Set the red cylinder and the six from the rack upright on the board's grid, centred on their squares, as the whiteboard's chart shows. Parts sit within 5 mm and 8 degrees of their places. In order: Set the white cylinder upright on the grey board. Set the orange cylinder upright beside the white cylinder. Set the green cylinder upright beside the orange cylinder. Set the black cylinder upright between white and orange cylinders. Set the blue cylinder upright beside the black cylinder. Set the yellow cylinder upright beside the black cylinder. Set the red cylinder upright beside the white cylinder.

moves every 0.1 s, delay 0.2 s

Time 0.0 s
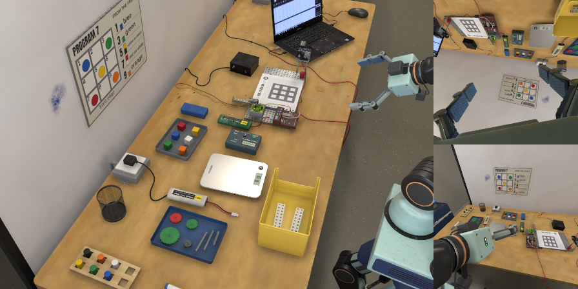C545 R604697513434557549472542413138e675637397

hold
B505502504
B517508513
B531514524
B539518531
B539519532
B531515525
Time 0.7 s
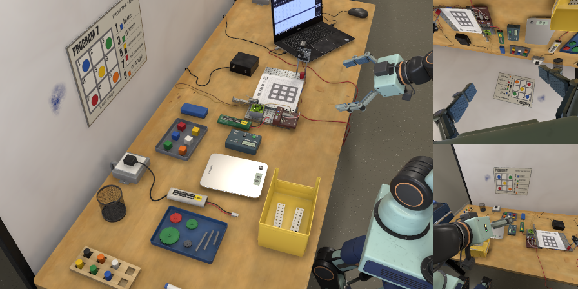C545 R586697510430557544478542412138e664638400

B518508514
hold
hold
hold
hold
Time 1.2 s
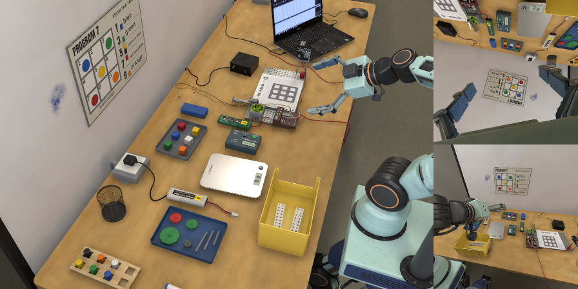C545 R572697508429557541482542411138e655637401

hold
hold
hold
R499500500
R497501501500499499500
R494502501501497498500
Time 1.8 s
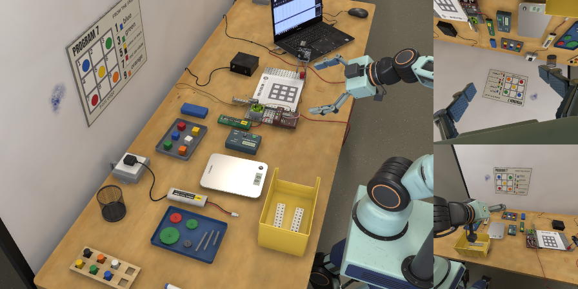C545 R572697508429557541482542411138e656637401

R490503502501496497500
R487503503501495497500
R484504503502494496500e498494519
R481505503503493495500e497493521
R477506502503492495500e493491523
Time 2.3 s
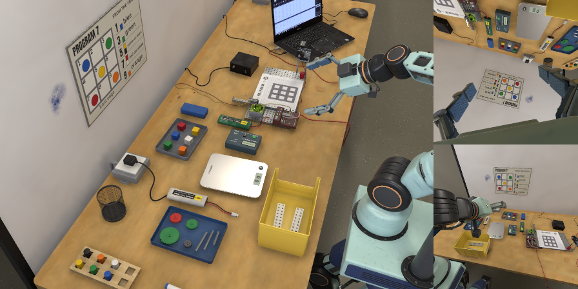C545 R566698509429560536492545411138e654634408

R473507501504491494500e489490526
R470507500505489493500e486490526
R465508498505488492500e482489528
R461508497506487492500e479490528
R459509494507486492500e476490526
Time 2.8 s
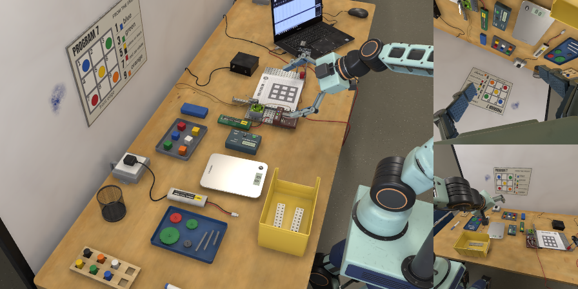C545 R550702509431567527515551415138e647628422

R456510491508485492500e471491523
R452510487510484492500e467492520
R449510482511483492500e464493516
R446509477512481492500e461494512
R441508472515478492500e456495506
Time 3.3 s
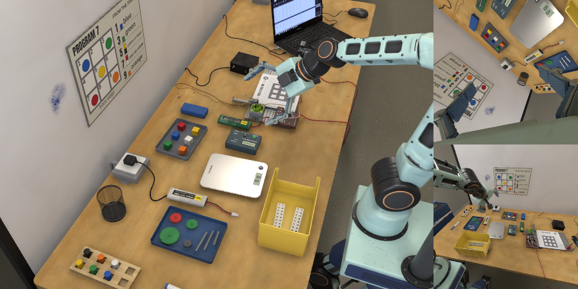C545 R525708503436574519547558434138e629623434

R435506465519474491500e450497498
R430502459524469490500
R429500457527465490500
R433501458527463490500
R436506457526460490500
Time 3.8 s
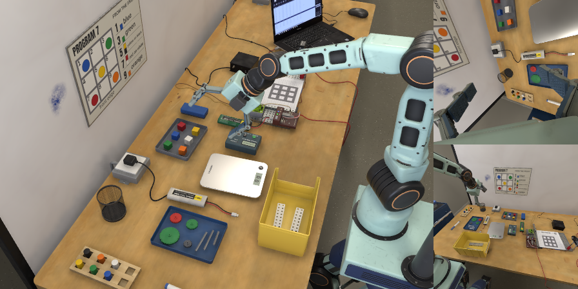C545 R489710484442580517580560493138e600623431

R441512458524460490500
R445518458522460490500
R449524458519461490500
R454529458516462491500
R461531460513464492500
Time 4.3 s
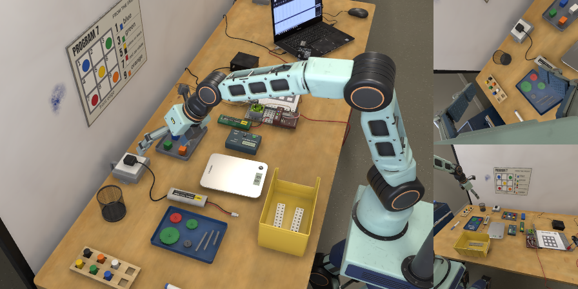C545 R456718460449585512563528573138e571633424

R466532461511465493500e463526509
R470532465508468495500
R475530469506471496500
R479528471504473497500
R483525475503477498500
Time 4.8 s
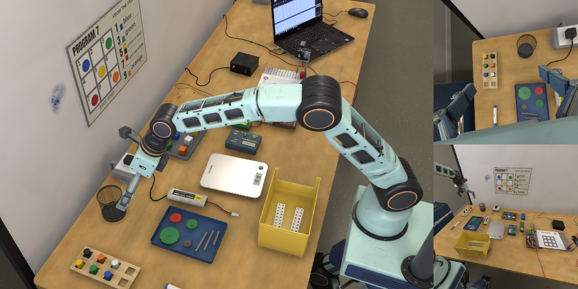C545 R438736439457590499507504600138e551647426

R485522479502479499500
R488518482501482500500
R491514486500486500500
R493511490500489500500
R494509492500491501500
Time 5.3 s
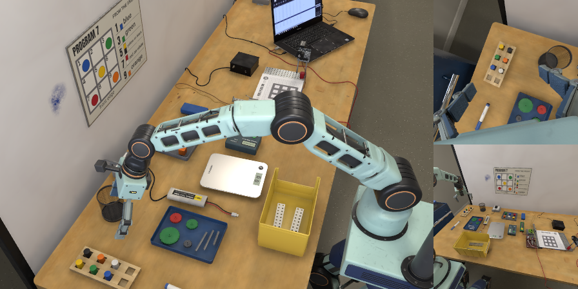C545 R430747428463592488470500595138e541659430

R497507495500494501500
R499503497499497500500
hold
R500500500500500500500
hold
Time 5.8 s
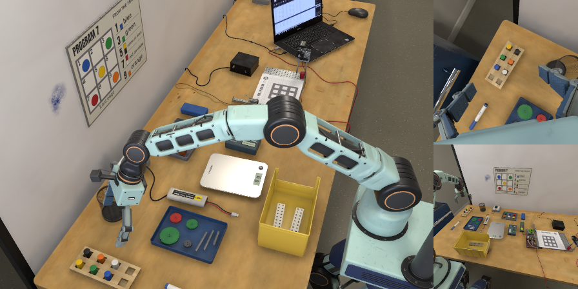C545 R428750426464592484461500592138e538663432

R500500500
R499502500500500500460
R499510496500500500460
R498520492500500500460
R497532489500500500460
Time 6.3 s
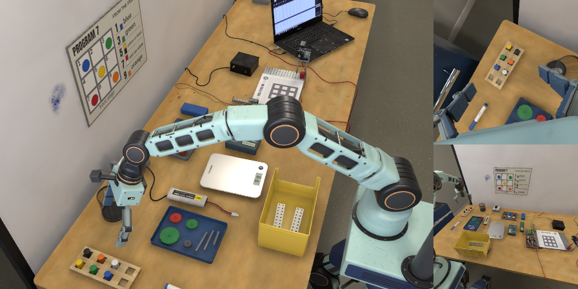C545 R428751425464592484461500592132e538663431

R497538489500500500460
R498538491500501500460
R499534494500501501460
R500528497500500501461
R500521498
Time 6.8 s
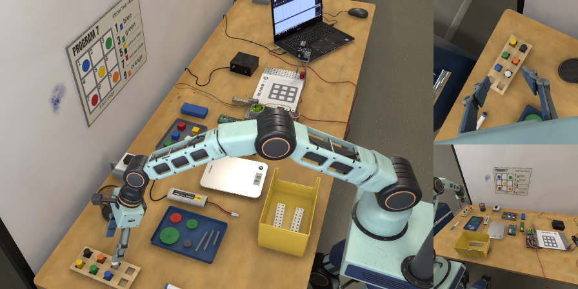C545 R427771420464592485461500592063e533672429

R500510499
R500502500
hold
hold
R498508500
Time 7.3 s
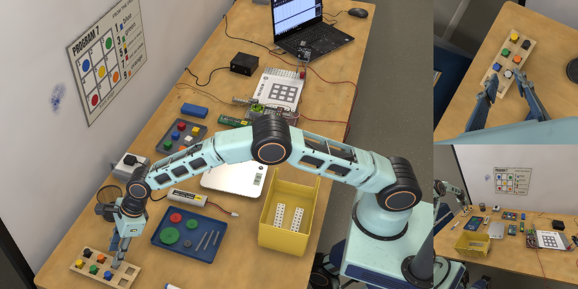C545 R427776420463592485461500592038e532674429

R497517501
R497521502
R497518502
R498515501
R499513500500500500462
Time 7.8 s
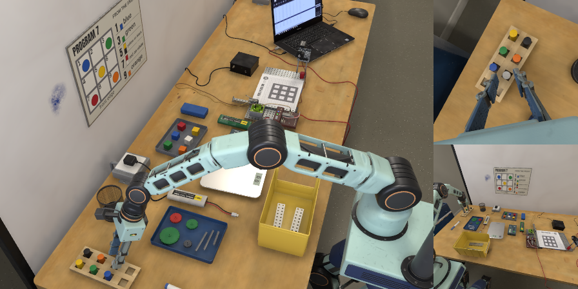C545 R426784420463592484461500592038e529680430

R500509500
hold
R500501500
hold
hold
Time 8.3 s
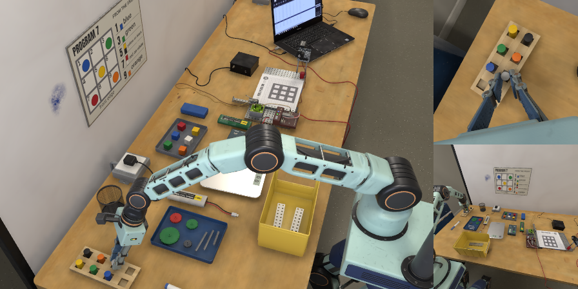C545 R425788420463592484461500592019e528683430

R500487500
R502474502
R508463510500502500500
R515463520500503500500
R523470531500505500500
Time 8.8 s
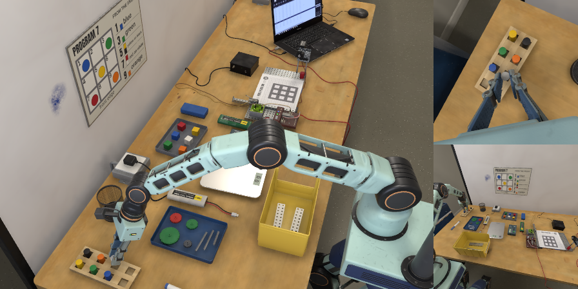C545 R427778422463592485462500593019e531675431

R530484538500506499500
R532495541500507499500
R533499542500507499500
R534500543500508499500
R533500542500508499500
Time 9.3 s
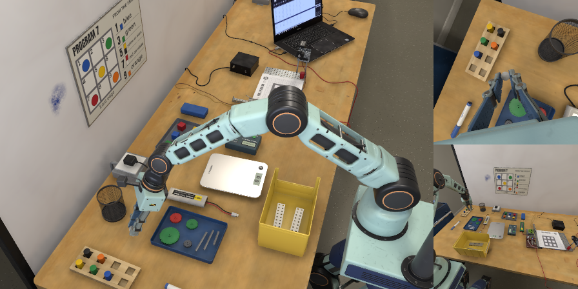C545 R443770442461591489473500596019e543658440

R532500542500508499500
R533500543500508499500
R534500543500508500500
R533500542500508500500
R533500542500508499500
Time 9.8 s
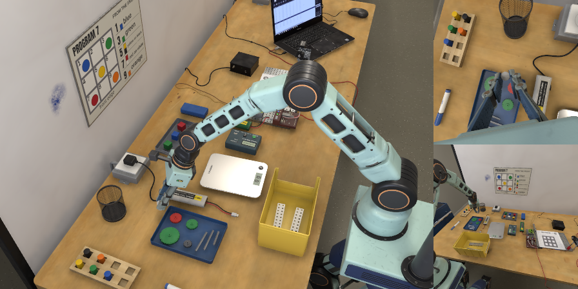C545 R461770466460591495488500599019e553649451

R533500542500508499500
R533500542500508499500
R533500543500508500500
R533500543500509500500
R534500543500509499500
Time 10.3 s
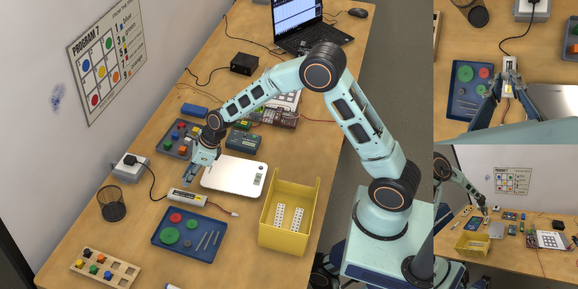C545 R479770489460591501504500600019e564644461

R533500542500508499500
R533500542500508500500
R533500542501508500500e515498512
R533500542501508500500e513499512
R533500542500508499500
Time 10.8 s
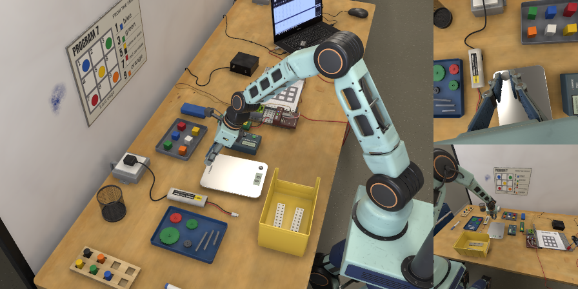C545 R498770513460591508520500598019e574643470

R534500544500509499500
R533501543500508500500
R532500542501508500500
R533500542501509500500
R533500542500508500500
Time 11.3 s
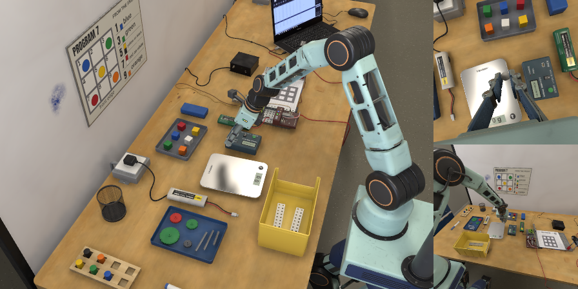C545 R517770536463592514535500594019e582644478

R533500543500508500500
R533500544500508500500
R533501543501509500500
R533500542501509500500
R534500542501508500500
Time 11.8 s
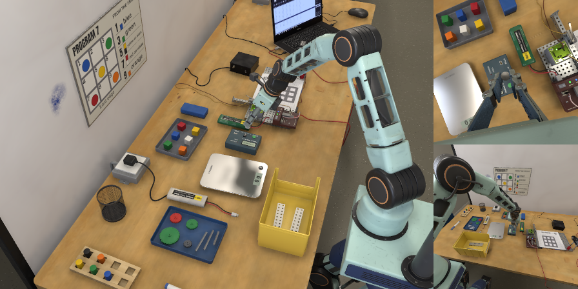C545 R535770560465592520549500587019e588648487

R534500543500508500500
R533500543500508500500
R533500543501508500500
R533500542501509500500
R534500543501509500500
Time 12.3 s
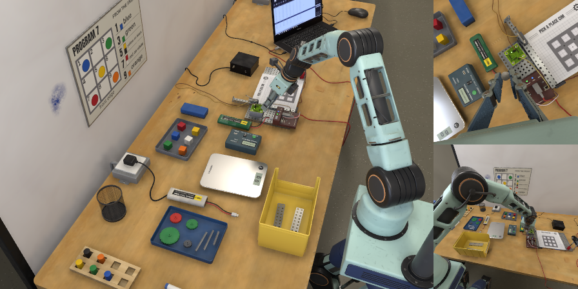C545 R553770583469592524562500579019e594656496

R533501542501508500500
R533501543501507500500
R532504542501506500500
R531508540501505500500
R524514530501504501500
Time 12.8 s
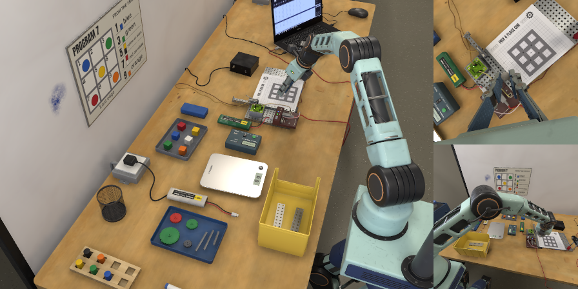C545 R572770607473592529572500569019e599670507

R514516518
R506511509501501500500
hold
hold
hold
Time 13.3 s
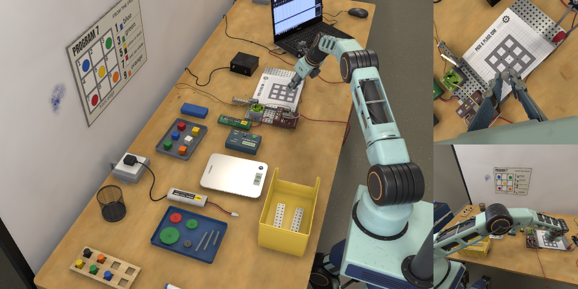C545 R579776616473591530575500566019e602681513

R502511501
R503521502
R502522502
R501515501
R501509500
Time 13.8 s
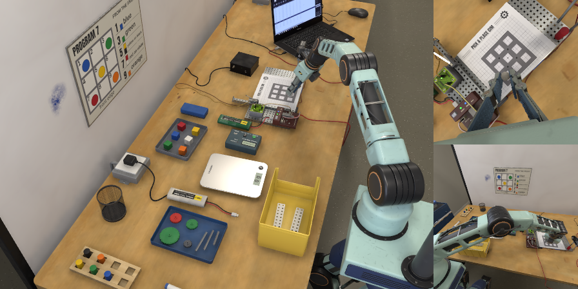C545 R580783617473592530575500566019e603685514

R501505500500500500511
hold
R500500500
hold
hold
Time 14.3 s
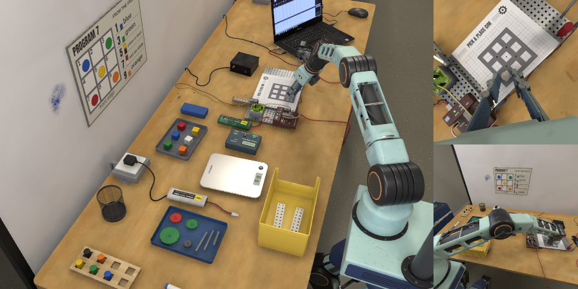C545 R580785617473591530575500566030e603687515

hold
R499487499
R496475496500500500508
R486471484500498500500e489469487
R476476471499497500500
R468485464500495500500
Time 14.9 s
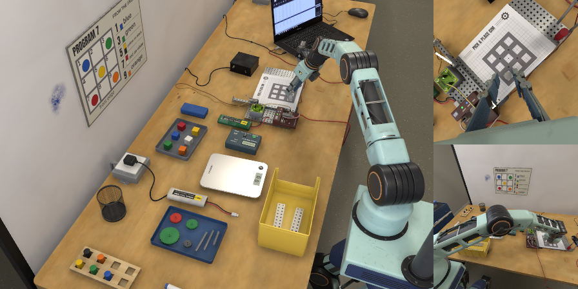C545 R578777614473591530574500567038e601679512

R466494460500494500500
R465499459499493500500
R463499458499492501500
R465500459499492501500
R465500459500492501500
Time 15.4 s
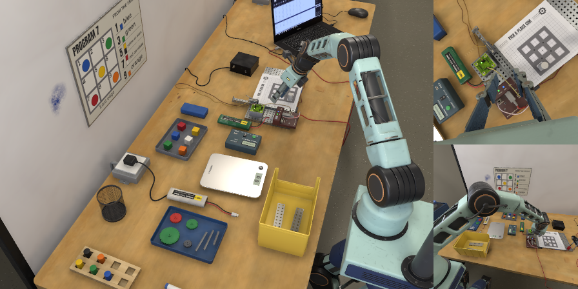C545 R559773592469591527566500575038e595661501

R464500459500492500500
R464500459499492500500
R465500459499492501500
R466500460499492501500
R465500458499491501500
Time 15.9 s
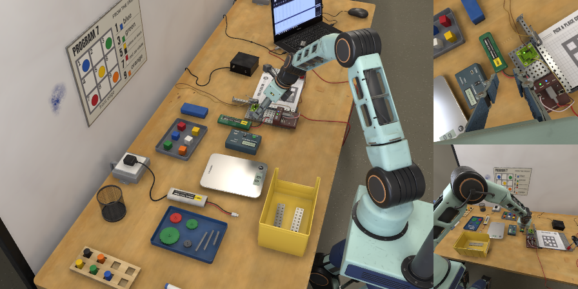C545 R539773570464591523554501584038e591653493

R464500459500491501500
R465499460500492501500
R465499459500492500500
R464500459500492500500
R464500459500492501500
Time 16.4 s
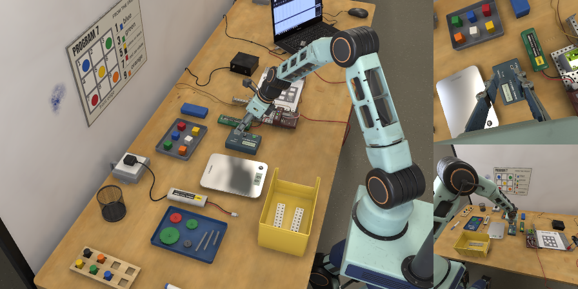C545 R520773547460590517540501592038e585648485

R465500459499492501500
R465500459499492501500
R465500459500492501500
R465500459500492501500
R464500459500492501500
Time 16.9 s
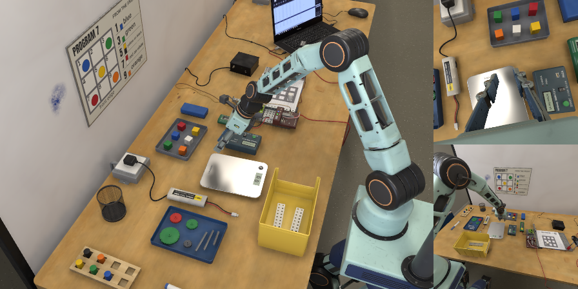C545 R500773524457590510526501597038e577647479

R464500459500492501500
R465500459500492501500
R466500459500492500500e478503481
R466500459500492500500e478504481
R464500459500492501500e480506483
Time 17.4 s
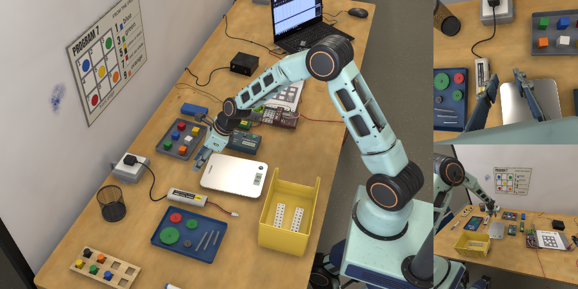C545 R480773501455589504511501599038e566648470

R464500459500492501500e480507483
R465500459500492501500e480508483
R465500459500492501500e480509482
R465500460500492501500e480510482
R465500459500492501500
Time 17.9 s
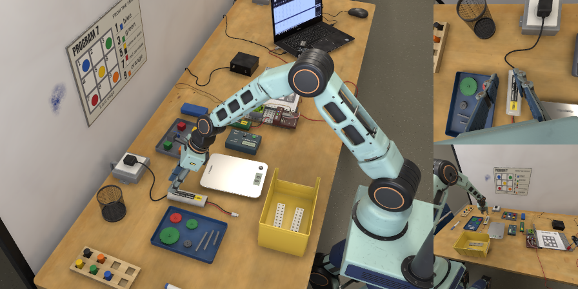C545 R461773479454589497495501600038e554652460

R464500459500492502500
R465500460500492502500
R465500459500492501500
R464499458500492501500
R465500459500493501500
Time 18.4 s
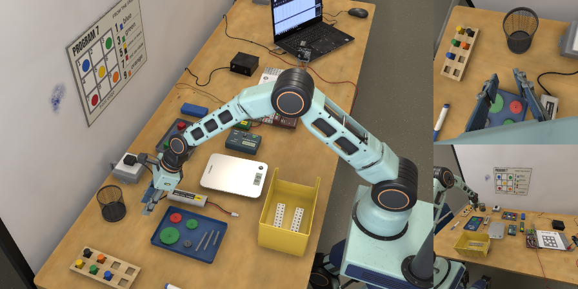C545 R441773456454588490480501598038e543660449

R465500460500493502500
R465501460500493502500
R465505459500494501500
R468510463500495501500
R477516473500497501500
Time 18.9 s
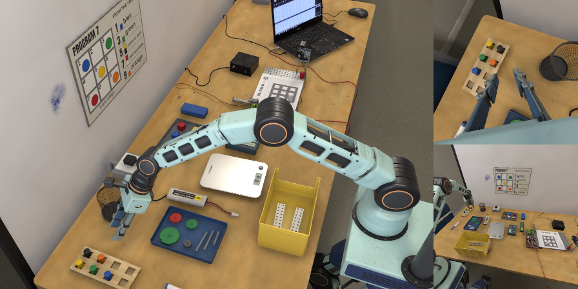C545 R422774433455588484467501594038e532675438

R486519484500498501500
R493513493
hold
hold
hold
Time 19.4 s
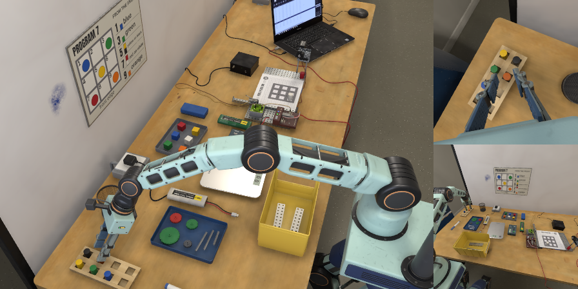C545 R414780425455588482463500593038e527686434

hold
hold
R500509500
R500518500
R500519501
R499513501500500501462
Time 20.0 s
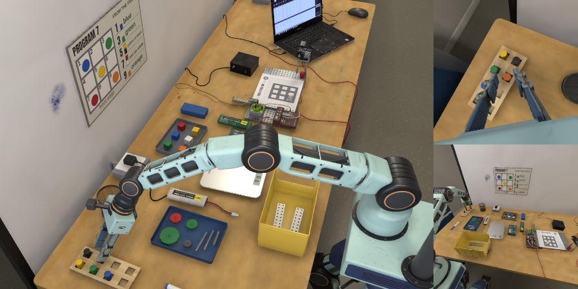C545 R415783425455587482464500593038e527689434

R500507500
R500504500
R500501500
hold
hold
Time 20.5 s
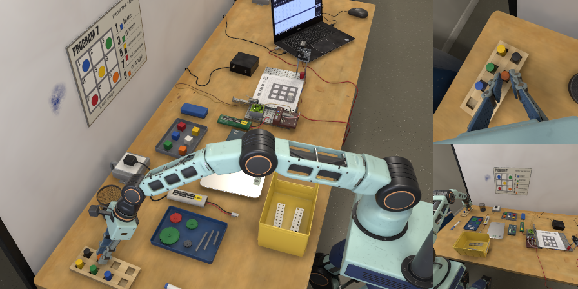C545 R414788425454587482464500593019e526691434

R500487500
R502473502
R509462510500502499500
R517461520500504499500
R525472531500506500500
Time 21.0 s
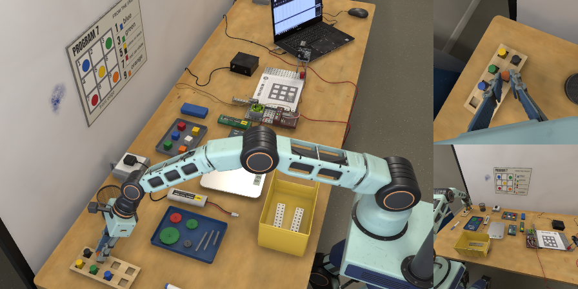C545 R415780426454587482464500593019e529682435

R531485540500507500500e521462514
R534495543500508499500
R535498543500509499500
R536500543500509499500
R536500543500509499500
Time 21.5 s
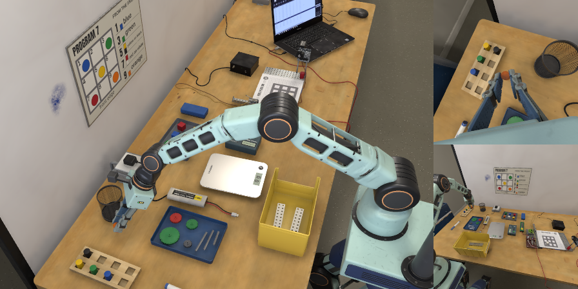C545 R431770445452587489477500597019e540662443

R534500542500509499500
R534500542500509499500
R535500544500510500500
R535500543500510500500
R536500543500509499500
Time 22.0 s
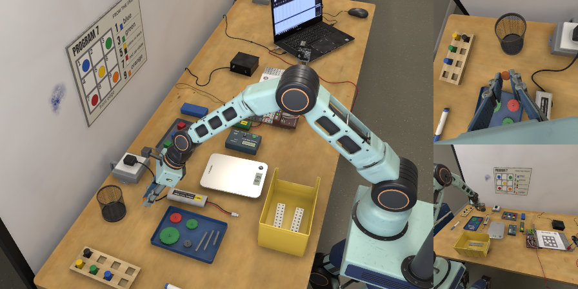C545 R450770469451587497494500600019e551652454

R535501543500509499500
R535500543500509500500
R535500542500509500500
R535500543500510499500
R535501542500510499500
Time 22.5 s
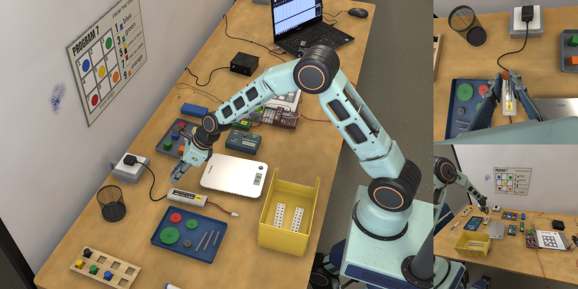C545 R470770493450587506512500599019e563647465

R535500543500510500500
R535500543500509500500
R535500543500509500500
R535500543500510500500
R536500544501510500500
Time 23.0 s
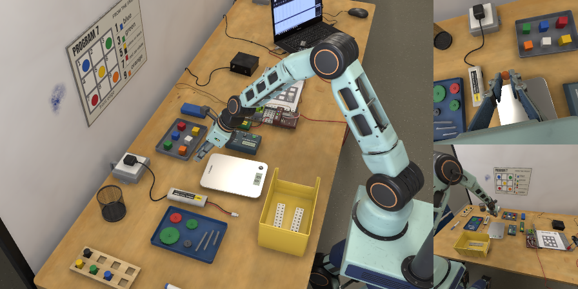C545 R489770517453587515530500595019e574645474

R535500543501509499500e513500510
R535501543500510499500e512501510
R534501542500510500500e513503511
R535500543500509500500e513504512
R536499543501509500500e513504512
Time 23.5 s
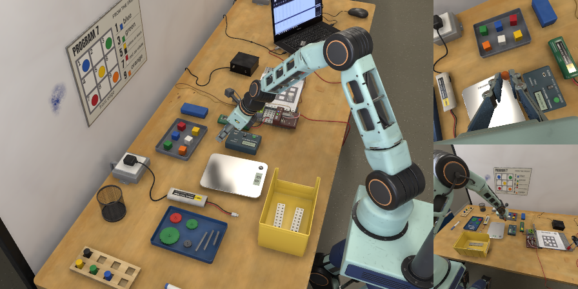C545 R509770541456587523547500588019e583646482

R535500542501510500500e512505512
R535500543500510500500e510507513
R536501544500510500500e508508513
R535500543501510500500e508509513
R536500543501510500500e508511513
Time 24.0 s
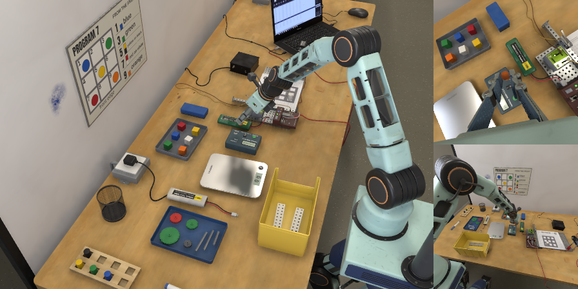C545 R529770564461587531562500578019e589649489

R535500543501510500500e506512513
R535500543500509500500e505514514
R536500544500510500500e505515515
R536500543501510500500e505517516
R535500543501510500500e505519516
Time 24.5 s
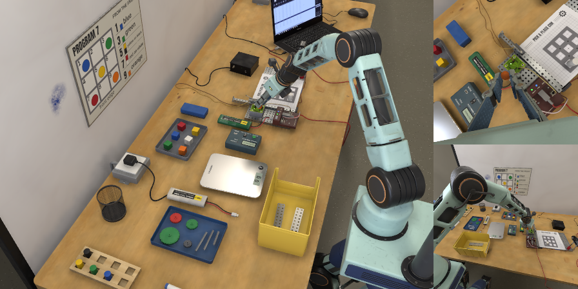C545 R548770588467587537575500566019e592657497

R535500543501510500500e504522517
R536500543501509500500e505523517
R536500544501509500500e506527519
R536501544501509500500e508532520
R535506543501508500500e511539521
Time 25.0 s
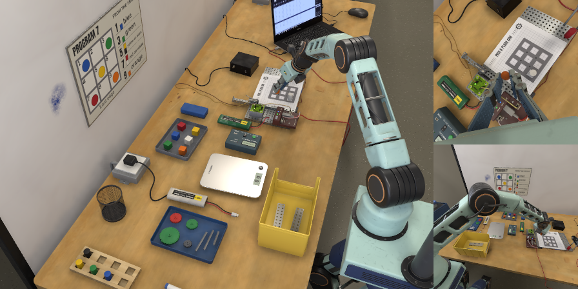C545 R568770612475587543586500551019e595669506

R532510539501506501500e513544520
R524516529502504501500
R515519518502502500500
R506513509
hold
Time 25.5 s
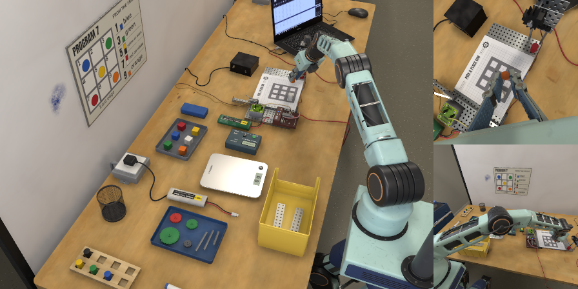C545 R585775631479587545591501541019e601691516

hold
hold
R499510499
R500518499
R500519500
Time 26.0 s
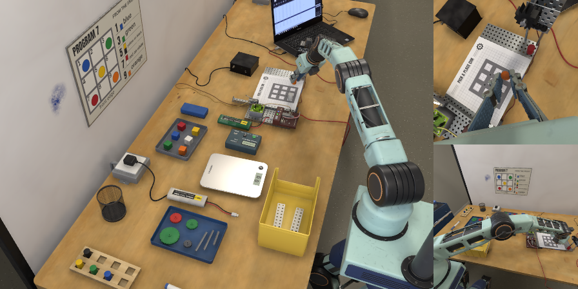C545 R585778633479586546591500541019e601693516

R500513500
R500508500
R500504500500500500511
hold
hold
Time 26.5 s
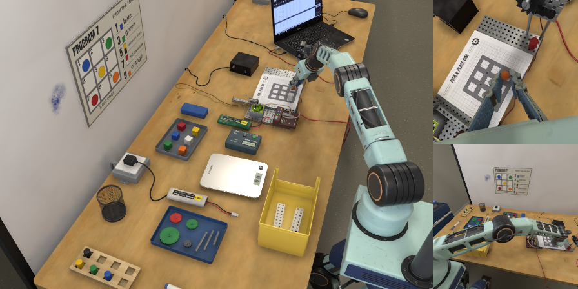C545 R585785632479586546591500541019e601697517

hold
hold
hold
hold
hold
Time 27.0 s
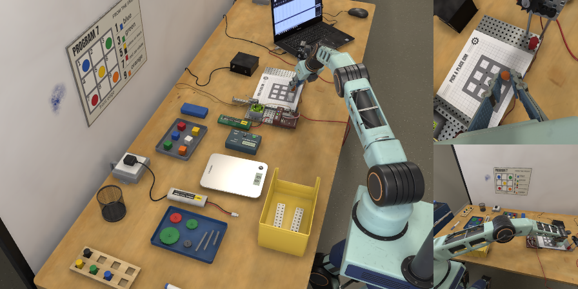C545 R585786632479586546591500541030e601697517

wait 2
R499487499
R496475496500500500508
R487470484500499500500
R477476471499497500500
R469484462500495500500
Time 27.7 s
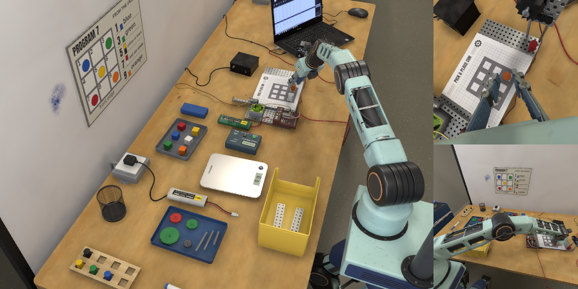C545 R584779631479586546591500541034e599687514

R467494458500495500500
R466499457499494501500
R466499457499493501500
R466500458499493501500
R465500457500492501500
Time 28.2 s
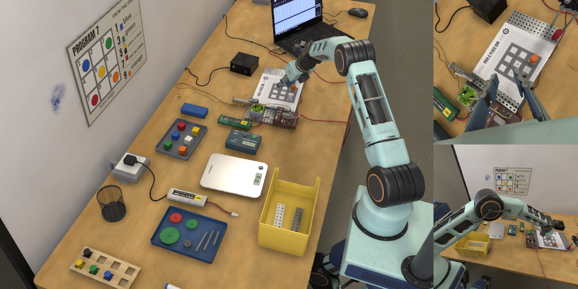C545 R567773609474586545587501549038e595665503

R466500457500492500500
R467500458499493500500
R466500457499493501500
R466500458500492501500
R467500459500492501500
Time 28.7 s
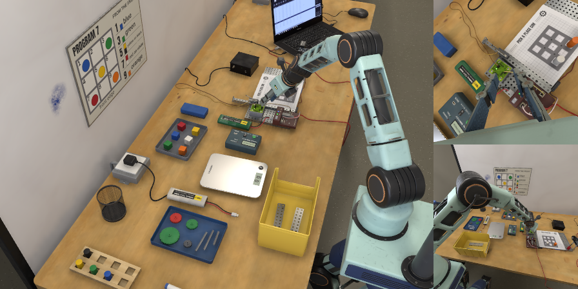C545 R548773586467585541579501561038e593654495

R466501457499493501500
R467500458499493501500
R466500457500492501500
R466500457500492500500
R466500458500493500500
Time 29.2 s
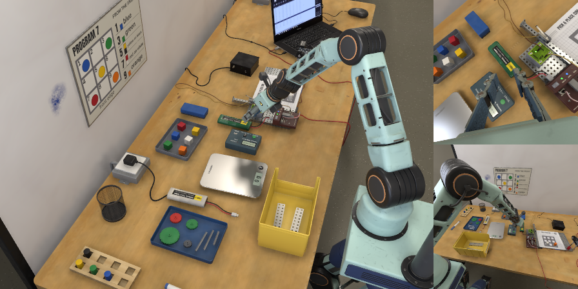C545 R529773562460584537570502571038e591649489

R466500458500493501500
R467500458500492501500
R467500458500492501500
R466500457500493501500
R466500457500493500500
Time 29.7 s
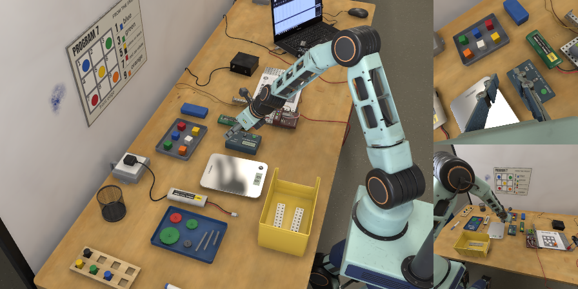C545 R510773539455583531559502581038e584646483

R466499457500492501500
R467500458500492501500
R467501458500493501500
R466500458500493501500
R466500458500493500500
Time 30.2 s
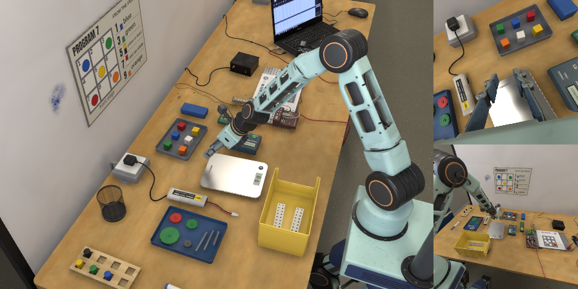C545 R492773515450583525547502588038e574645474

R467500458500493500500
R467500457500493501500
R467500459501493501500
R466500458501492501500
R466499458500492501500
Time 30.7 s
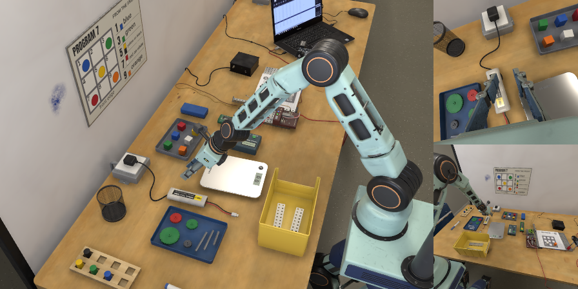C545 R473773492446582518535502594038e561647461

R467500459500493501500
R467500458501493501500
R466500456501493501500
R466500457500493501500
R466499458500493501500e482512468
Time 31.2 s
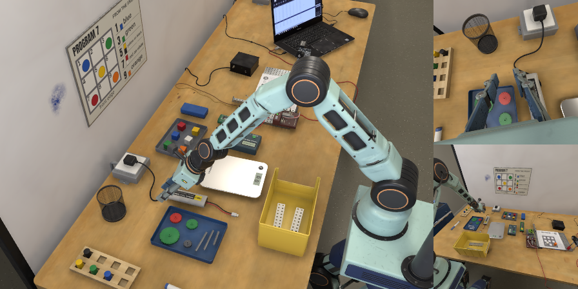C545 R454773468443581511521501598038e550651446

R467500458500493501500e483514465
R466500456501492501500e484516466
R466500458501492501500e485518469
R467500459500493501500
R467500458500494501500
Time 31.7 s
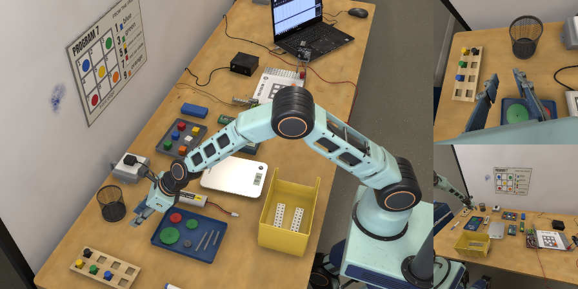C545 R435773444441581503507501600038e540660427

R466501457501494502500
R467505459501495502500
R469510462500496501500
R477517471500497501500
R487520483500498501500
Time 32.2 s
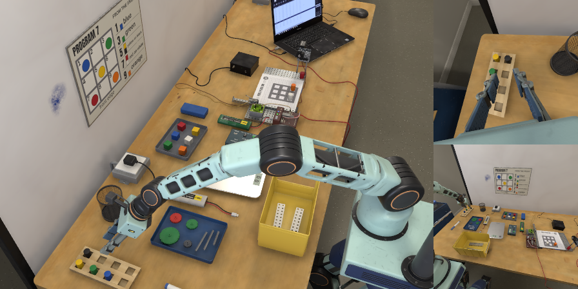C545 R417774422440580498496500600038e533675411

R494513494
hold
hold
hold
hold
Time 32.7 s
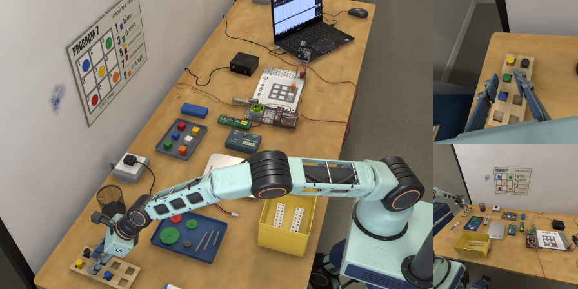C545 R412781415440580496493500600038e531682410

hold
hold
hold
R500500501
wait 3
R500509499
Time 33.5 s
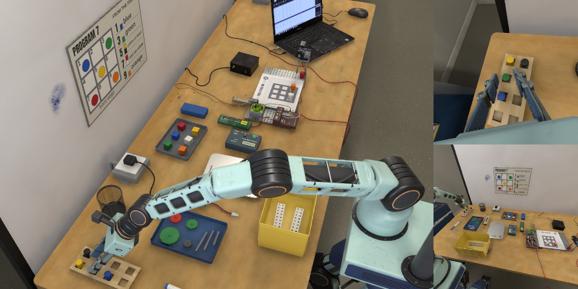C545 R412781415440580496494500600038e530682410

R500516498
R499517498
R499512499500500500462
R500507500
R500503500
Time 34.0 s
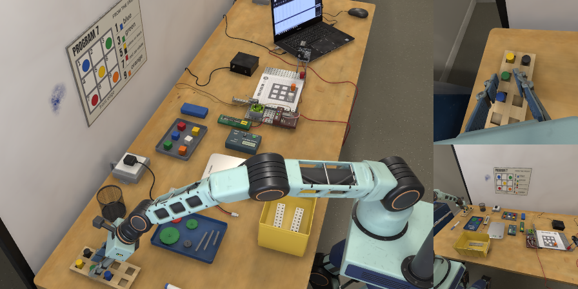C545 R412787415440580496494500600037e529686410

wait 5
R500501499
hold
hold
R501488500
R502474501
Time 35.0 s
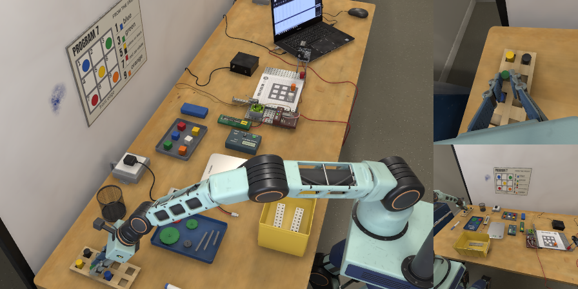C545 R412788415440580496494500600019e529687410

R506462510500501500500
R513461520500503500500e514465503
R521470531500504500500e515463510
R528484539500505500500e514467518
R530494544500506500500
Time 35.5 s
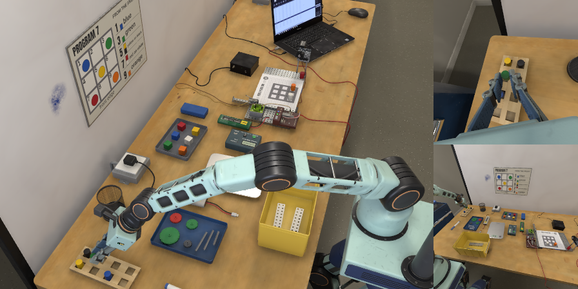C545 R416772420439579498496500600019e535671413

R531498545500507499500
R531500544500507499500
R532501545500507499500
R531501544500507499500
R531500544500507500500
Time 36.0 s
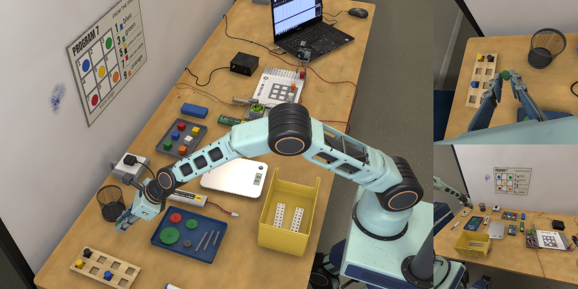C545 R433769444439579505508500600019e542657428

R531500544500506500500
R531500545500506499500
R531501545500507499500
R531501543500507500500
R532500544500507500500
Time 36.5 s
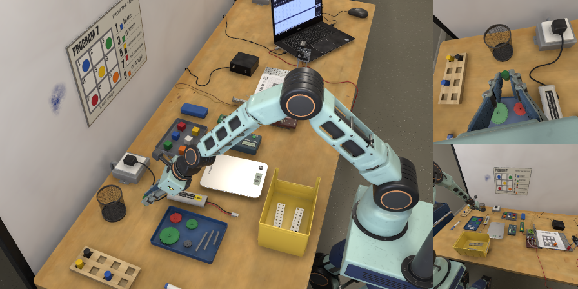C545 R450769469440579513521500598019e551650447

R531499544500507500500
R531500545500507500500
R531501544499507500500
R531500544499507500500
R530500544500507500500
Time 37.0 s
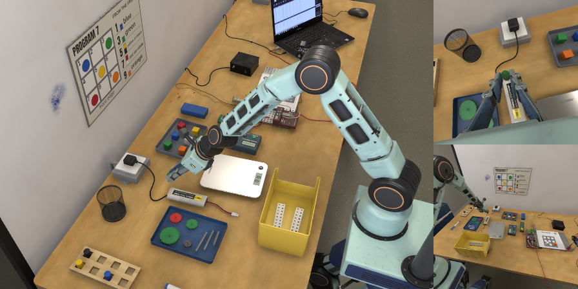C545 R468769494443579521534500594019e563647465

R531500544500507500500
R531500545500507500500e523501524
R531500545500507500500
R531500544501507500500
R531500544501507500500
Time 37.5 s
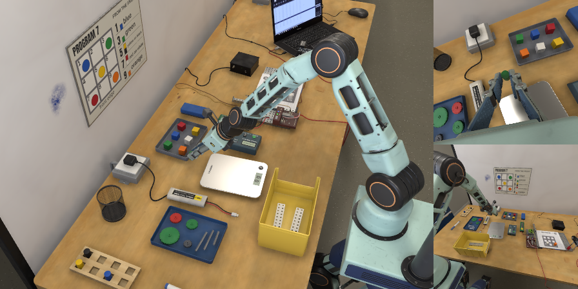C545 R485769518446579528546500589019e575647478

R531500544500507500500
R531501544500507500500
R532501545500508500500
R531500544500508500500
R531499544501507500500
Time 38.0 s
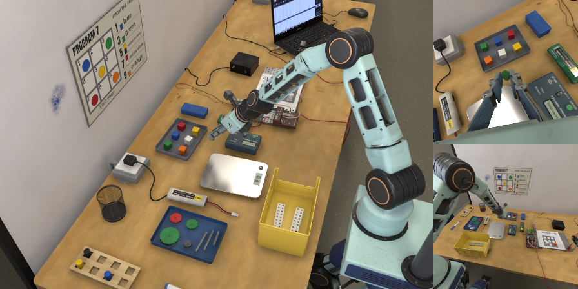C545 R502769543450579535558500582019e585648486

R531500544501507500500
R531500544500507500500
R531500544500507500500
R531500544501507500500
R532500545501507500500
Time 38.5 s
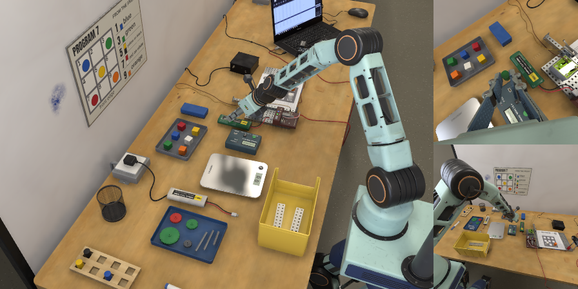C545 R519769567455579542568500573019e592652493

R531500544500507501500
R531500544500508501500
R531500544501508500500e499514511
R531500545501507500500e498515511
R530500543501507500500e499517512
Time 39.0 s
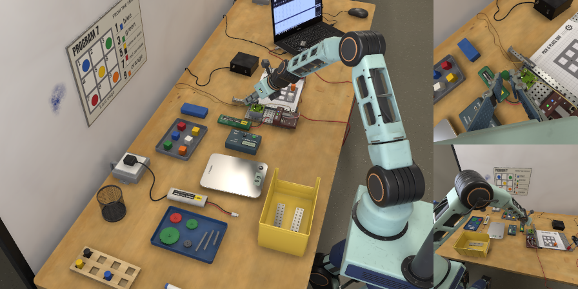C545 R537769592461579548578501563019e595659499

R532500544501507500500
R531500544501507500500
R532500545501507500500
R531502545501507500500
R531506544501506500500
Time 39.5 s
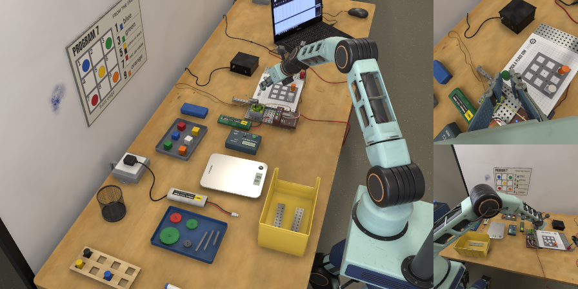C545 R554769616467578552585501553019e595671507

R528511540501504500500
R521517529501503500500
R512520517
R505513508
hold
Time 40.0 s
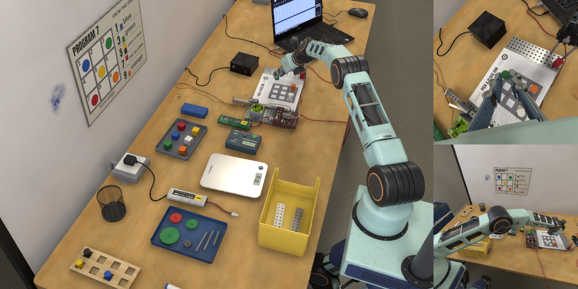C545 R568775636472579555589500546019e598692515

hold
hold
R499501500
hold
R500505500
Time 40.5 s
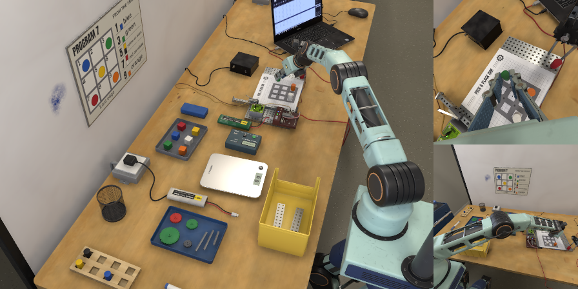C545 R569777637472578556589500545019e598694516

R500514500
R500519500
R500516500
R500511500
R500506500
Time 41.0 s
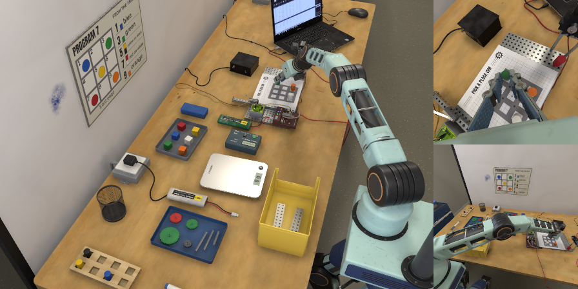C545 R569783637472578555589500545019e598698517

R500502500500500500511
hold
hold
hold
hold
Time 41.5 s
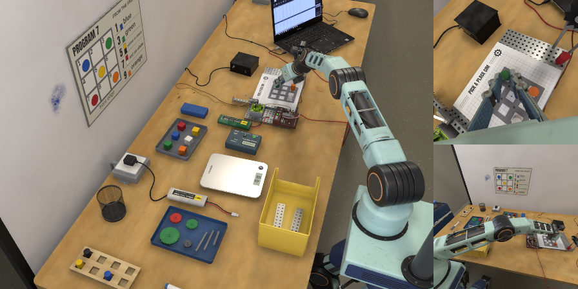C545 R569785637472578556589500545029e598699517

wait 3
R500487500
R499473499500500500508
R495459494500499500500
R490455487500497500500
R481460477500495500500
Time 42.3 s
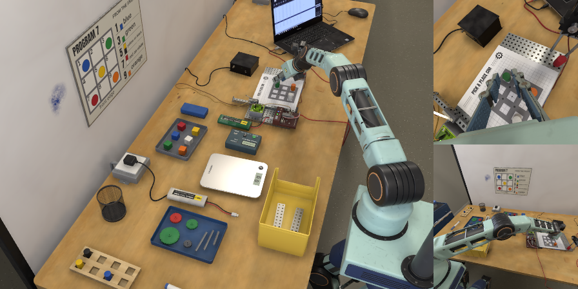C545 R569778637472578556589500545032e598691515

R474472467499494500500
R468485460499493500500
R466494458499492500500
R465500457499491500500
R465501457499491500500
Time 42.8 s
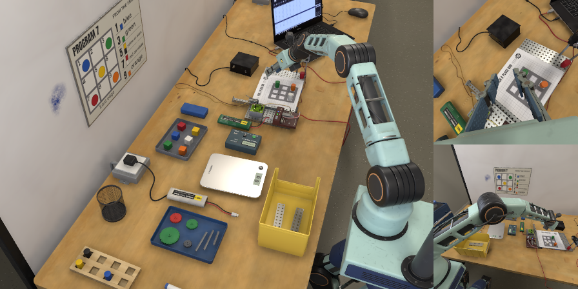C545 R556762620466578553584500554038e596668505

R466500457499491500500
R466499457499491500500
R466500457500491499500
R466500458500491499500
R466500458499491500500
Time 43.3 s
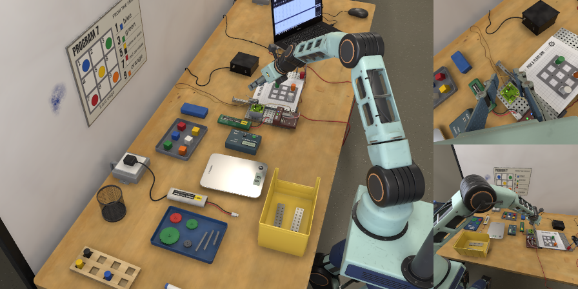C545 R537762596458578546574500568038e595657498

R465500457499491500500
R466500458499491500500
R465501456499491500500
R466500458500491500500
R466500457499491500500
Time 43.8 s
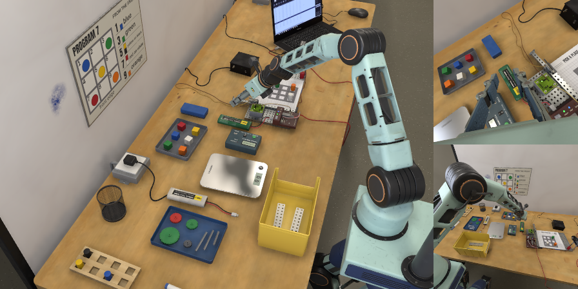C545 R517762573451579538561500579038e592651492

R466500457499491500500
R466500457500491500500
R466500456500491500500
R465499457500491500500
R466500458499491500500
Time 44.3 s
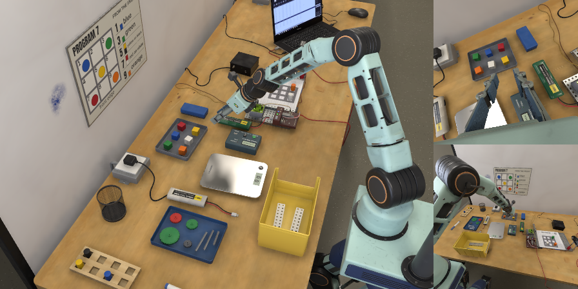C545 R498762549446579530547499588038e586648486

R466500458499491500500
R466500457500491500500
R466500457500491500500
R466500457500491500500e479501485
R466500457500491500500e478502484
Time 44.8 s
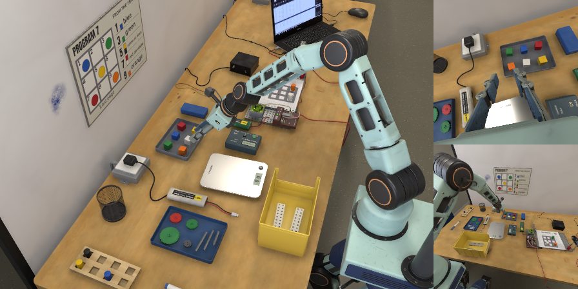C545 R479762525442579520531500595038e575648479

R466500457500491500500e478503484
R466500457499491500500e478504484
R466500457500491500500
R466500457500491500500
R466500457500491500500
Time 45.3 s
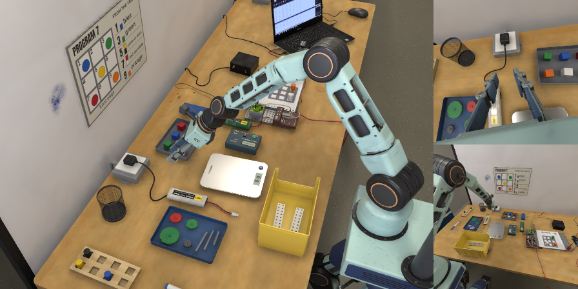C545 R460762501440579509515500599038e563650469

R466500457500491500500
R466500457500492500500
R466500457500492501500
R467500458500491501500
R467500458500491500500
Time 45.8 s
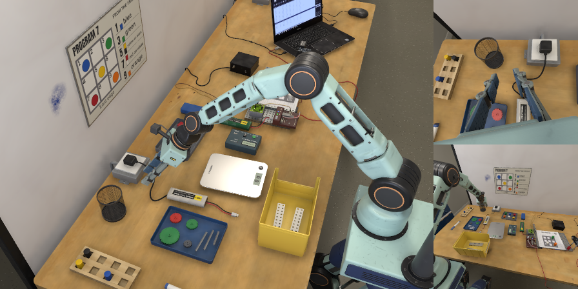C545 R441762477439579499498500600038e551655459

R466500457500491500500
R466500456500491501500
R466500458500492501500
R466500458499492500500
R466505457499492500500
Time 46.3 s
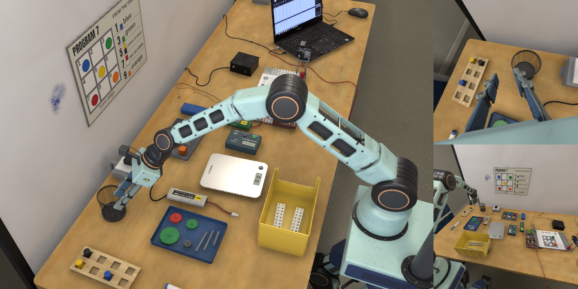C545 R423762454440579489481500598038e539665448

R468512460500493501500
R473524466500494501500
R479535473500495501500
R487537485
R494531494
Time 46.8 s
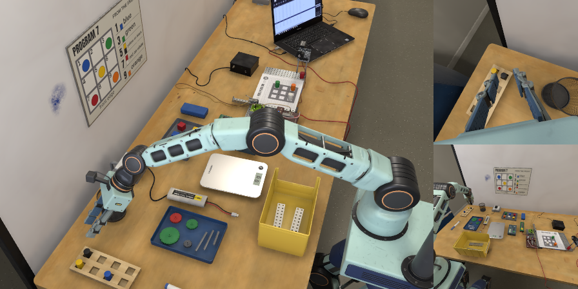C545 R406769432443580480468500595038e527687439

R499517499
hold
hold
R500500501500499500500
hold
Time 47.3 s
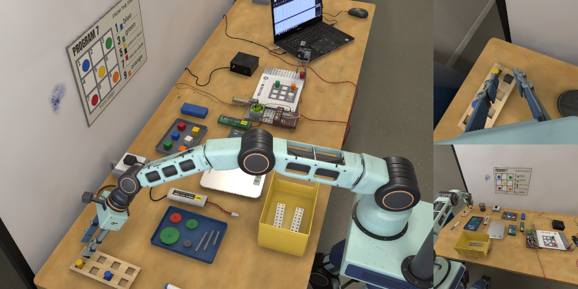C545 R404780429443579480467500594038e526694439

hold
R500509500
R499517501
R499519501
R499513501500500500462
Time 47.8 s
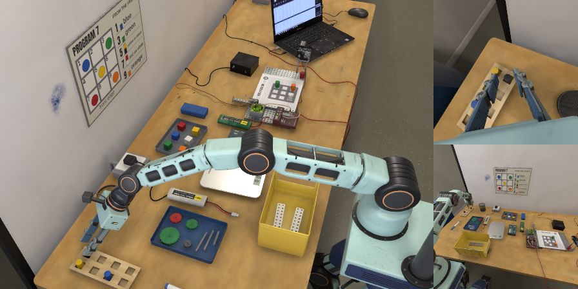C545 R404783430443580479466500594038e525697439

R500507500
R500504500
hold
hold
hold
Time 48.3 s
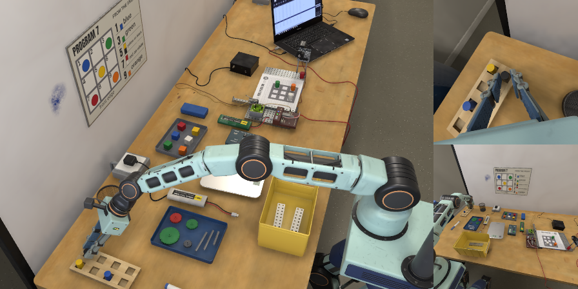C545 R403788430443580479466500594019e525701439

hold
R500487500
R501472500
R503458503500502500500
R506453507500503500500
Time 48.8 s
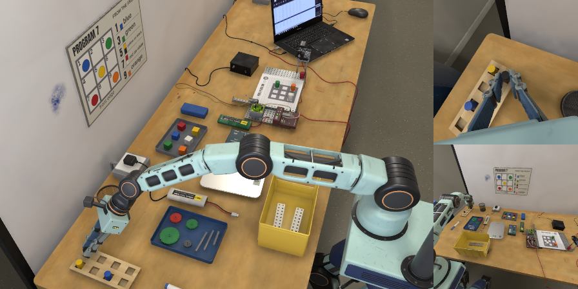C545 R403782430443579479466500594019e525696439

R513453515500503500500e514455501
R521460524500504499500
R528473533500506499500
R534487539500506499500
R536496541500507499500
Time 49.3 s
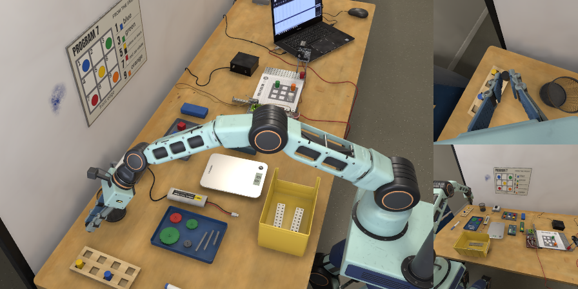C545 R412760440441579484474500596019e534671442

R536499542500507499500
R536500541500507499500
R536500542500507499500
R536500542500507499500
R536500541499507499500
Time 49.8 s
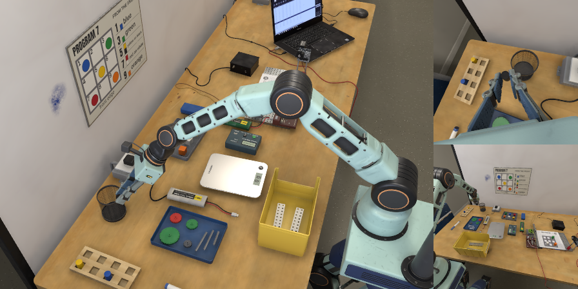C545 R433759463440579492487500599019e547657454

R536501541500507499500
R536500541500507499500
R536500541500507500500
R536500543500508500500
R536500542500508499500
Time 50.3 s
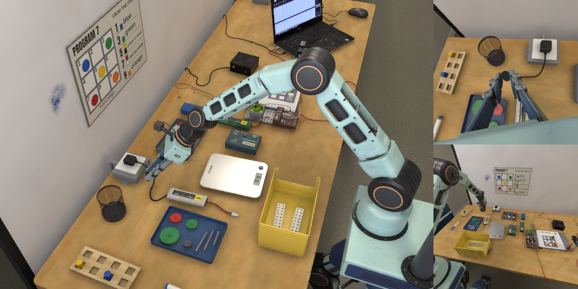C545 R452759486439579500501500600019e561649466

R536500541499507499500
R535500541500507500500
R536501542500507500500
R536500541500507499500
R535500541500507499500
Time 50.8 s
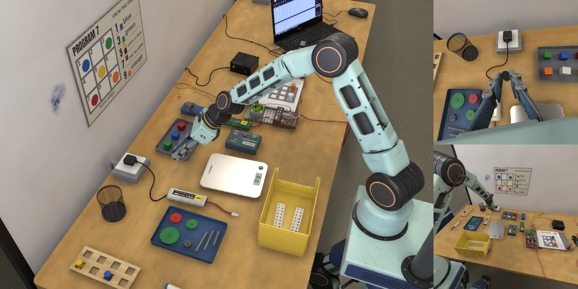C545 R473759509440580509515500599019e574646476

R536500541500507500500
R536501541500508500500e519499510
R536500542500508500500
R536500542500507499500
R537500542500507499500
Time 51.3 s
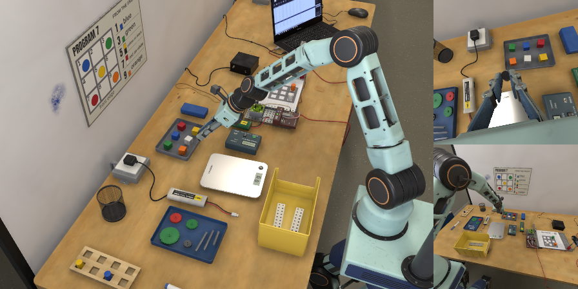C545 R492759532442580517529500596019e586645483

R536501541500508500500
R536501542500508500500
R536500542500507500500
R536500542501507500500
R536500542500508499500
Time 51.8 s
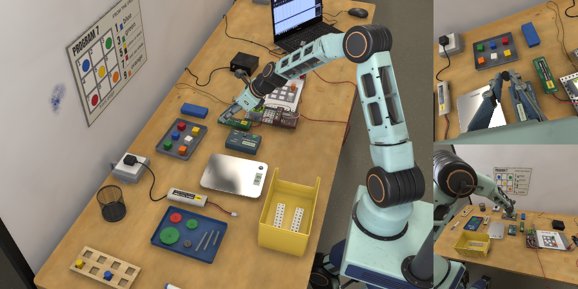C545 R513759555445580524542501591019e596647488

R536500542500508499500
R536500542501508500500
R537500541501508500500
R536500541500507500500
R535500541500507500500
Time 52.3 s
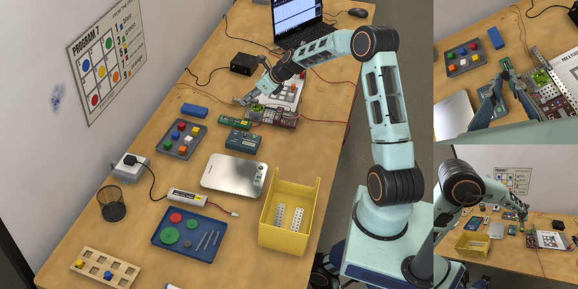C545 R533759578450580532554500584019e602651494

R536501542501508500500
R537500542501508500500
R536499542501508500500
R536500542500508500500
R537502542500507499500
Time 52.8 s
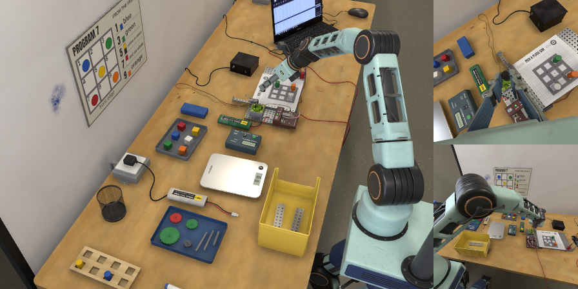C545 R553759601455580539566500576019e606659501

R536505541501507500500
R534511540501507500500
R529524534501505500500
R522535526501504500500
R514536515
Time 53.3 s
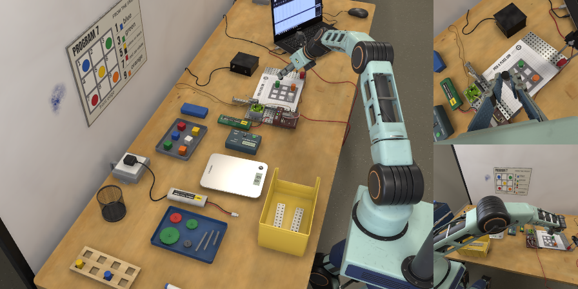C545 R572765623460581543574500567019e609676511

R506530506501502500500
R501517502
hold
hold
hold
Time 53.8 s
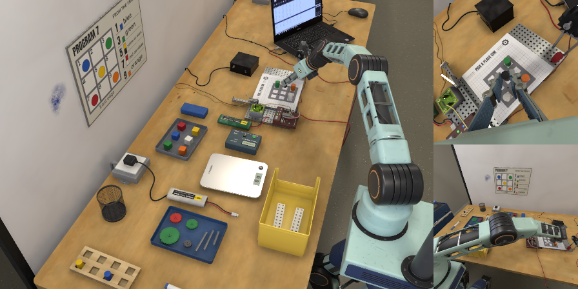C545 R576777627461581545576500565019e611687515

R499510499
R498518499
R498519499
R499514499
R500508500
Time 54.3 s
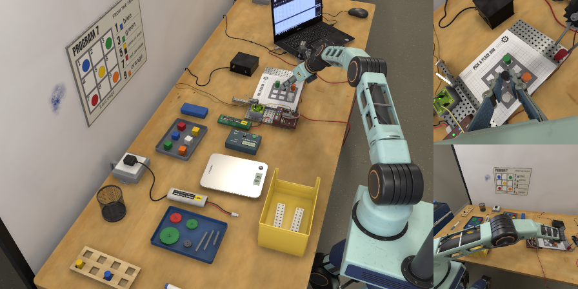C545 R575783627462581545576500565019e611690516

R500504500500500500511
hold
hold
R500500500
hold
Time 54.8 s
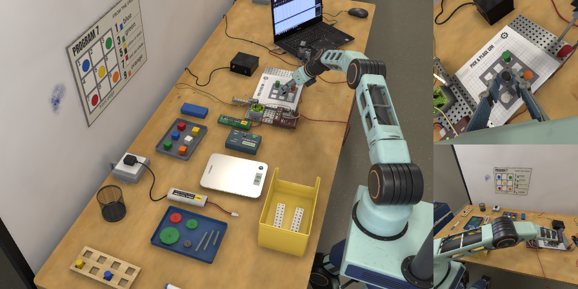C545 R575785627461581545576500565030e611691517

hold
R499487499e495491499
R497475496500499500508
R488470484
R479475470499498499500
R472484461499496499500
R470494457499495499500
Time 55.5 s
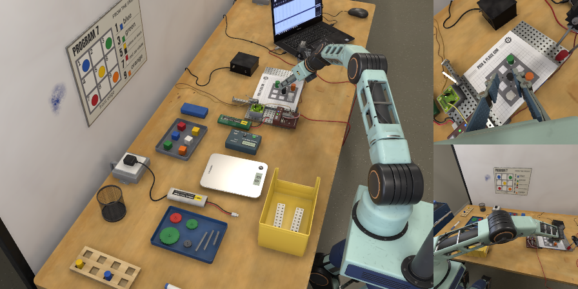C545 R571776622461580545575500566038e608677512

R469499456499495499500
R469499456499494498500
R468500455499494498500
R468500455499494499500
R469501455498493499500
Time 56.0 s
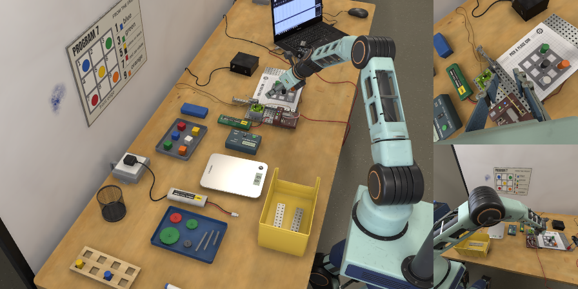C545 R555773598459582541569498573038e605661503

R470500456498493498500
R469500457499494498500
R468500456499494499500
R469500456499494499500
R469500456499494499500
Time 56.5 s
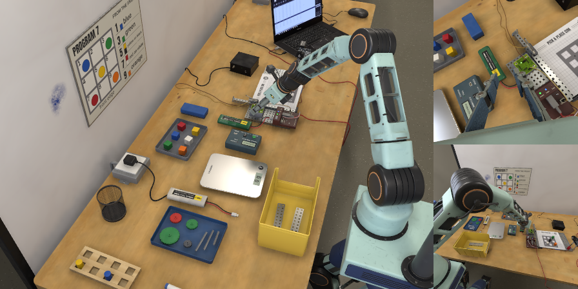C545 R537773573457583535560497580038e600653495

R469500456499494498500
R469500456499494498500
R469500456499494499500
R469500456499494499500
R470500457499494499500
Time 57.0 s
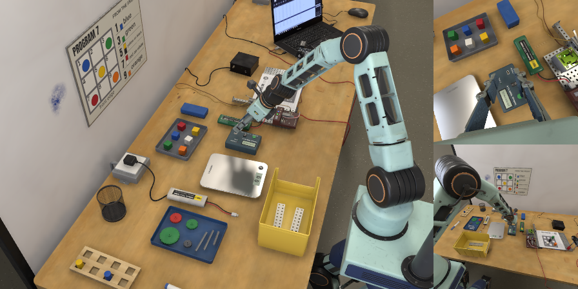C545 R520773549456585529550497586038e590647487

R468501455499493498500
R468500455499494498500
R469500456499494499500
R470500457499494499500
R470500457499494498500
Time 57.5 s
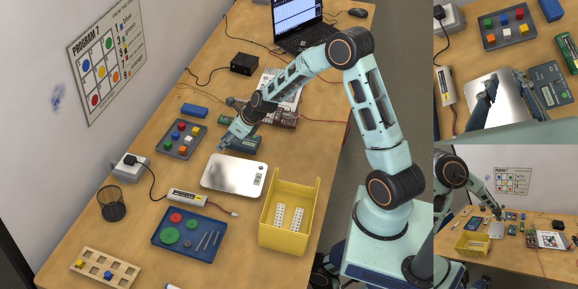C545 R502773524455586523540497592038e577644476

R468500455499494498500
R468500455499494499500
R469500457500494499500
R470500457500494499500e476503467
R469500455499494499500
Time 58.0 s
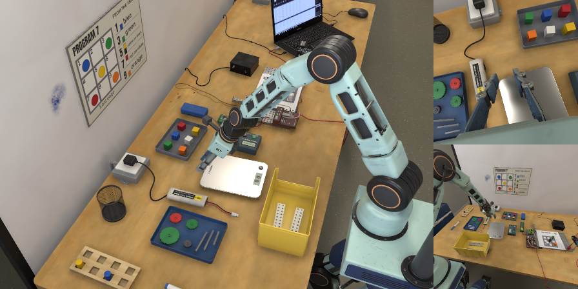C545 R485773500455588516529497596038e564644460

R469500456499494499500
R469500456500494498500
R469500456500494499500
R469500455500494499500
R469500457499494499500
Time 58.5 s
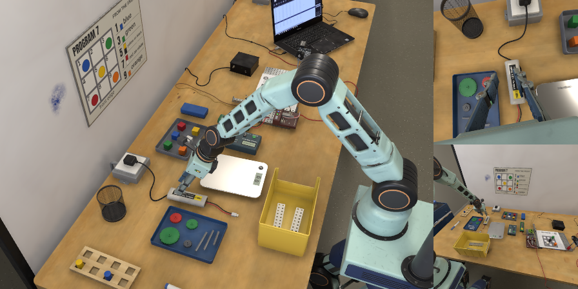C545 R468773476456589510518497598038e553647442

R469501456499494499500
R469501456500494499500
R468500455500494499500
R468500455499494499500
R469500457499494499500
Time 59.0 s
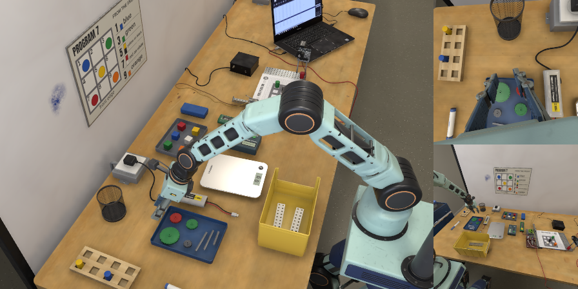C545 R451773451457590504506498600038e544655426

R470500457499494499500
R469500455499495500500
R469502456500495500500e486527478
R469505457500495500500e485532479
R471510460499496500500
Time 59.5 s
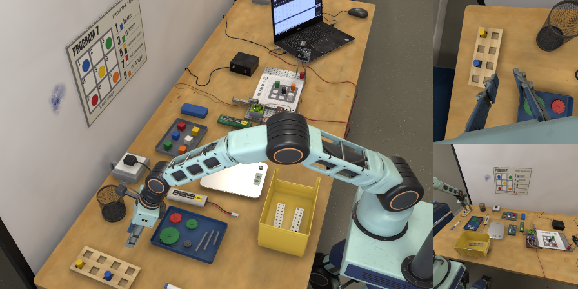C545 R434773427460591499496500600038e536668414

R479516470
R488519483500499501500
R494513493
hold
hold
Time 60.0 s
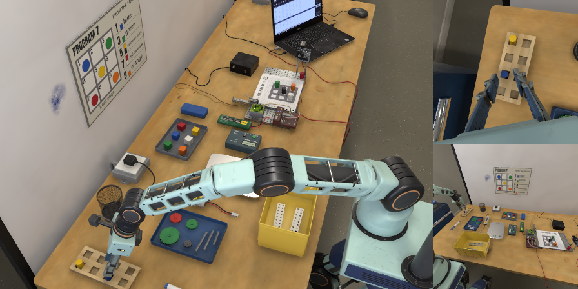C545 R422780410461592497491499600038e531682409

hold
R500508500
R500515499
R501516499
R501512500500500500462
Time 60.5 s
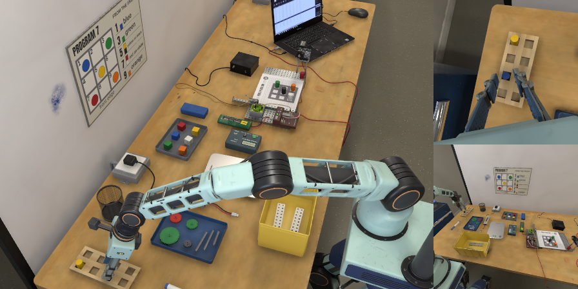C545 R422783410460592497491500600038e530684409

R500507500
R500504500
hold
hold
hold
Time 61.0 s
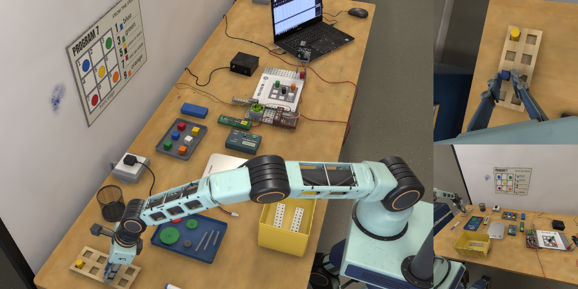C545 R422787410460592497491500600019e530686409

hold
hold
R500487500
R501473502
R507462511500501500500
R515462522500503499500
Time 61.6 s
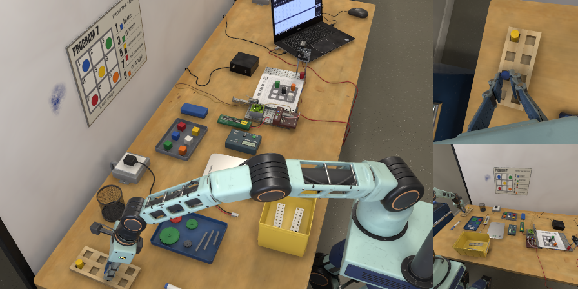C545 R422782411460591497491500600019e531682409

R522471534500504499500
R527485542500505500500
R529495544500506500500e514472514
R531498545500507499500e513477513
R531500546500507499500
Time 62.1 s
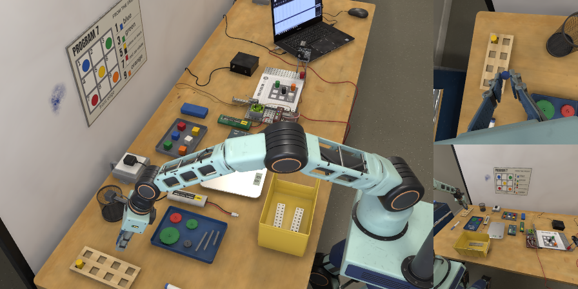C545 R435769429459591499499500600019e539663416

R530500546500507499500
R530500546500507499500
R530500546500507500500
R531500547501507500500
R531500545500507499500
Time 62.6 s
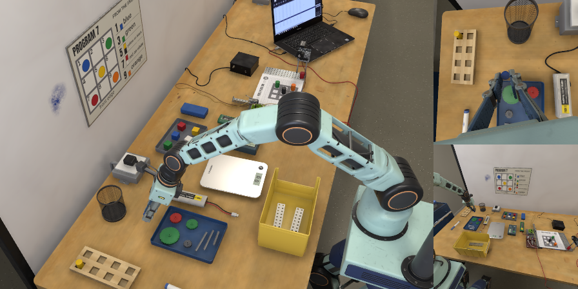C545 R452769455459591505512500599019e546653427

R531500545500508499500
R530500546500507500500
R531500547500507500500
R531500547500507499500
R530500545500507499500e509495518
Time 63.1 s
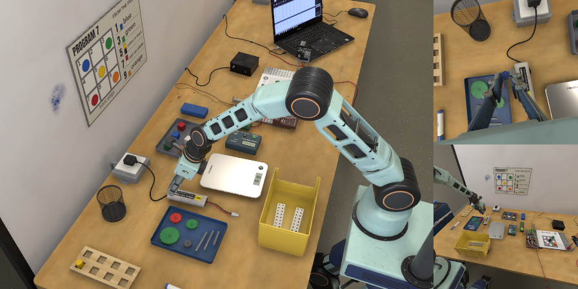C545 R469769480460591510526500597019e553646441

R530501545500507499500e510496518
R531501546501507500500e511497521
R531500546500507500500
R531499546500507500500
R530500545500507500500
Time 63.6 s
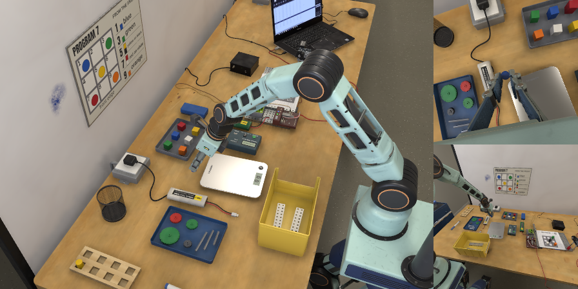C545 R486769506463591515538500592019e559644453

R530500546501508500500
R530500546501508500500
R530500545500507500500
R531500546500507500500
R531500546500507500500
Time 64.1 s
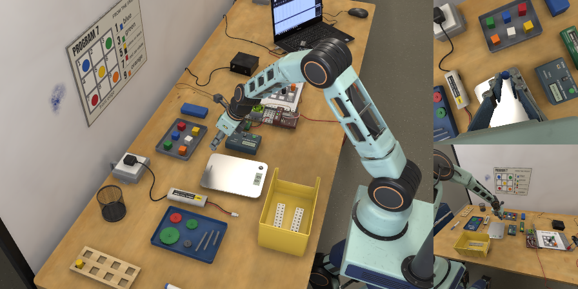C545 R503769531465591521551500586019e566645465

R530501545500507500500e506508519
R530500547501507500500e505509519
R531500547501507500500e507510520
R531500545501507500500
R531500546501507500500
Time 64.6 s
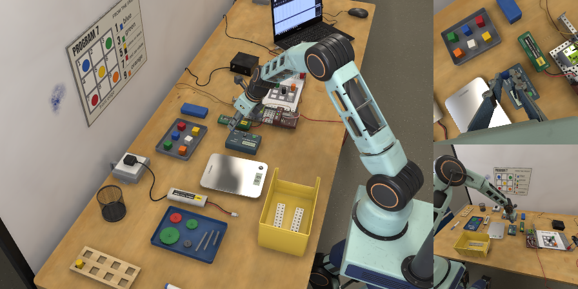C545 R520769556468591525561500579019e570650477

R530500546500507500500
R530500546500507500500
R531500546501507501500
R531500545501507501500
R530500546501507500500
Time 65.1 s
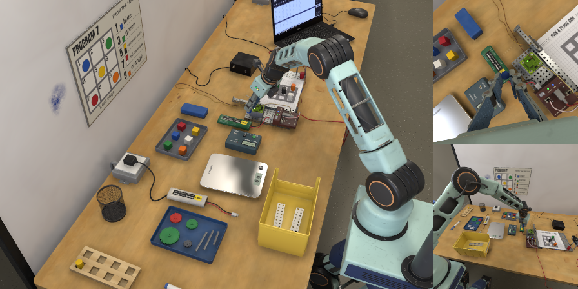C545 R537769582471591529571500570019e574658490

R530500546501507500500
R530501546501507500500
R531501546501507500500
R530505546501506501500
R528510542501504501500
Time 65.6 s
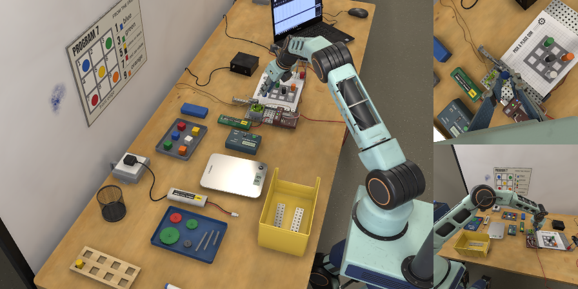C545 R554770607476591532580500560019e580674503

R520517531501503500500
R512520519
R505514509
hold
hold
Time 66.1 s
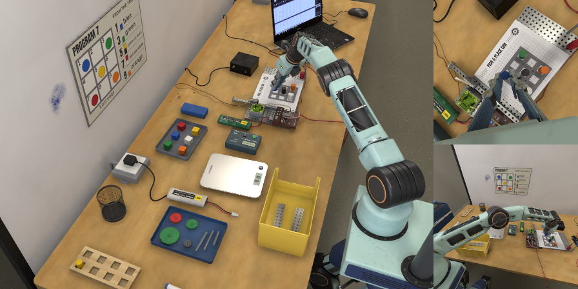C545 R564778622477591534583500556019e588692513

hold
hold
hold
R499508499
R498517499
R499518500
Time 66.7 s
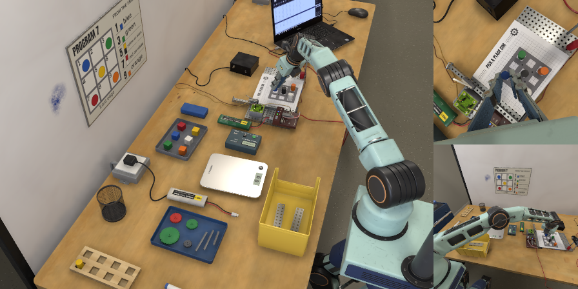C545 R564777622477591534583500556019e588692513

R500513500
R500507499
R499504500500500501511
R499501500
hold
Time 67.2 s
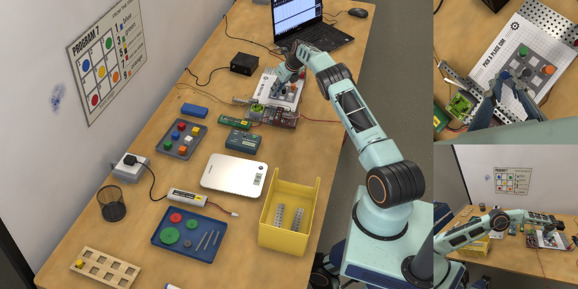C545 R563785621477591534583500556019e588696514

hold
hold
hold
R500487500
R499472499500500500508e495484495
R494460492500499500500
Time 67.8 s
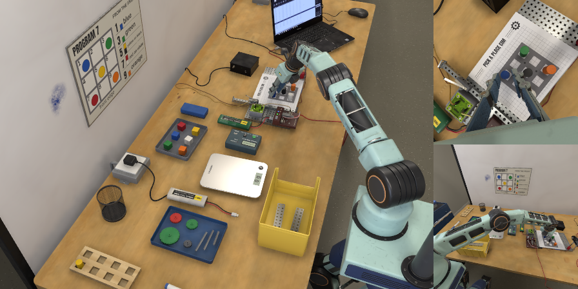C545 R563784621476591534583501556030e588694513

R486458483500498500500
R478465472500497500500
R471479463500495501500
R465491458500494501500
R465497457500494501500
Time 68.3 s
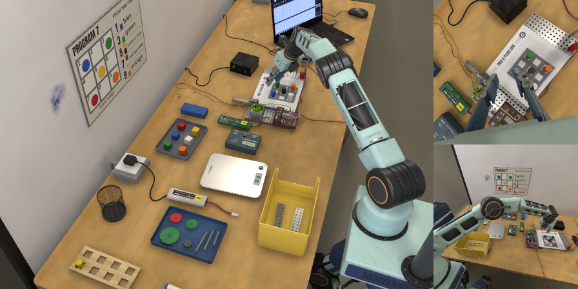C545 R556765612474590534581501559038e581673503

R465500457500494501500
R466500457500493501500
R464500456500493501500
R465500457500494501500e490482478
R465500457500494502500e491484478
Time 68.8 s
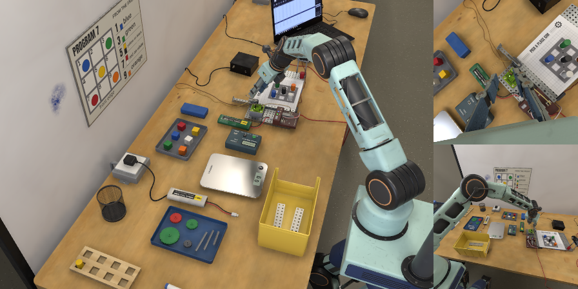C545 R537764589468589532573501569038e576658490

R465500457500493502500
R465500456500493501500
R466500457500494501500
R466500457500494501500
R466499458500493502500
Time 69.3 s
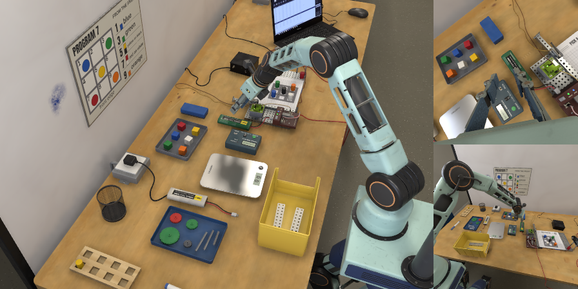C545 R517764564462588529564502577038e572650479

R465500457500493502500
R466500458501494501500
R464500456501493501500
R465500456500493502500
R466500457500494502500
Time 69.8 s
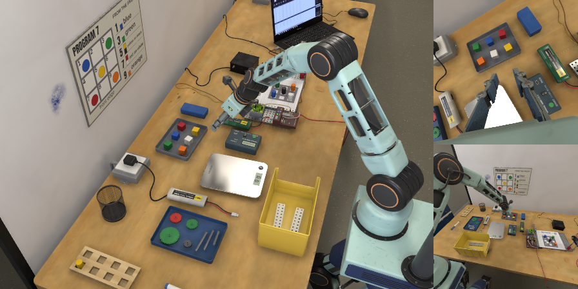C545 R498764541456586525554503584038e568646469

R466500458500494501500
R464500456501493501500
R465500458501493502500
R466500457500494502500
R466499458500494502500e484503479
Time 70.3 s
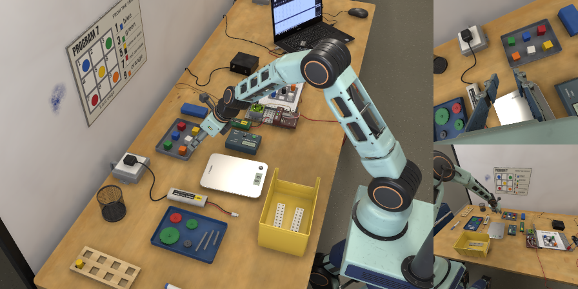C545 R478764517451585521543503590038e562645461

R465500456501493502500e483504478
R466500457501493502500e485505480
R466500458501494502500e485507481
R465500457501494502500e484508479
R465500457501494501500e484510478
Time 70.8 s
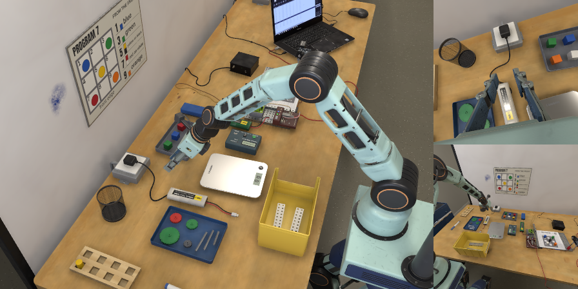C545 R459764493446583515532503595038e553648449

R465499456500494502500e485511478
R465500456500493502500e485512477
R465500457501493502500e485514477
R465500457501494502500e485515477
R466500457501494502500
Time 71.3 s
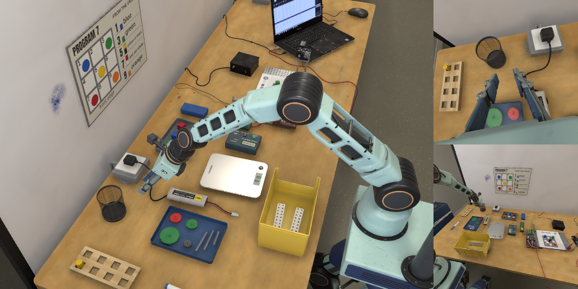C545 R440764469442581510520503598038e544655435

R465499457501494502500
R465500457501494502500
R465500456501493502500
R465501457501493502500
R466503458500494502500
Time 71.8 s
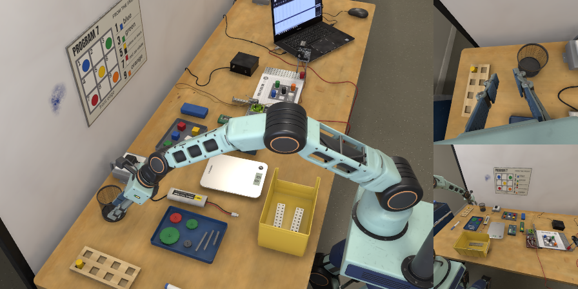C545 R421764445440580504508501600038e536666422

R466509458500495502500
R470520464501495502500
R476532470500496502500
R486534484500498502500
R493530493
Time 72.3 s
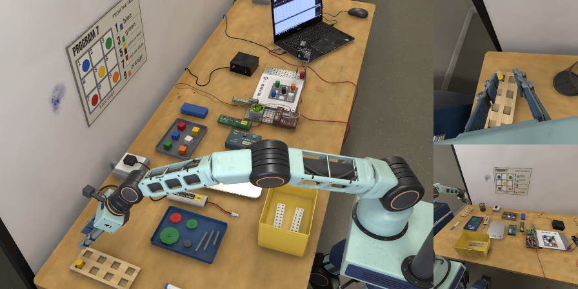C545 R403770423438579499497500600038e528687414

R498517498
hold
R500499501
hold
hold
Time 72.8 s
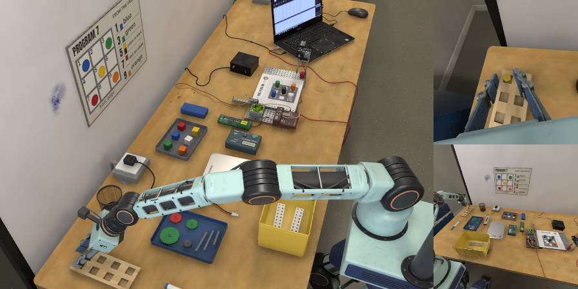C545 R400780419437577498496499600038e526694414

hold
R500509500
R500517500
R500518501
R500513501500499501462
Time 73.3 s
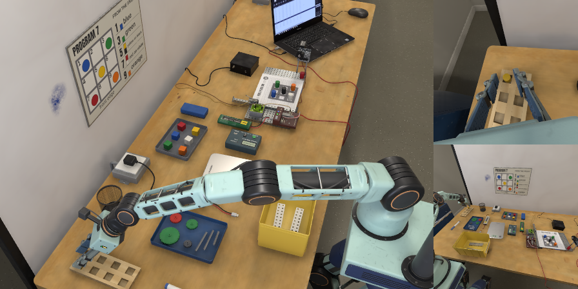C545 R400784419437578498496500600038e526697415

R500507500
R500504500500500500500
hold
hold
hold
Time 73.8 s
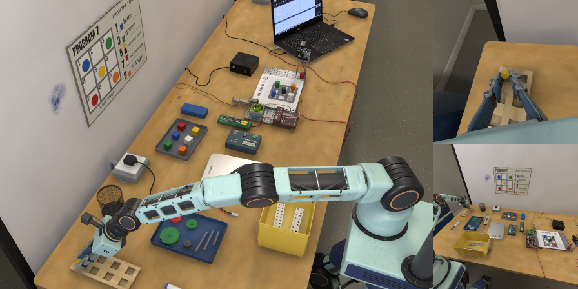C545 R400788420436577498496500600019e525699415

hold
R500488500
R501474501
R505459505500501500500e506470494
R510455512500503499500
R519460523500504499500
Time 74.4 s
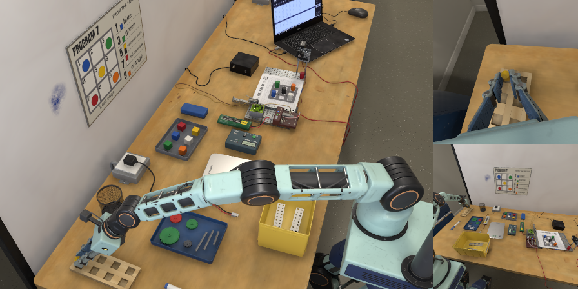C545 R401780420436577498496500600019e527691414

R527473533500504499500
R532486539500505500500
R534495541500506499500
R536500542500506499500
R535500541500506499500
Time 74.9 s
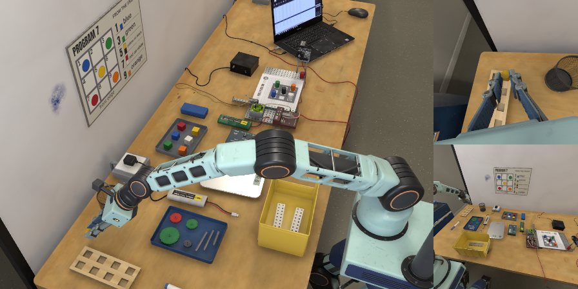C545 R414765436436577503504500600019e535668420

R535500542500506499500
R535500542500506499500
R534501541499505499500
R535501542499506499500
R536500542500506499500
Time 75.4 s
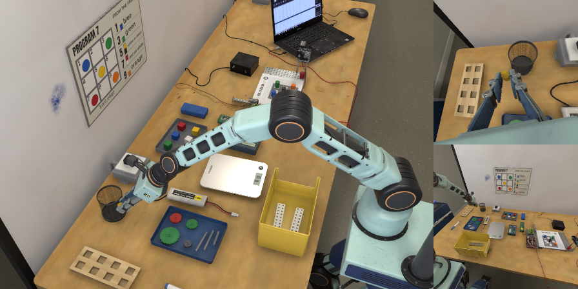C545 R433765459437577510515500599019e544655437

R535500541500506499500
R535500542500506500500
R534500541500505500500
R535500542500506499500
R534500541499506499500
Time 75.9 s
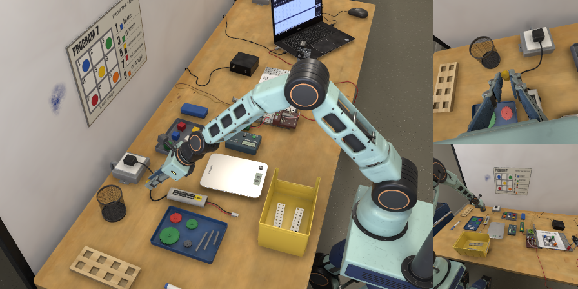C545 R453765482439577517526500596019e556648455

R535501541499506500500
R534500541500506500500
R535500541500506500500
R535500542500506500500
R535500542500506500500
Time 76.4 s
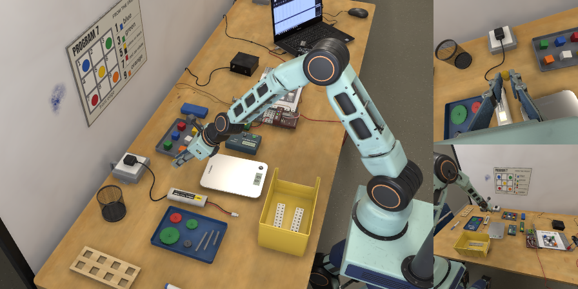C545 R472765505442578523537500593019e569645470

R535500541500506499500
R534500541500506499500
R535500542500506500500
R535500542500506500500
R535500541500506500500
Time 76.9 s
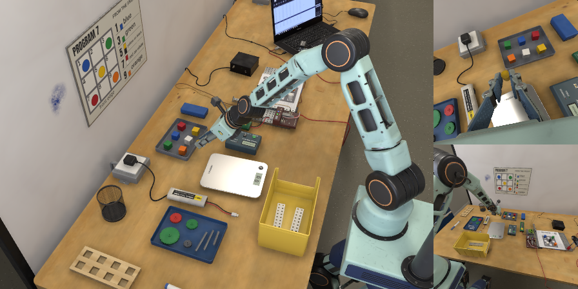C545 R491765528445578530548500588019e583645480

R535501542500506500500
R534501542500506500500
R534500542500506500500
R535500541500506500500
R535500540500506500500
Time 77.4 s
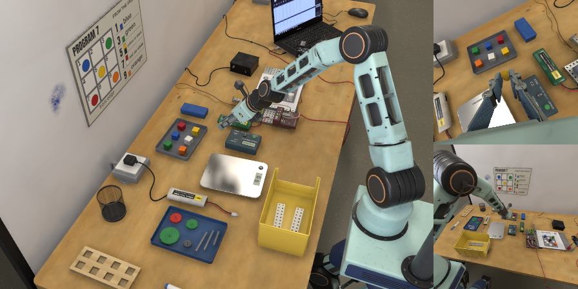C545 R511765551449578535557500582019e595648489

R535500541500506500500
R534500542501506500500e511507509
R535500542501506500500e509507509
R534500541500506500500e509509510
R535500541500507499500e509511510
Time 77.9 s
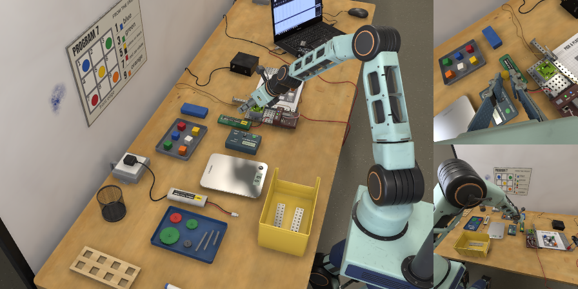C545 R530765574453578541566500575019e603652495

R535500541500506499500e509512511
R535500541501506500500e507513511
R535500542501506500500e506515512
R535500542501506500500
R536500542500506500500
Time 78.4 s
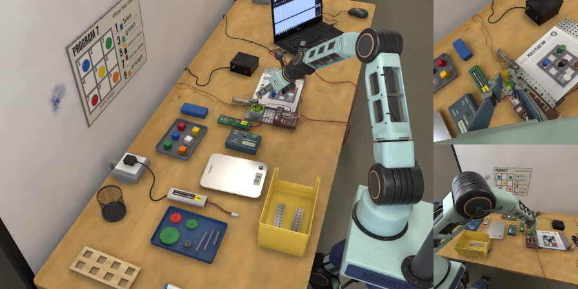C545 R550765596458579546574500567019e608659501

R535501541500506500500
R534503541501505500500
R532506538501504500500
R526511530501503500500
R517514520
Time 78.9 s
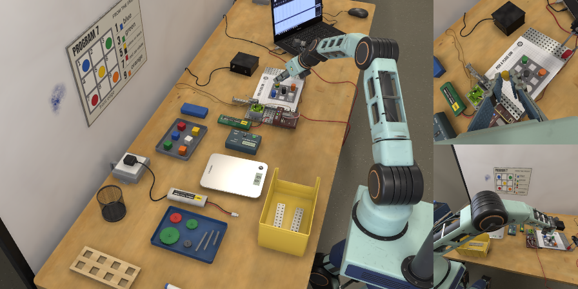C545 R569766619463579549580500560019e611672510

R508510510501501500500
hold
hold
hold
hold
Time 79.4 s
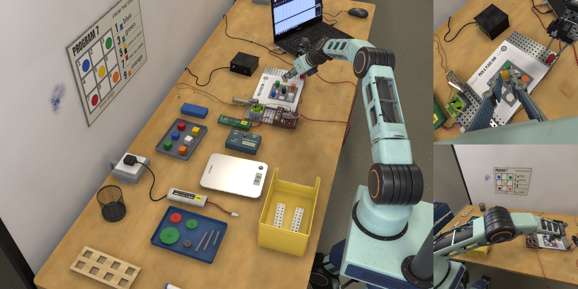C545 R576770627464578550581500558019e612679513

hold
R500510500
R500518500
R500519501
R500514500
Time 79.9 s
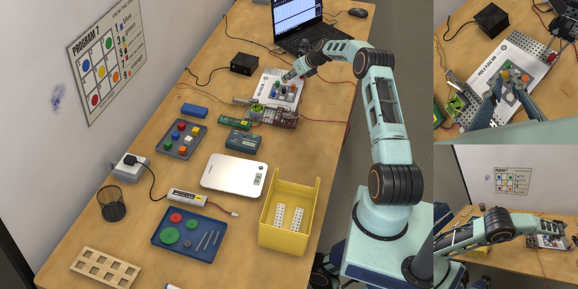C545 R575774627464579550581500558019e613681513

R500508500
R500505500500500500511
hold
hold
hold
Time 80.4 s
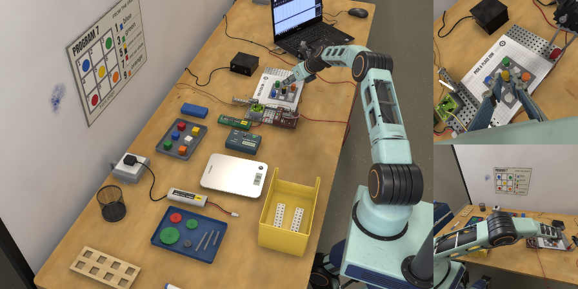C545 R575779627464578550581500558028e613684514

hold
hold
R500487500
R500472500499502500508
R501459499497506499500
R500452498494511498500
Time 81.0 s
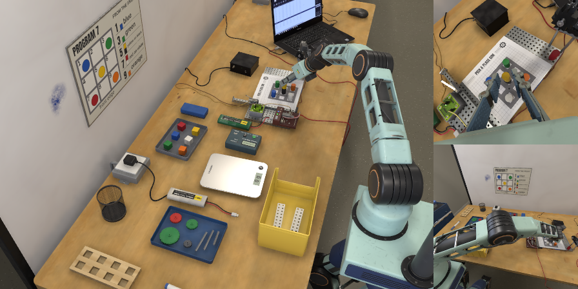C545 R576773627464579551582500557030e612680513

R501448498493514497500
R503450496494514497500
R507465489495511497500
R509480485496508498500
R506493489
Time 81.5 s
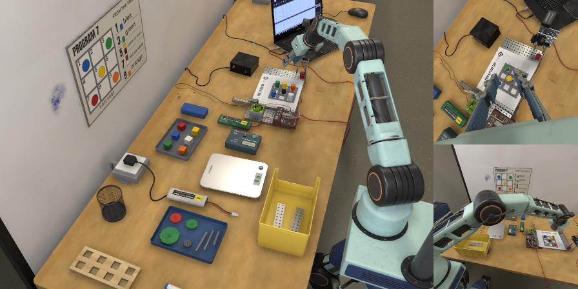C545 R577748624479585549593502538038e600666505

hold
R500501500
hold
hold
B499497500
B499491500
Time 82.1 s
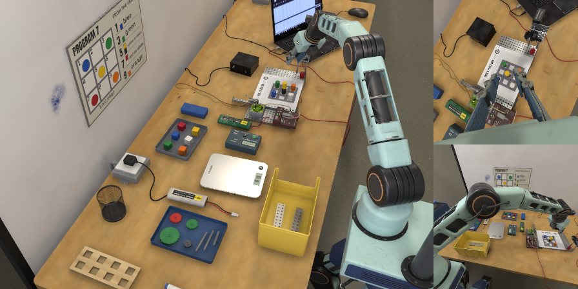C545 R579746621481586548594502534038e599663503

B499484500
B499479500
B499474500
B499470500
B499468500
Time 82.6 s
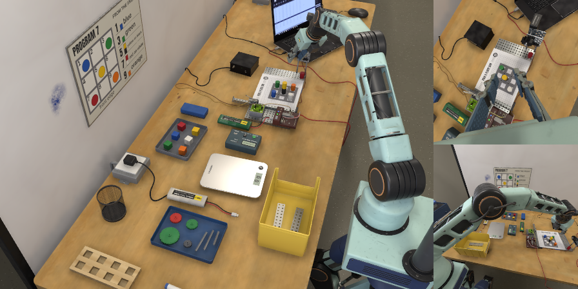C545 R582746628481586548594502534038e603663512

B499466500
B498465500
B498466500
B499468500
B499472500
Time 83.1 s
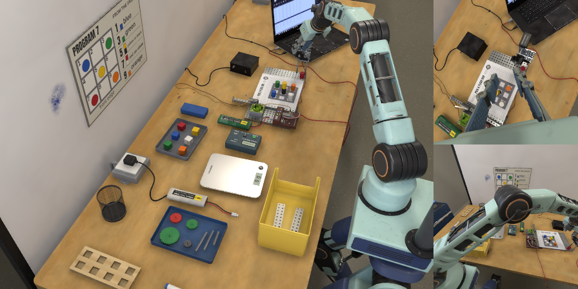C545 R589746645481586548594502534038e610663529

B499477500
B499482500
B499487500
B500493500
hold
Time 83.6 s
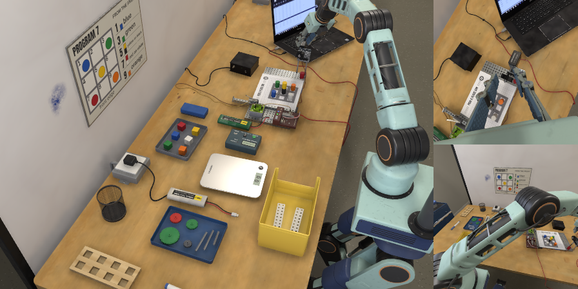C545 R594746657481586548594502535038e615663540

hold
hold
hold
hold
hold
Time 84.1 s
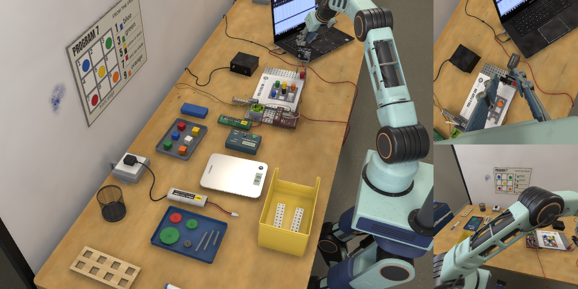C545 R594746658481586548594502534038e615663540

R503500488500501500500
R506501475499503500500
R508508468497506499500
R508520469496508498500
R505536484495509498500
R503546501495510498500
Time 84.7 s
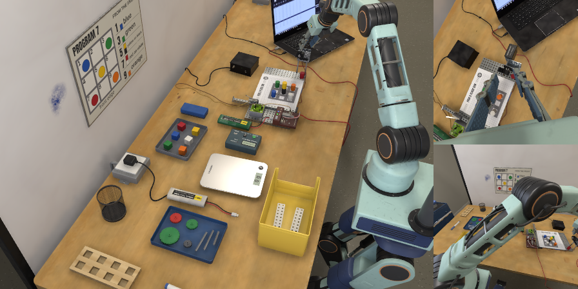C545 R597749648485587547596502528038e613654533

R501552513495510498500
R500548516496510498500
R500538514497507499500
R499528511499504499500
R500515507
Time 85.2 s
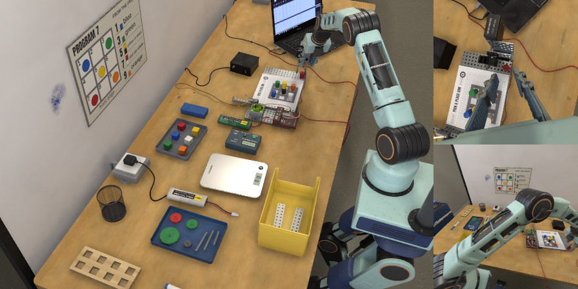C545 R598773650495591541599500510038e605673544

R499504502500501500500
R500499500
hold
hold
hold
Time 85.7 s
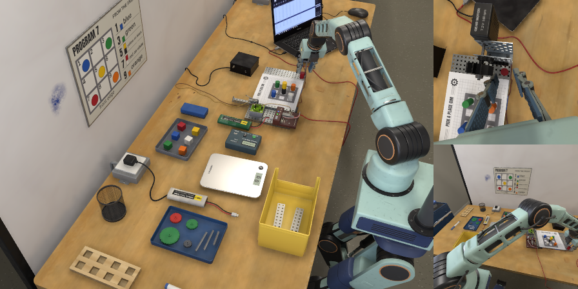C545 R598779652497592540600500507038e604677545

hold
R499499500
hold
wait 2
R500509503
R499517506
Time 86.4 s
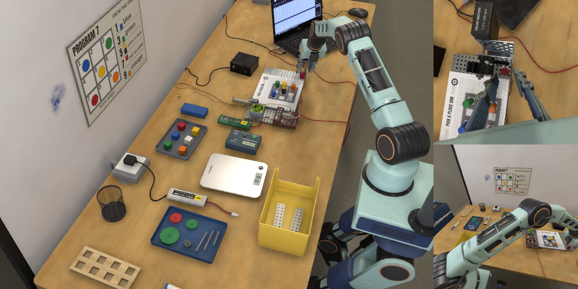C545 R597779653497592540600500507038e604677545

R499518507
R499512506501500500462
R500507503
R500504501
hold
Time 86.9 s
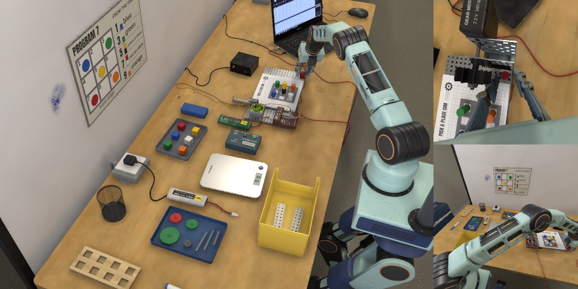C545 R597786655497591540600500508028e604684548

hold
hold
hold
R501490496
R500479490
R498470482499498500500
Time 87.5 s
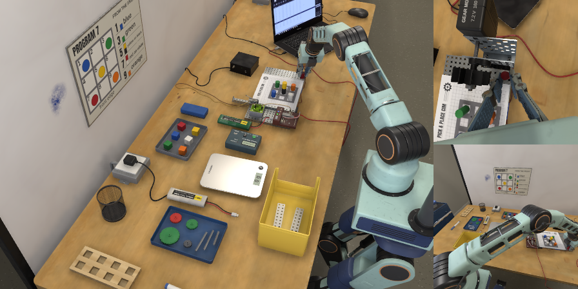C545 R597786655497591540600500507019e604682547

R495469475498496500500
R489472468498495500500
R484479462499495500500
R480488459499495500500
R478495459498494499500
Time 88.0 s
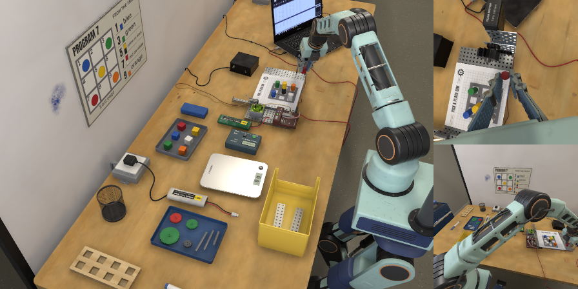C545 R594771642494591540599500513019e604662536

R478500460498494499500
R478502461498495500500
R483504468499497500500
R488505478499498500500
R494504489
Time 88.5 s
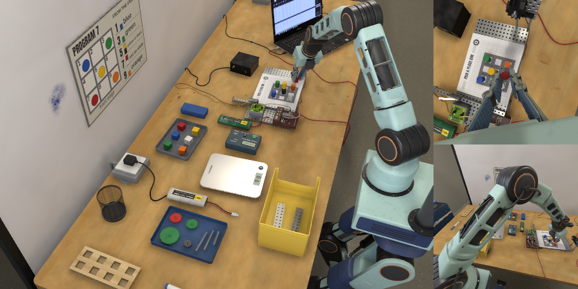C545 R582769620491592538597500523019e600650525

hold
R500500500
hold
R499502500
R498510500
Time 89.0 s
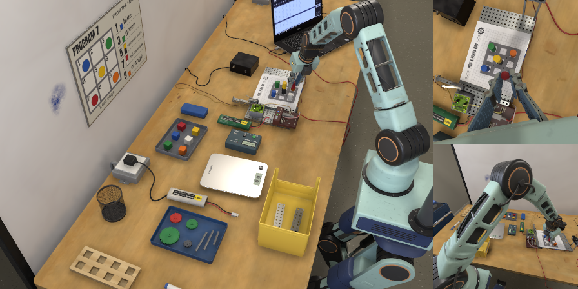C545 R580770616490592537597500524019e600650524

R497518500
R498518501
R499514500
R500508500
R500504500500500500511
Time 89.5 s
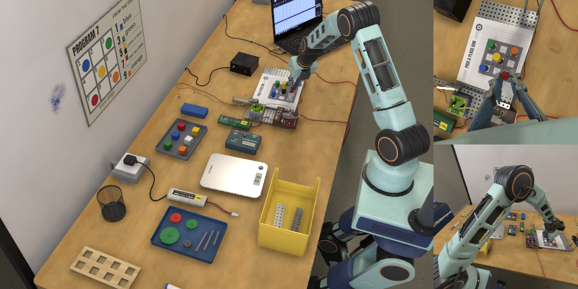C545 R579777616491592537597500524019e598654527

hold
R500500500
hold
hold
hold
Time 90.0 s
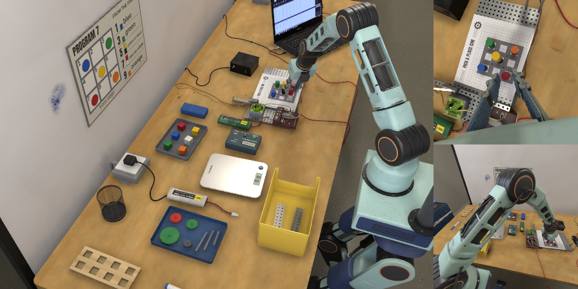C545 R579779616490592537597500524030e598654528

R500489500
R500477499500500500520
R502467493
R504463487
R508464479
R510471473
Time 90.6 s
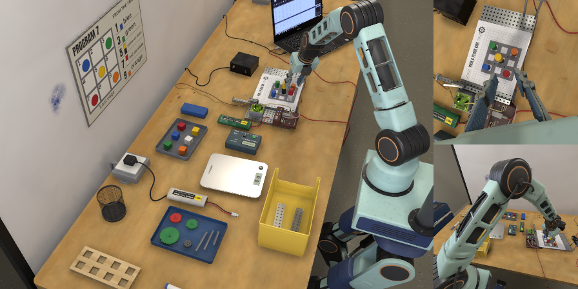C545 R580766613490592537597500524050e600646520

R508481475
R507489481
R504496490
hold
hold
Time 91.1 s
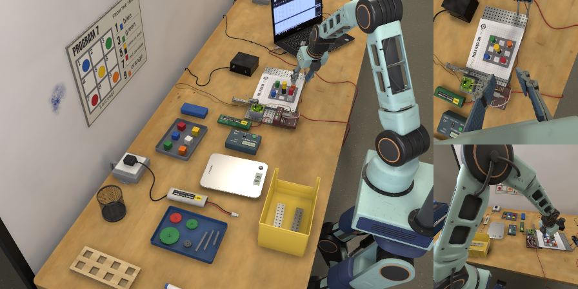C545 R584756602490592538597501524050e605637509

hold
hold
hold
hold
hold
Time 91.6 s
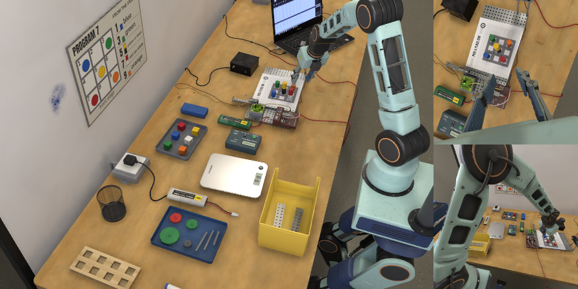C545 R584756602490592537597500524050e604637509

hold
hold
hold
hold
hold
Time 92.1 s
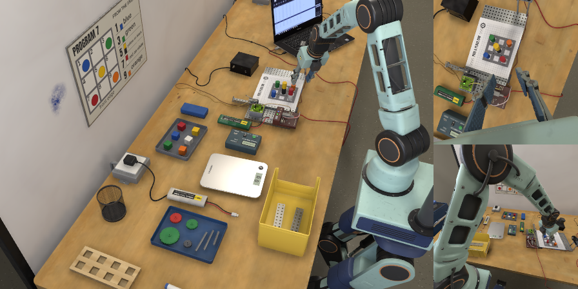C545 R584756602490592537597500524050e604637509

done
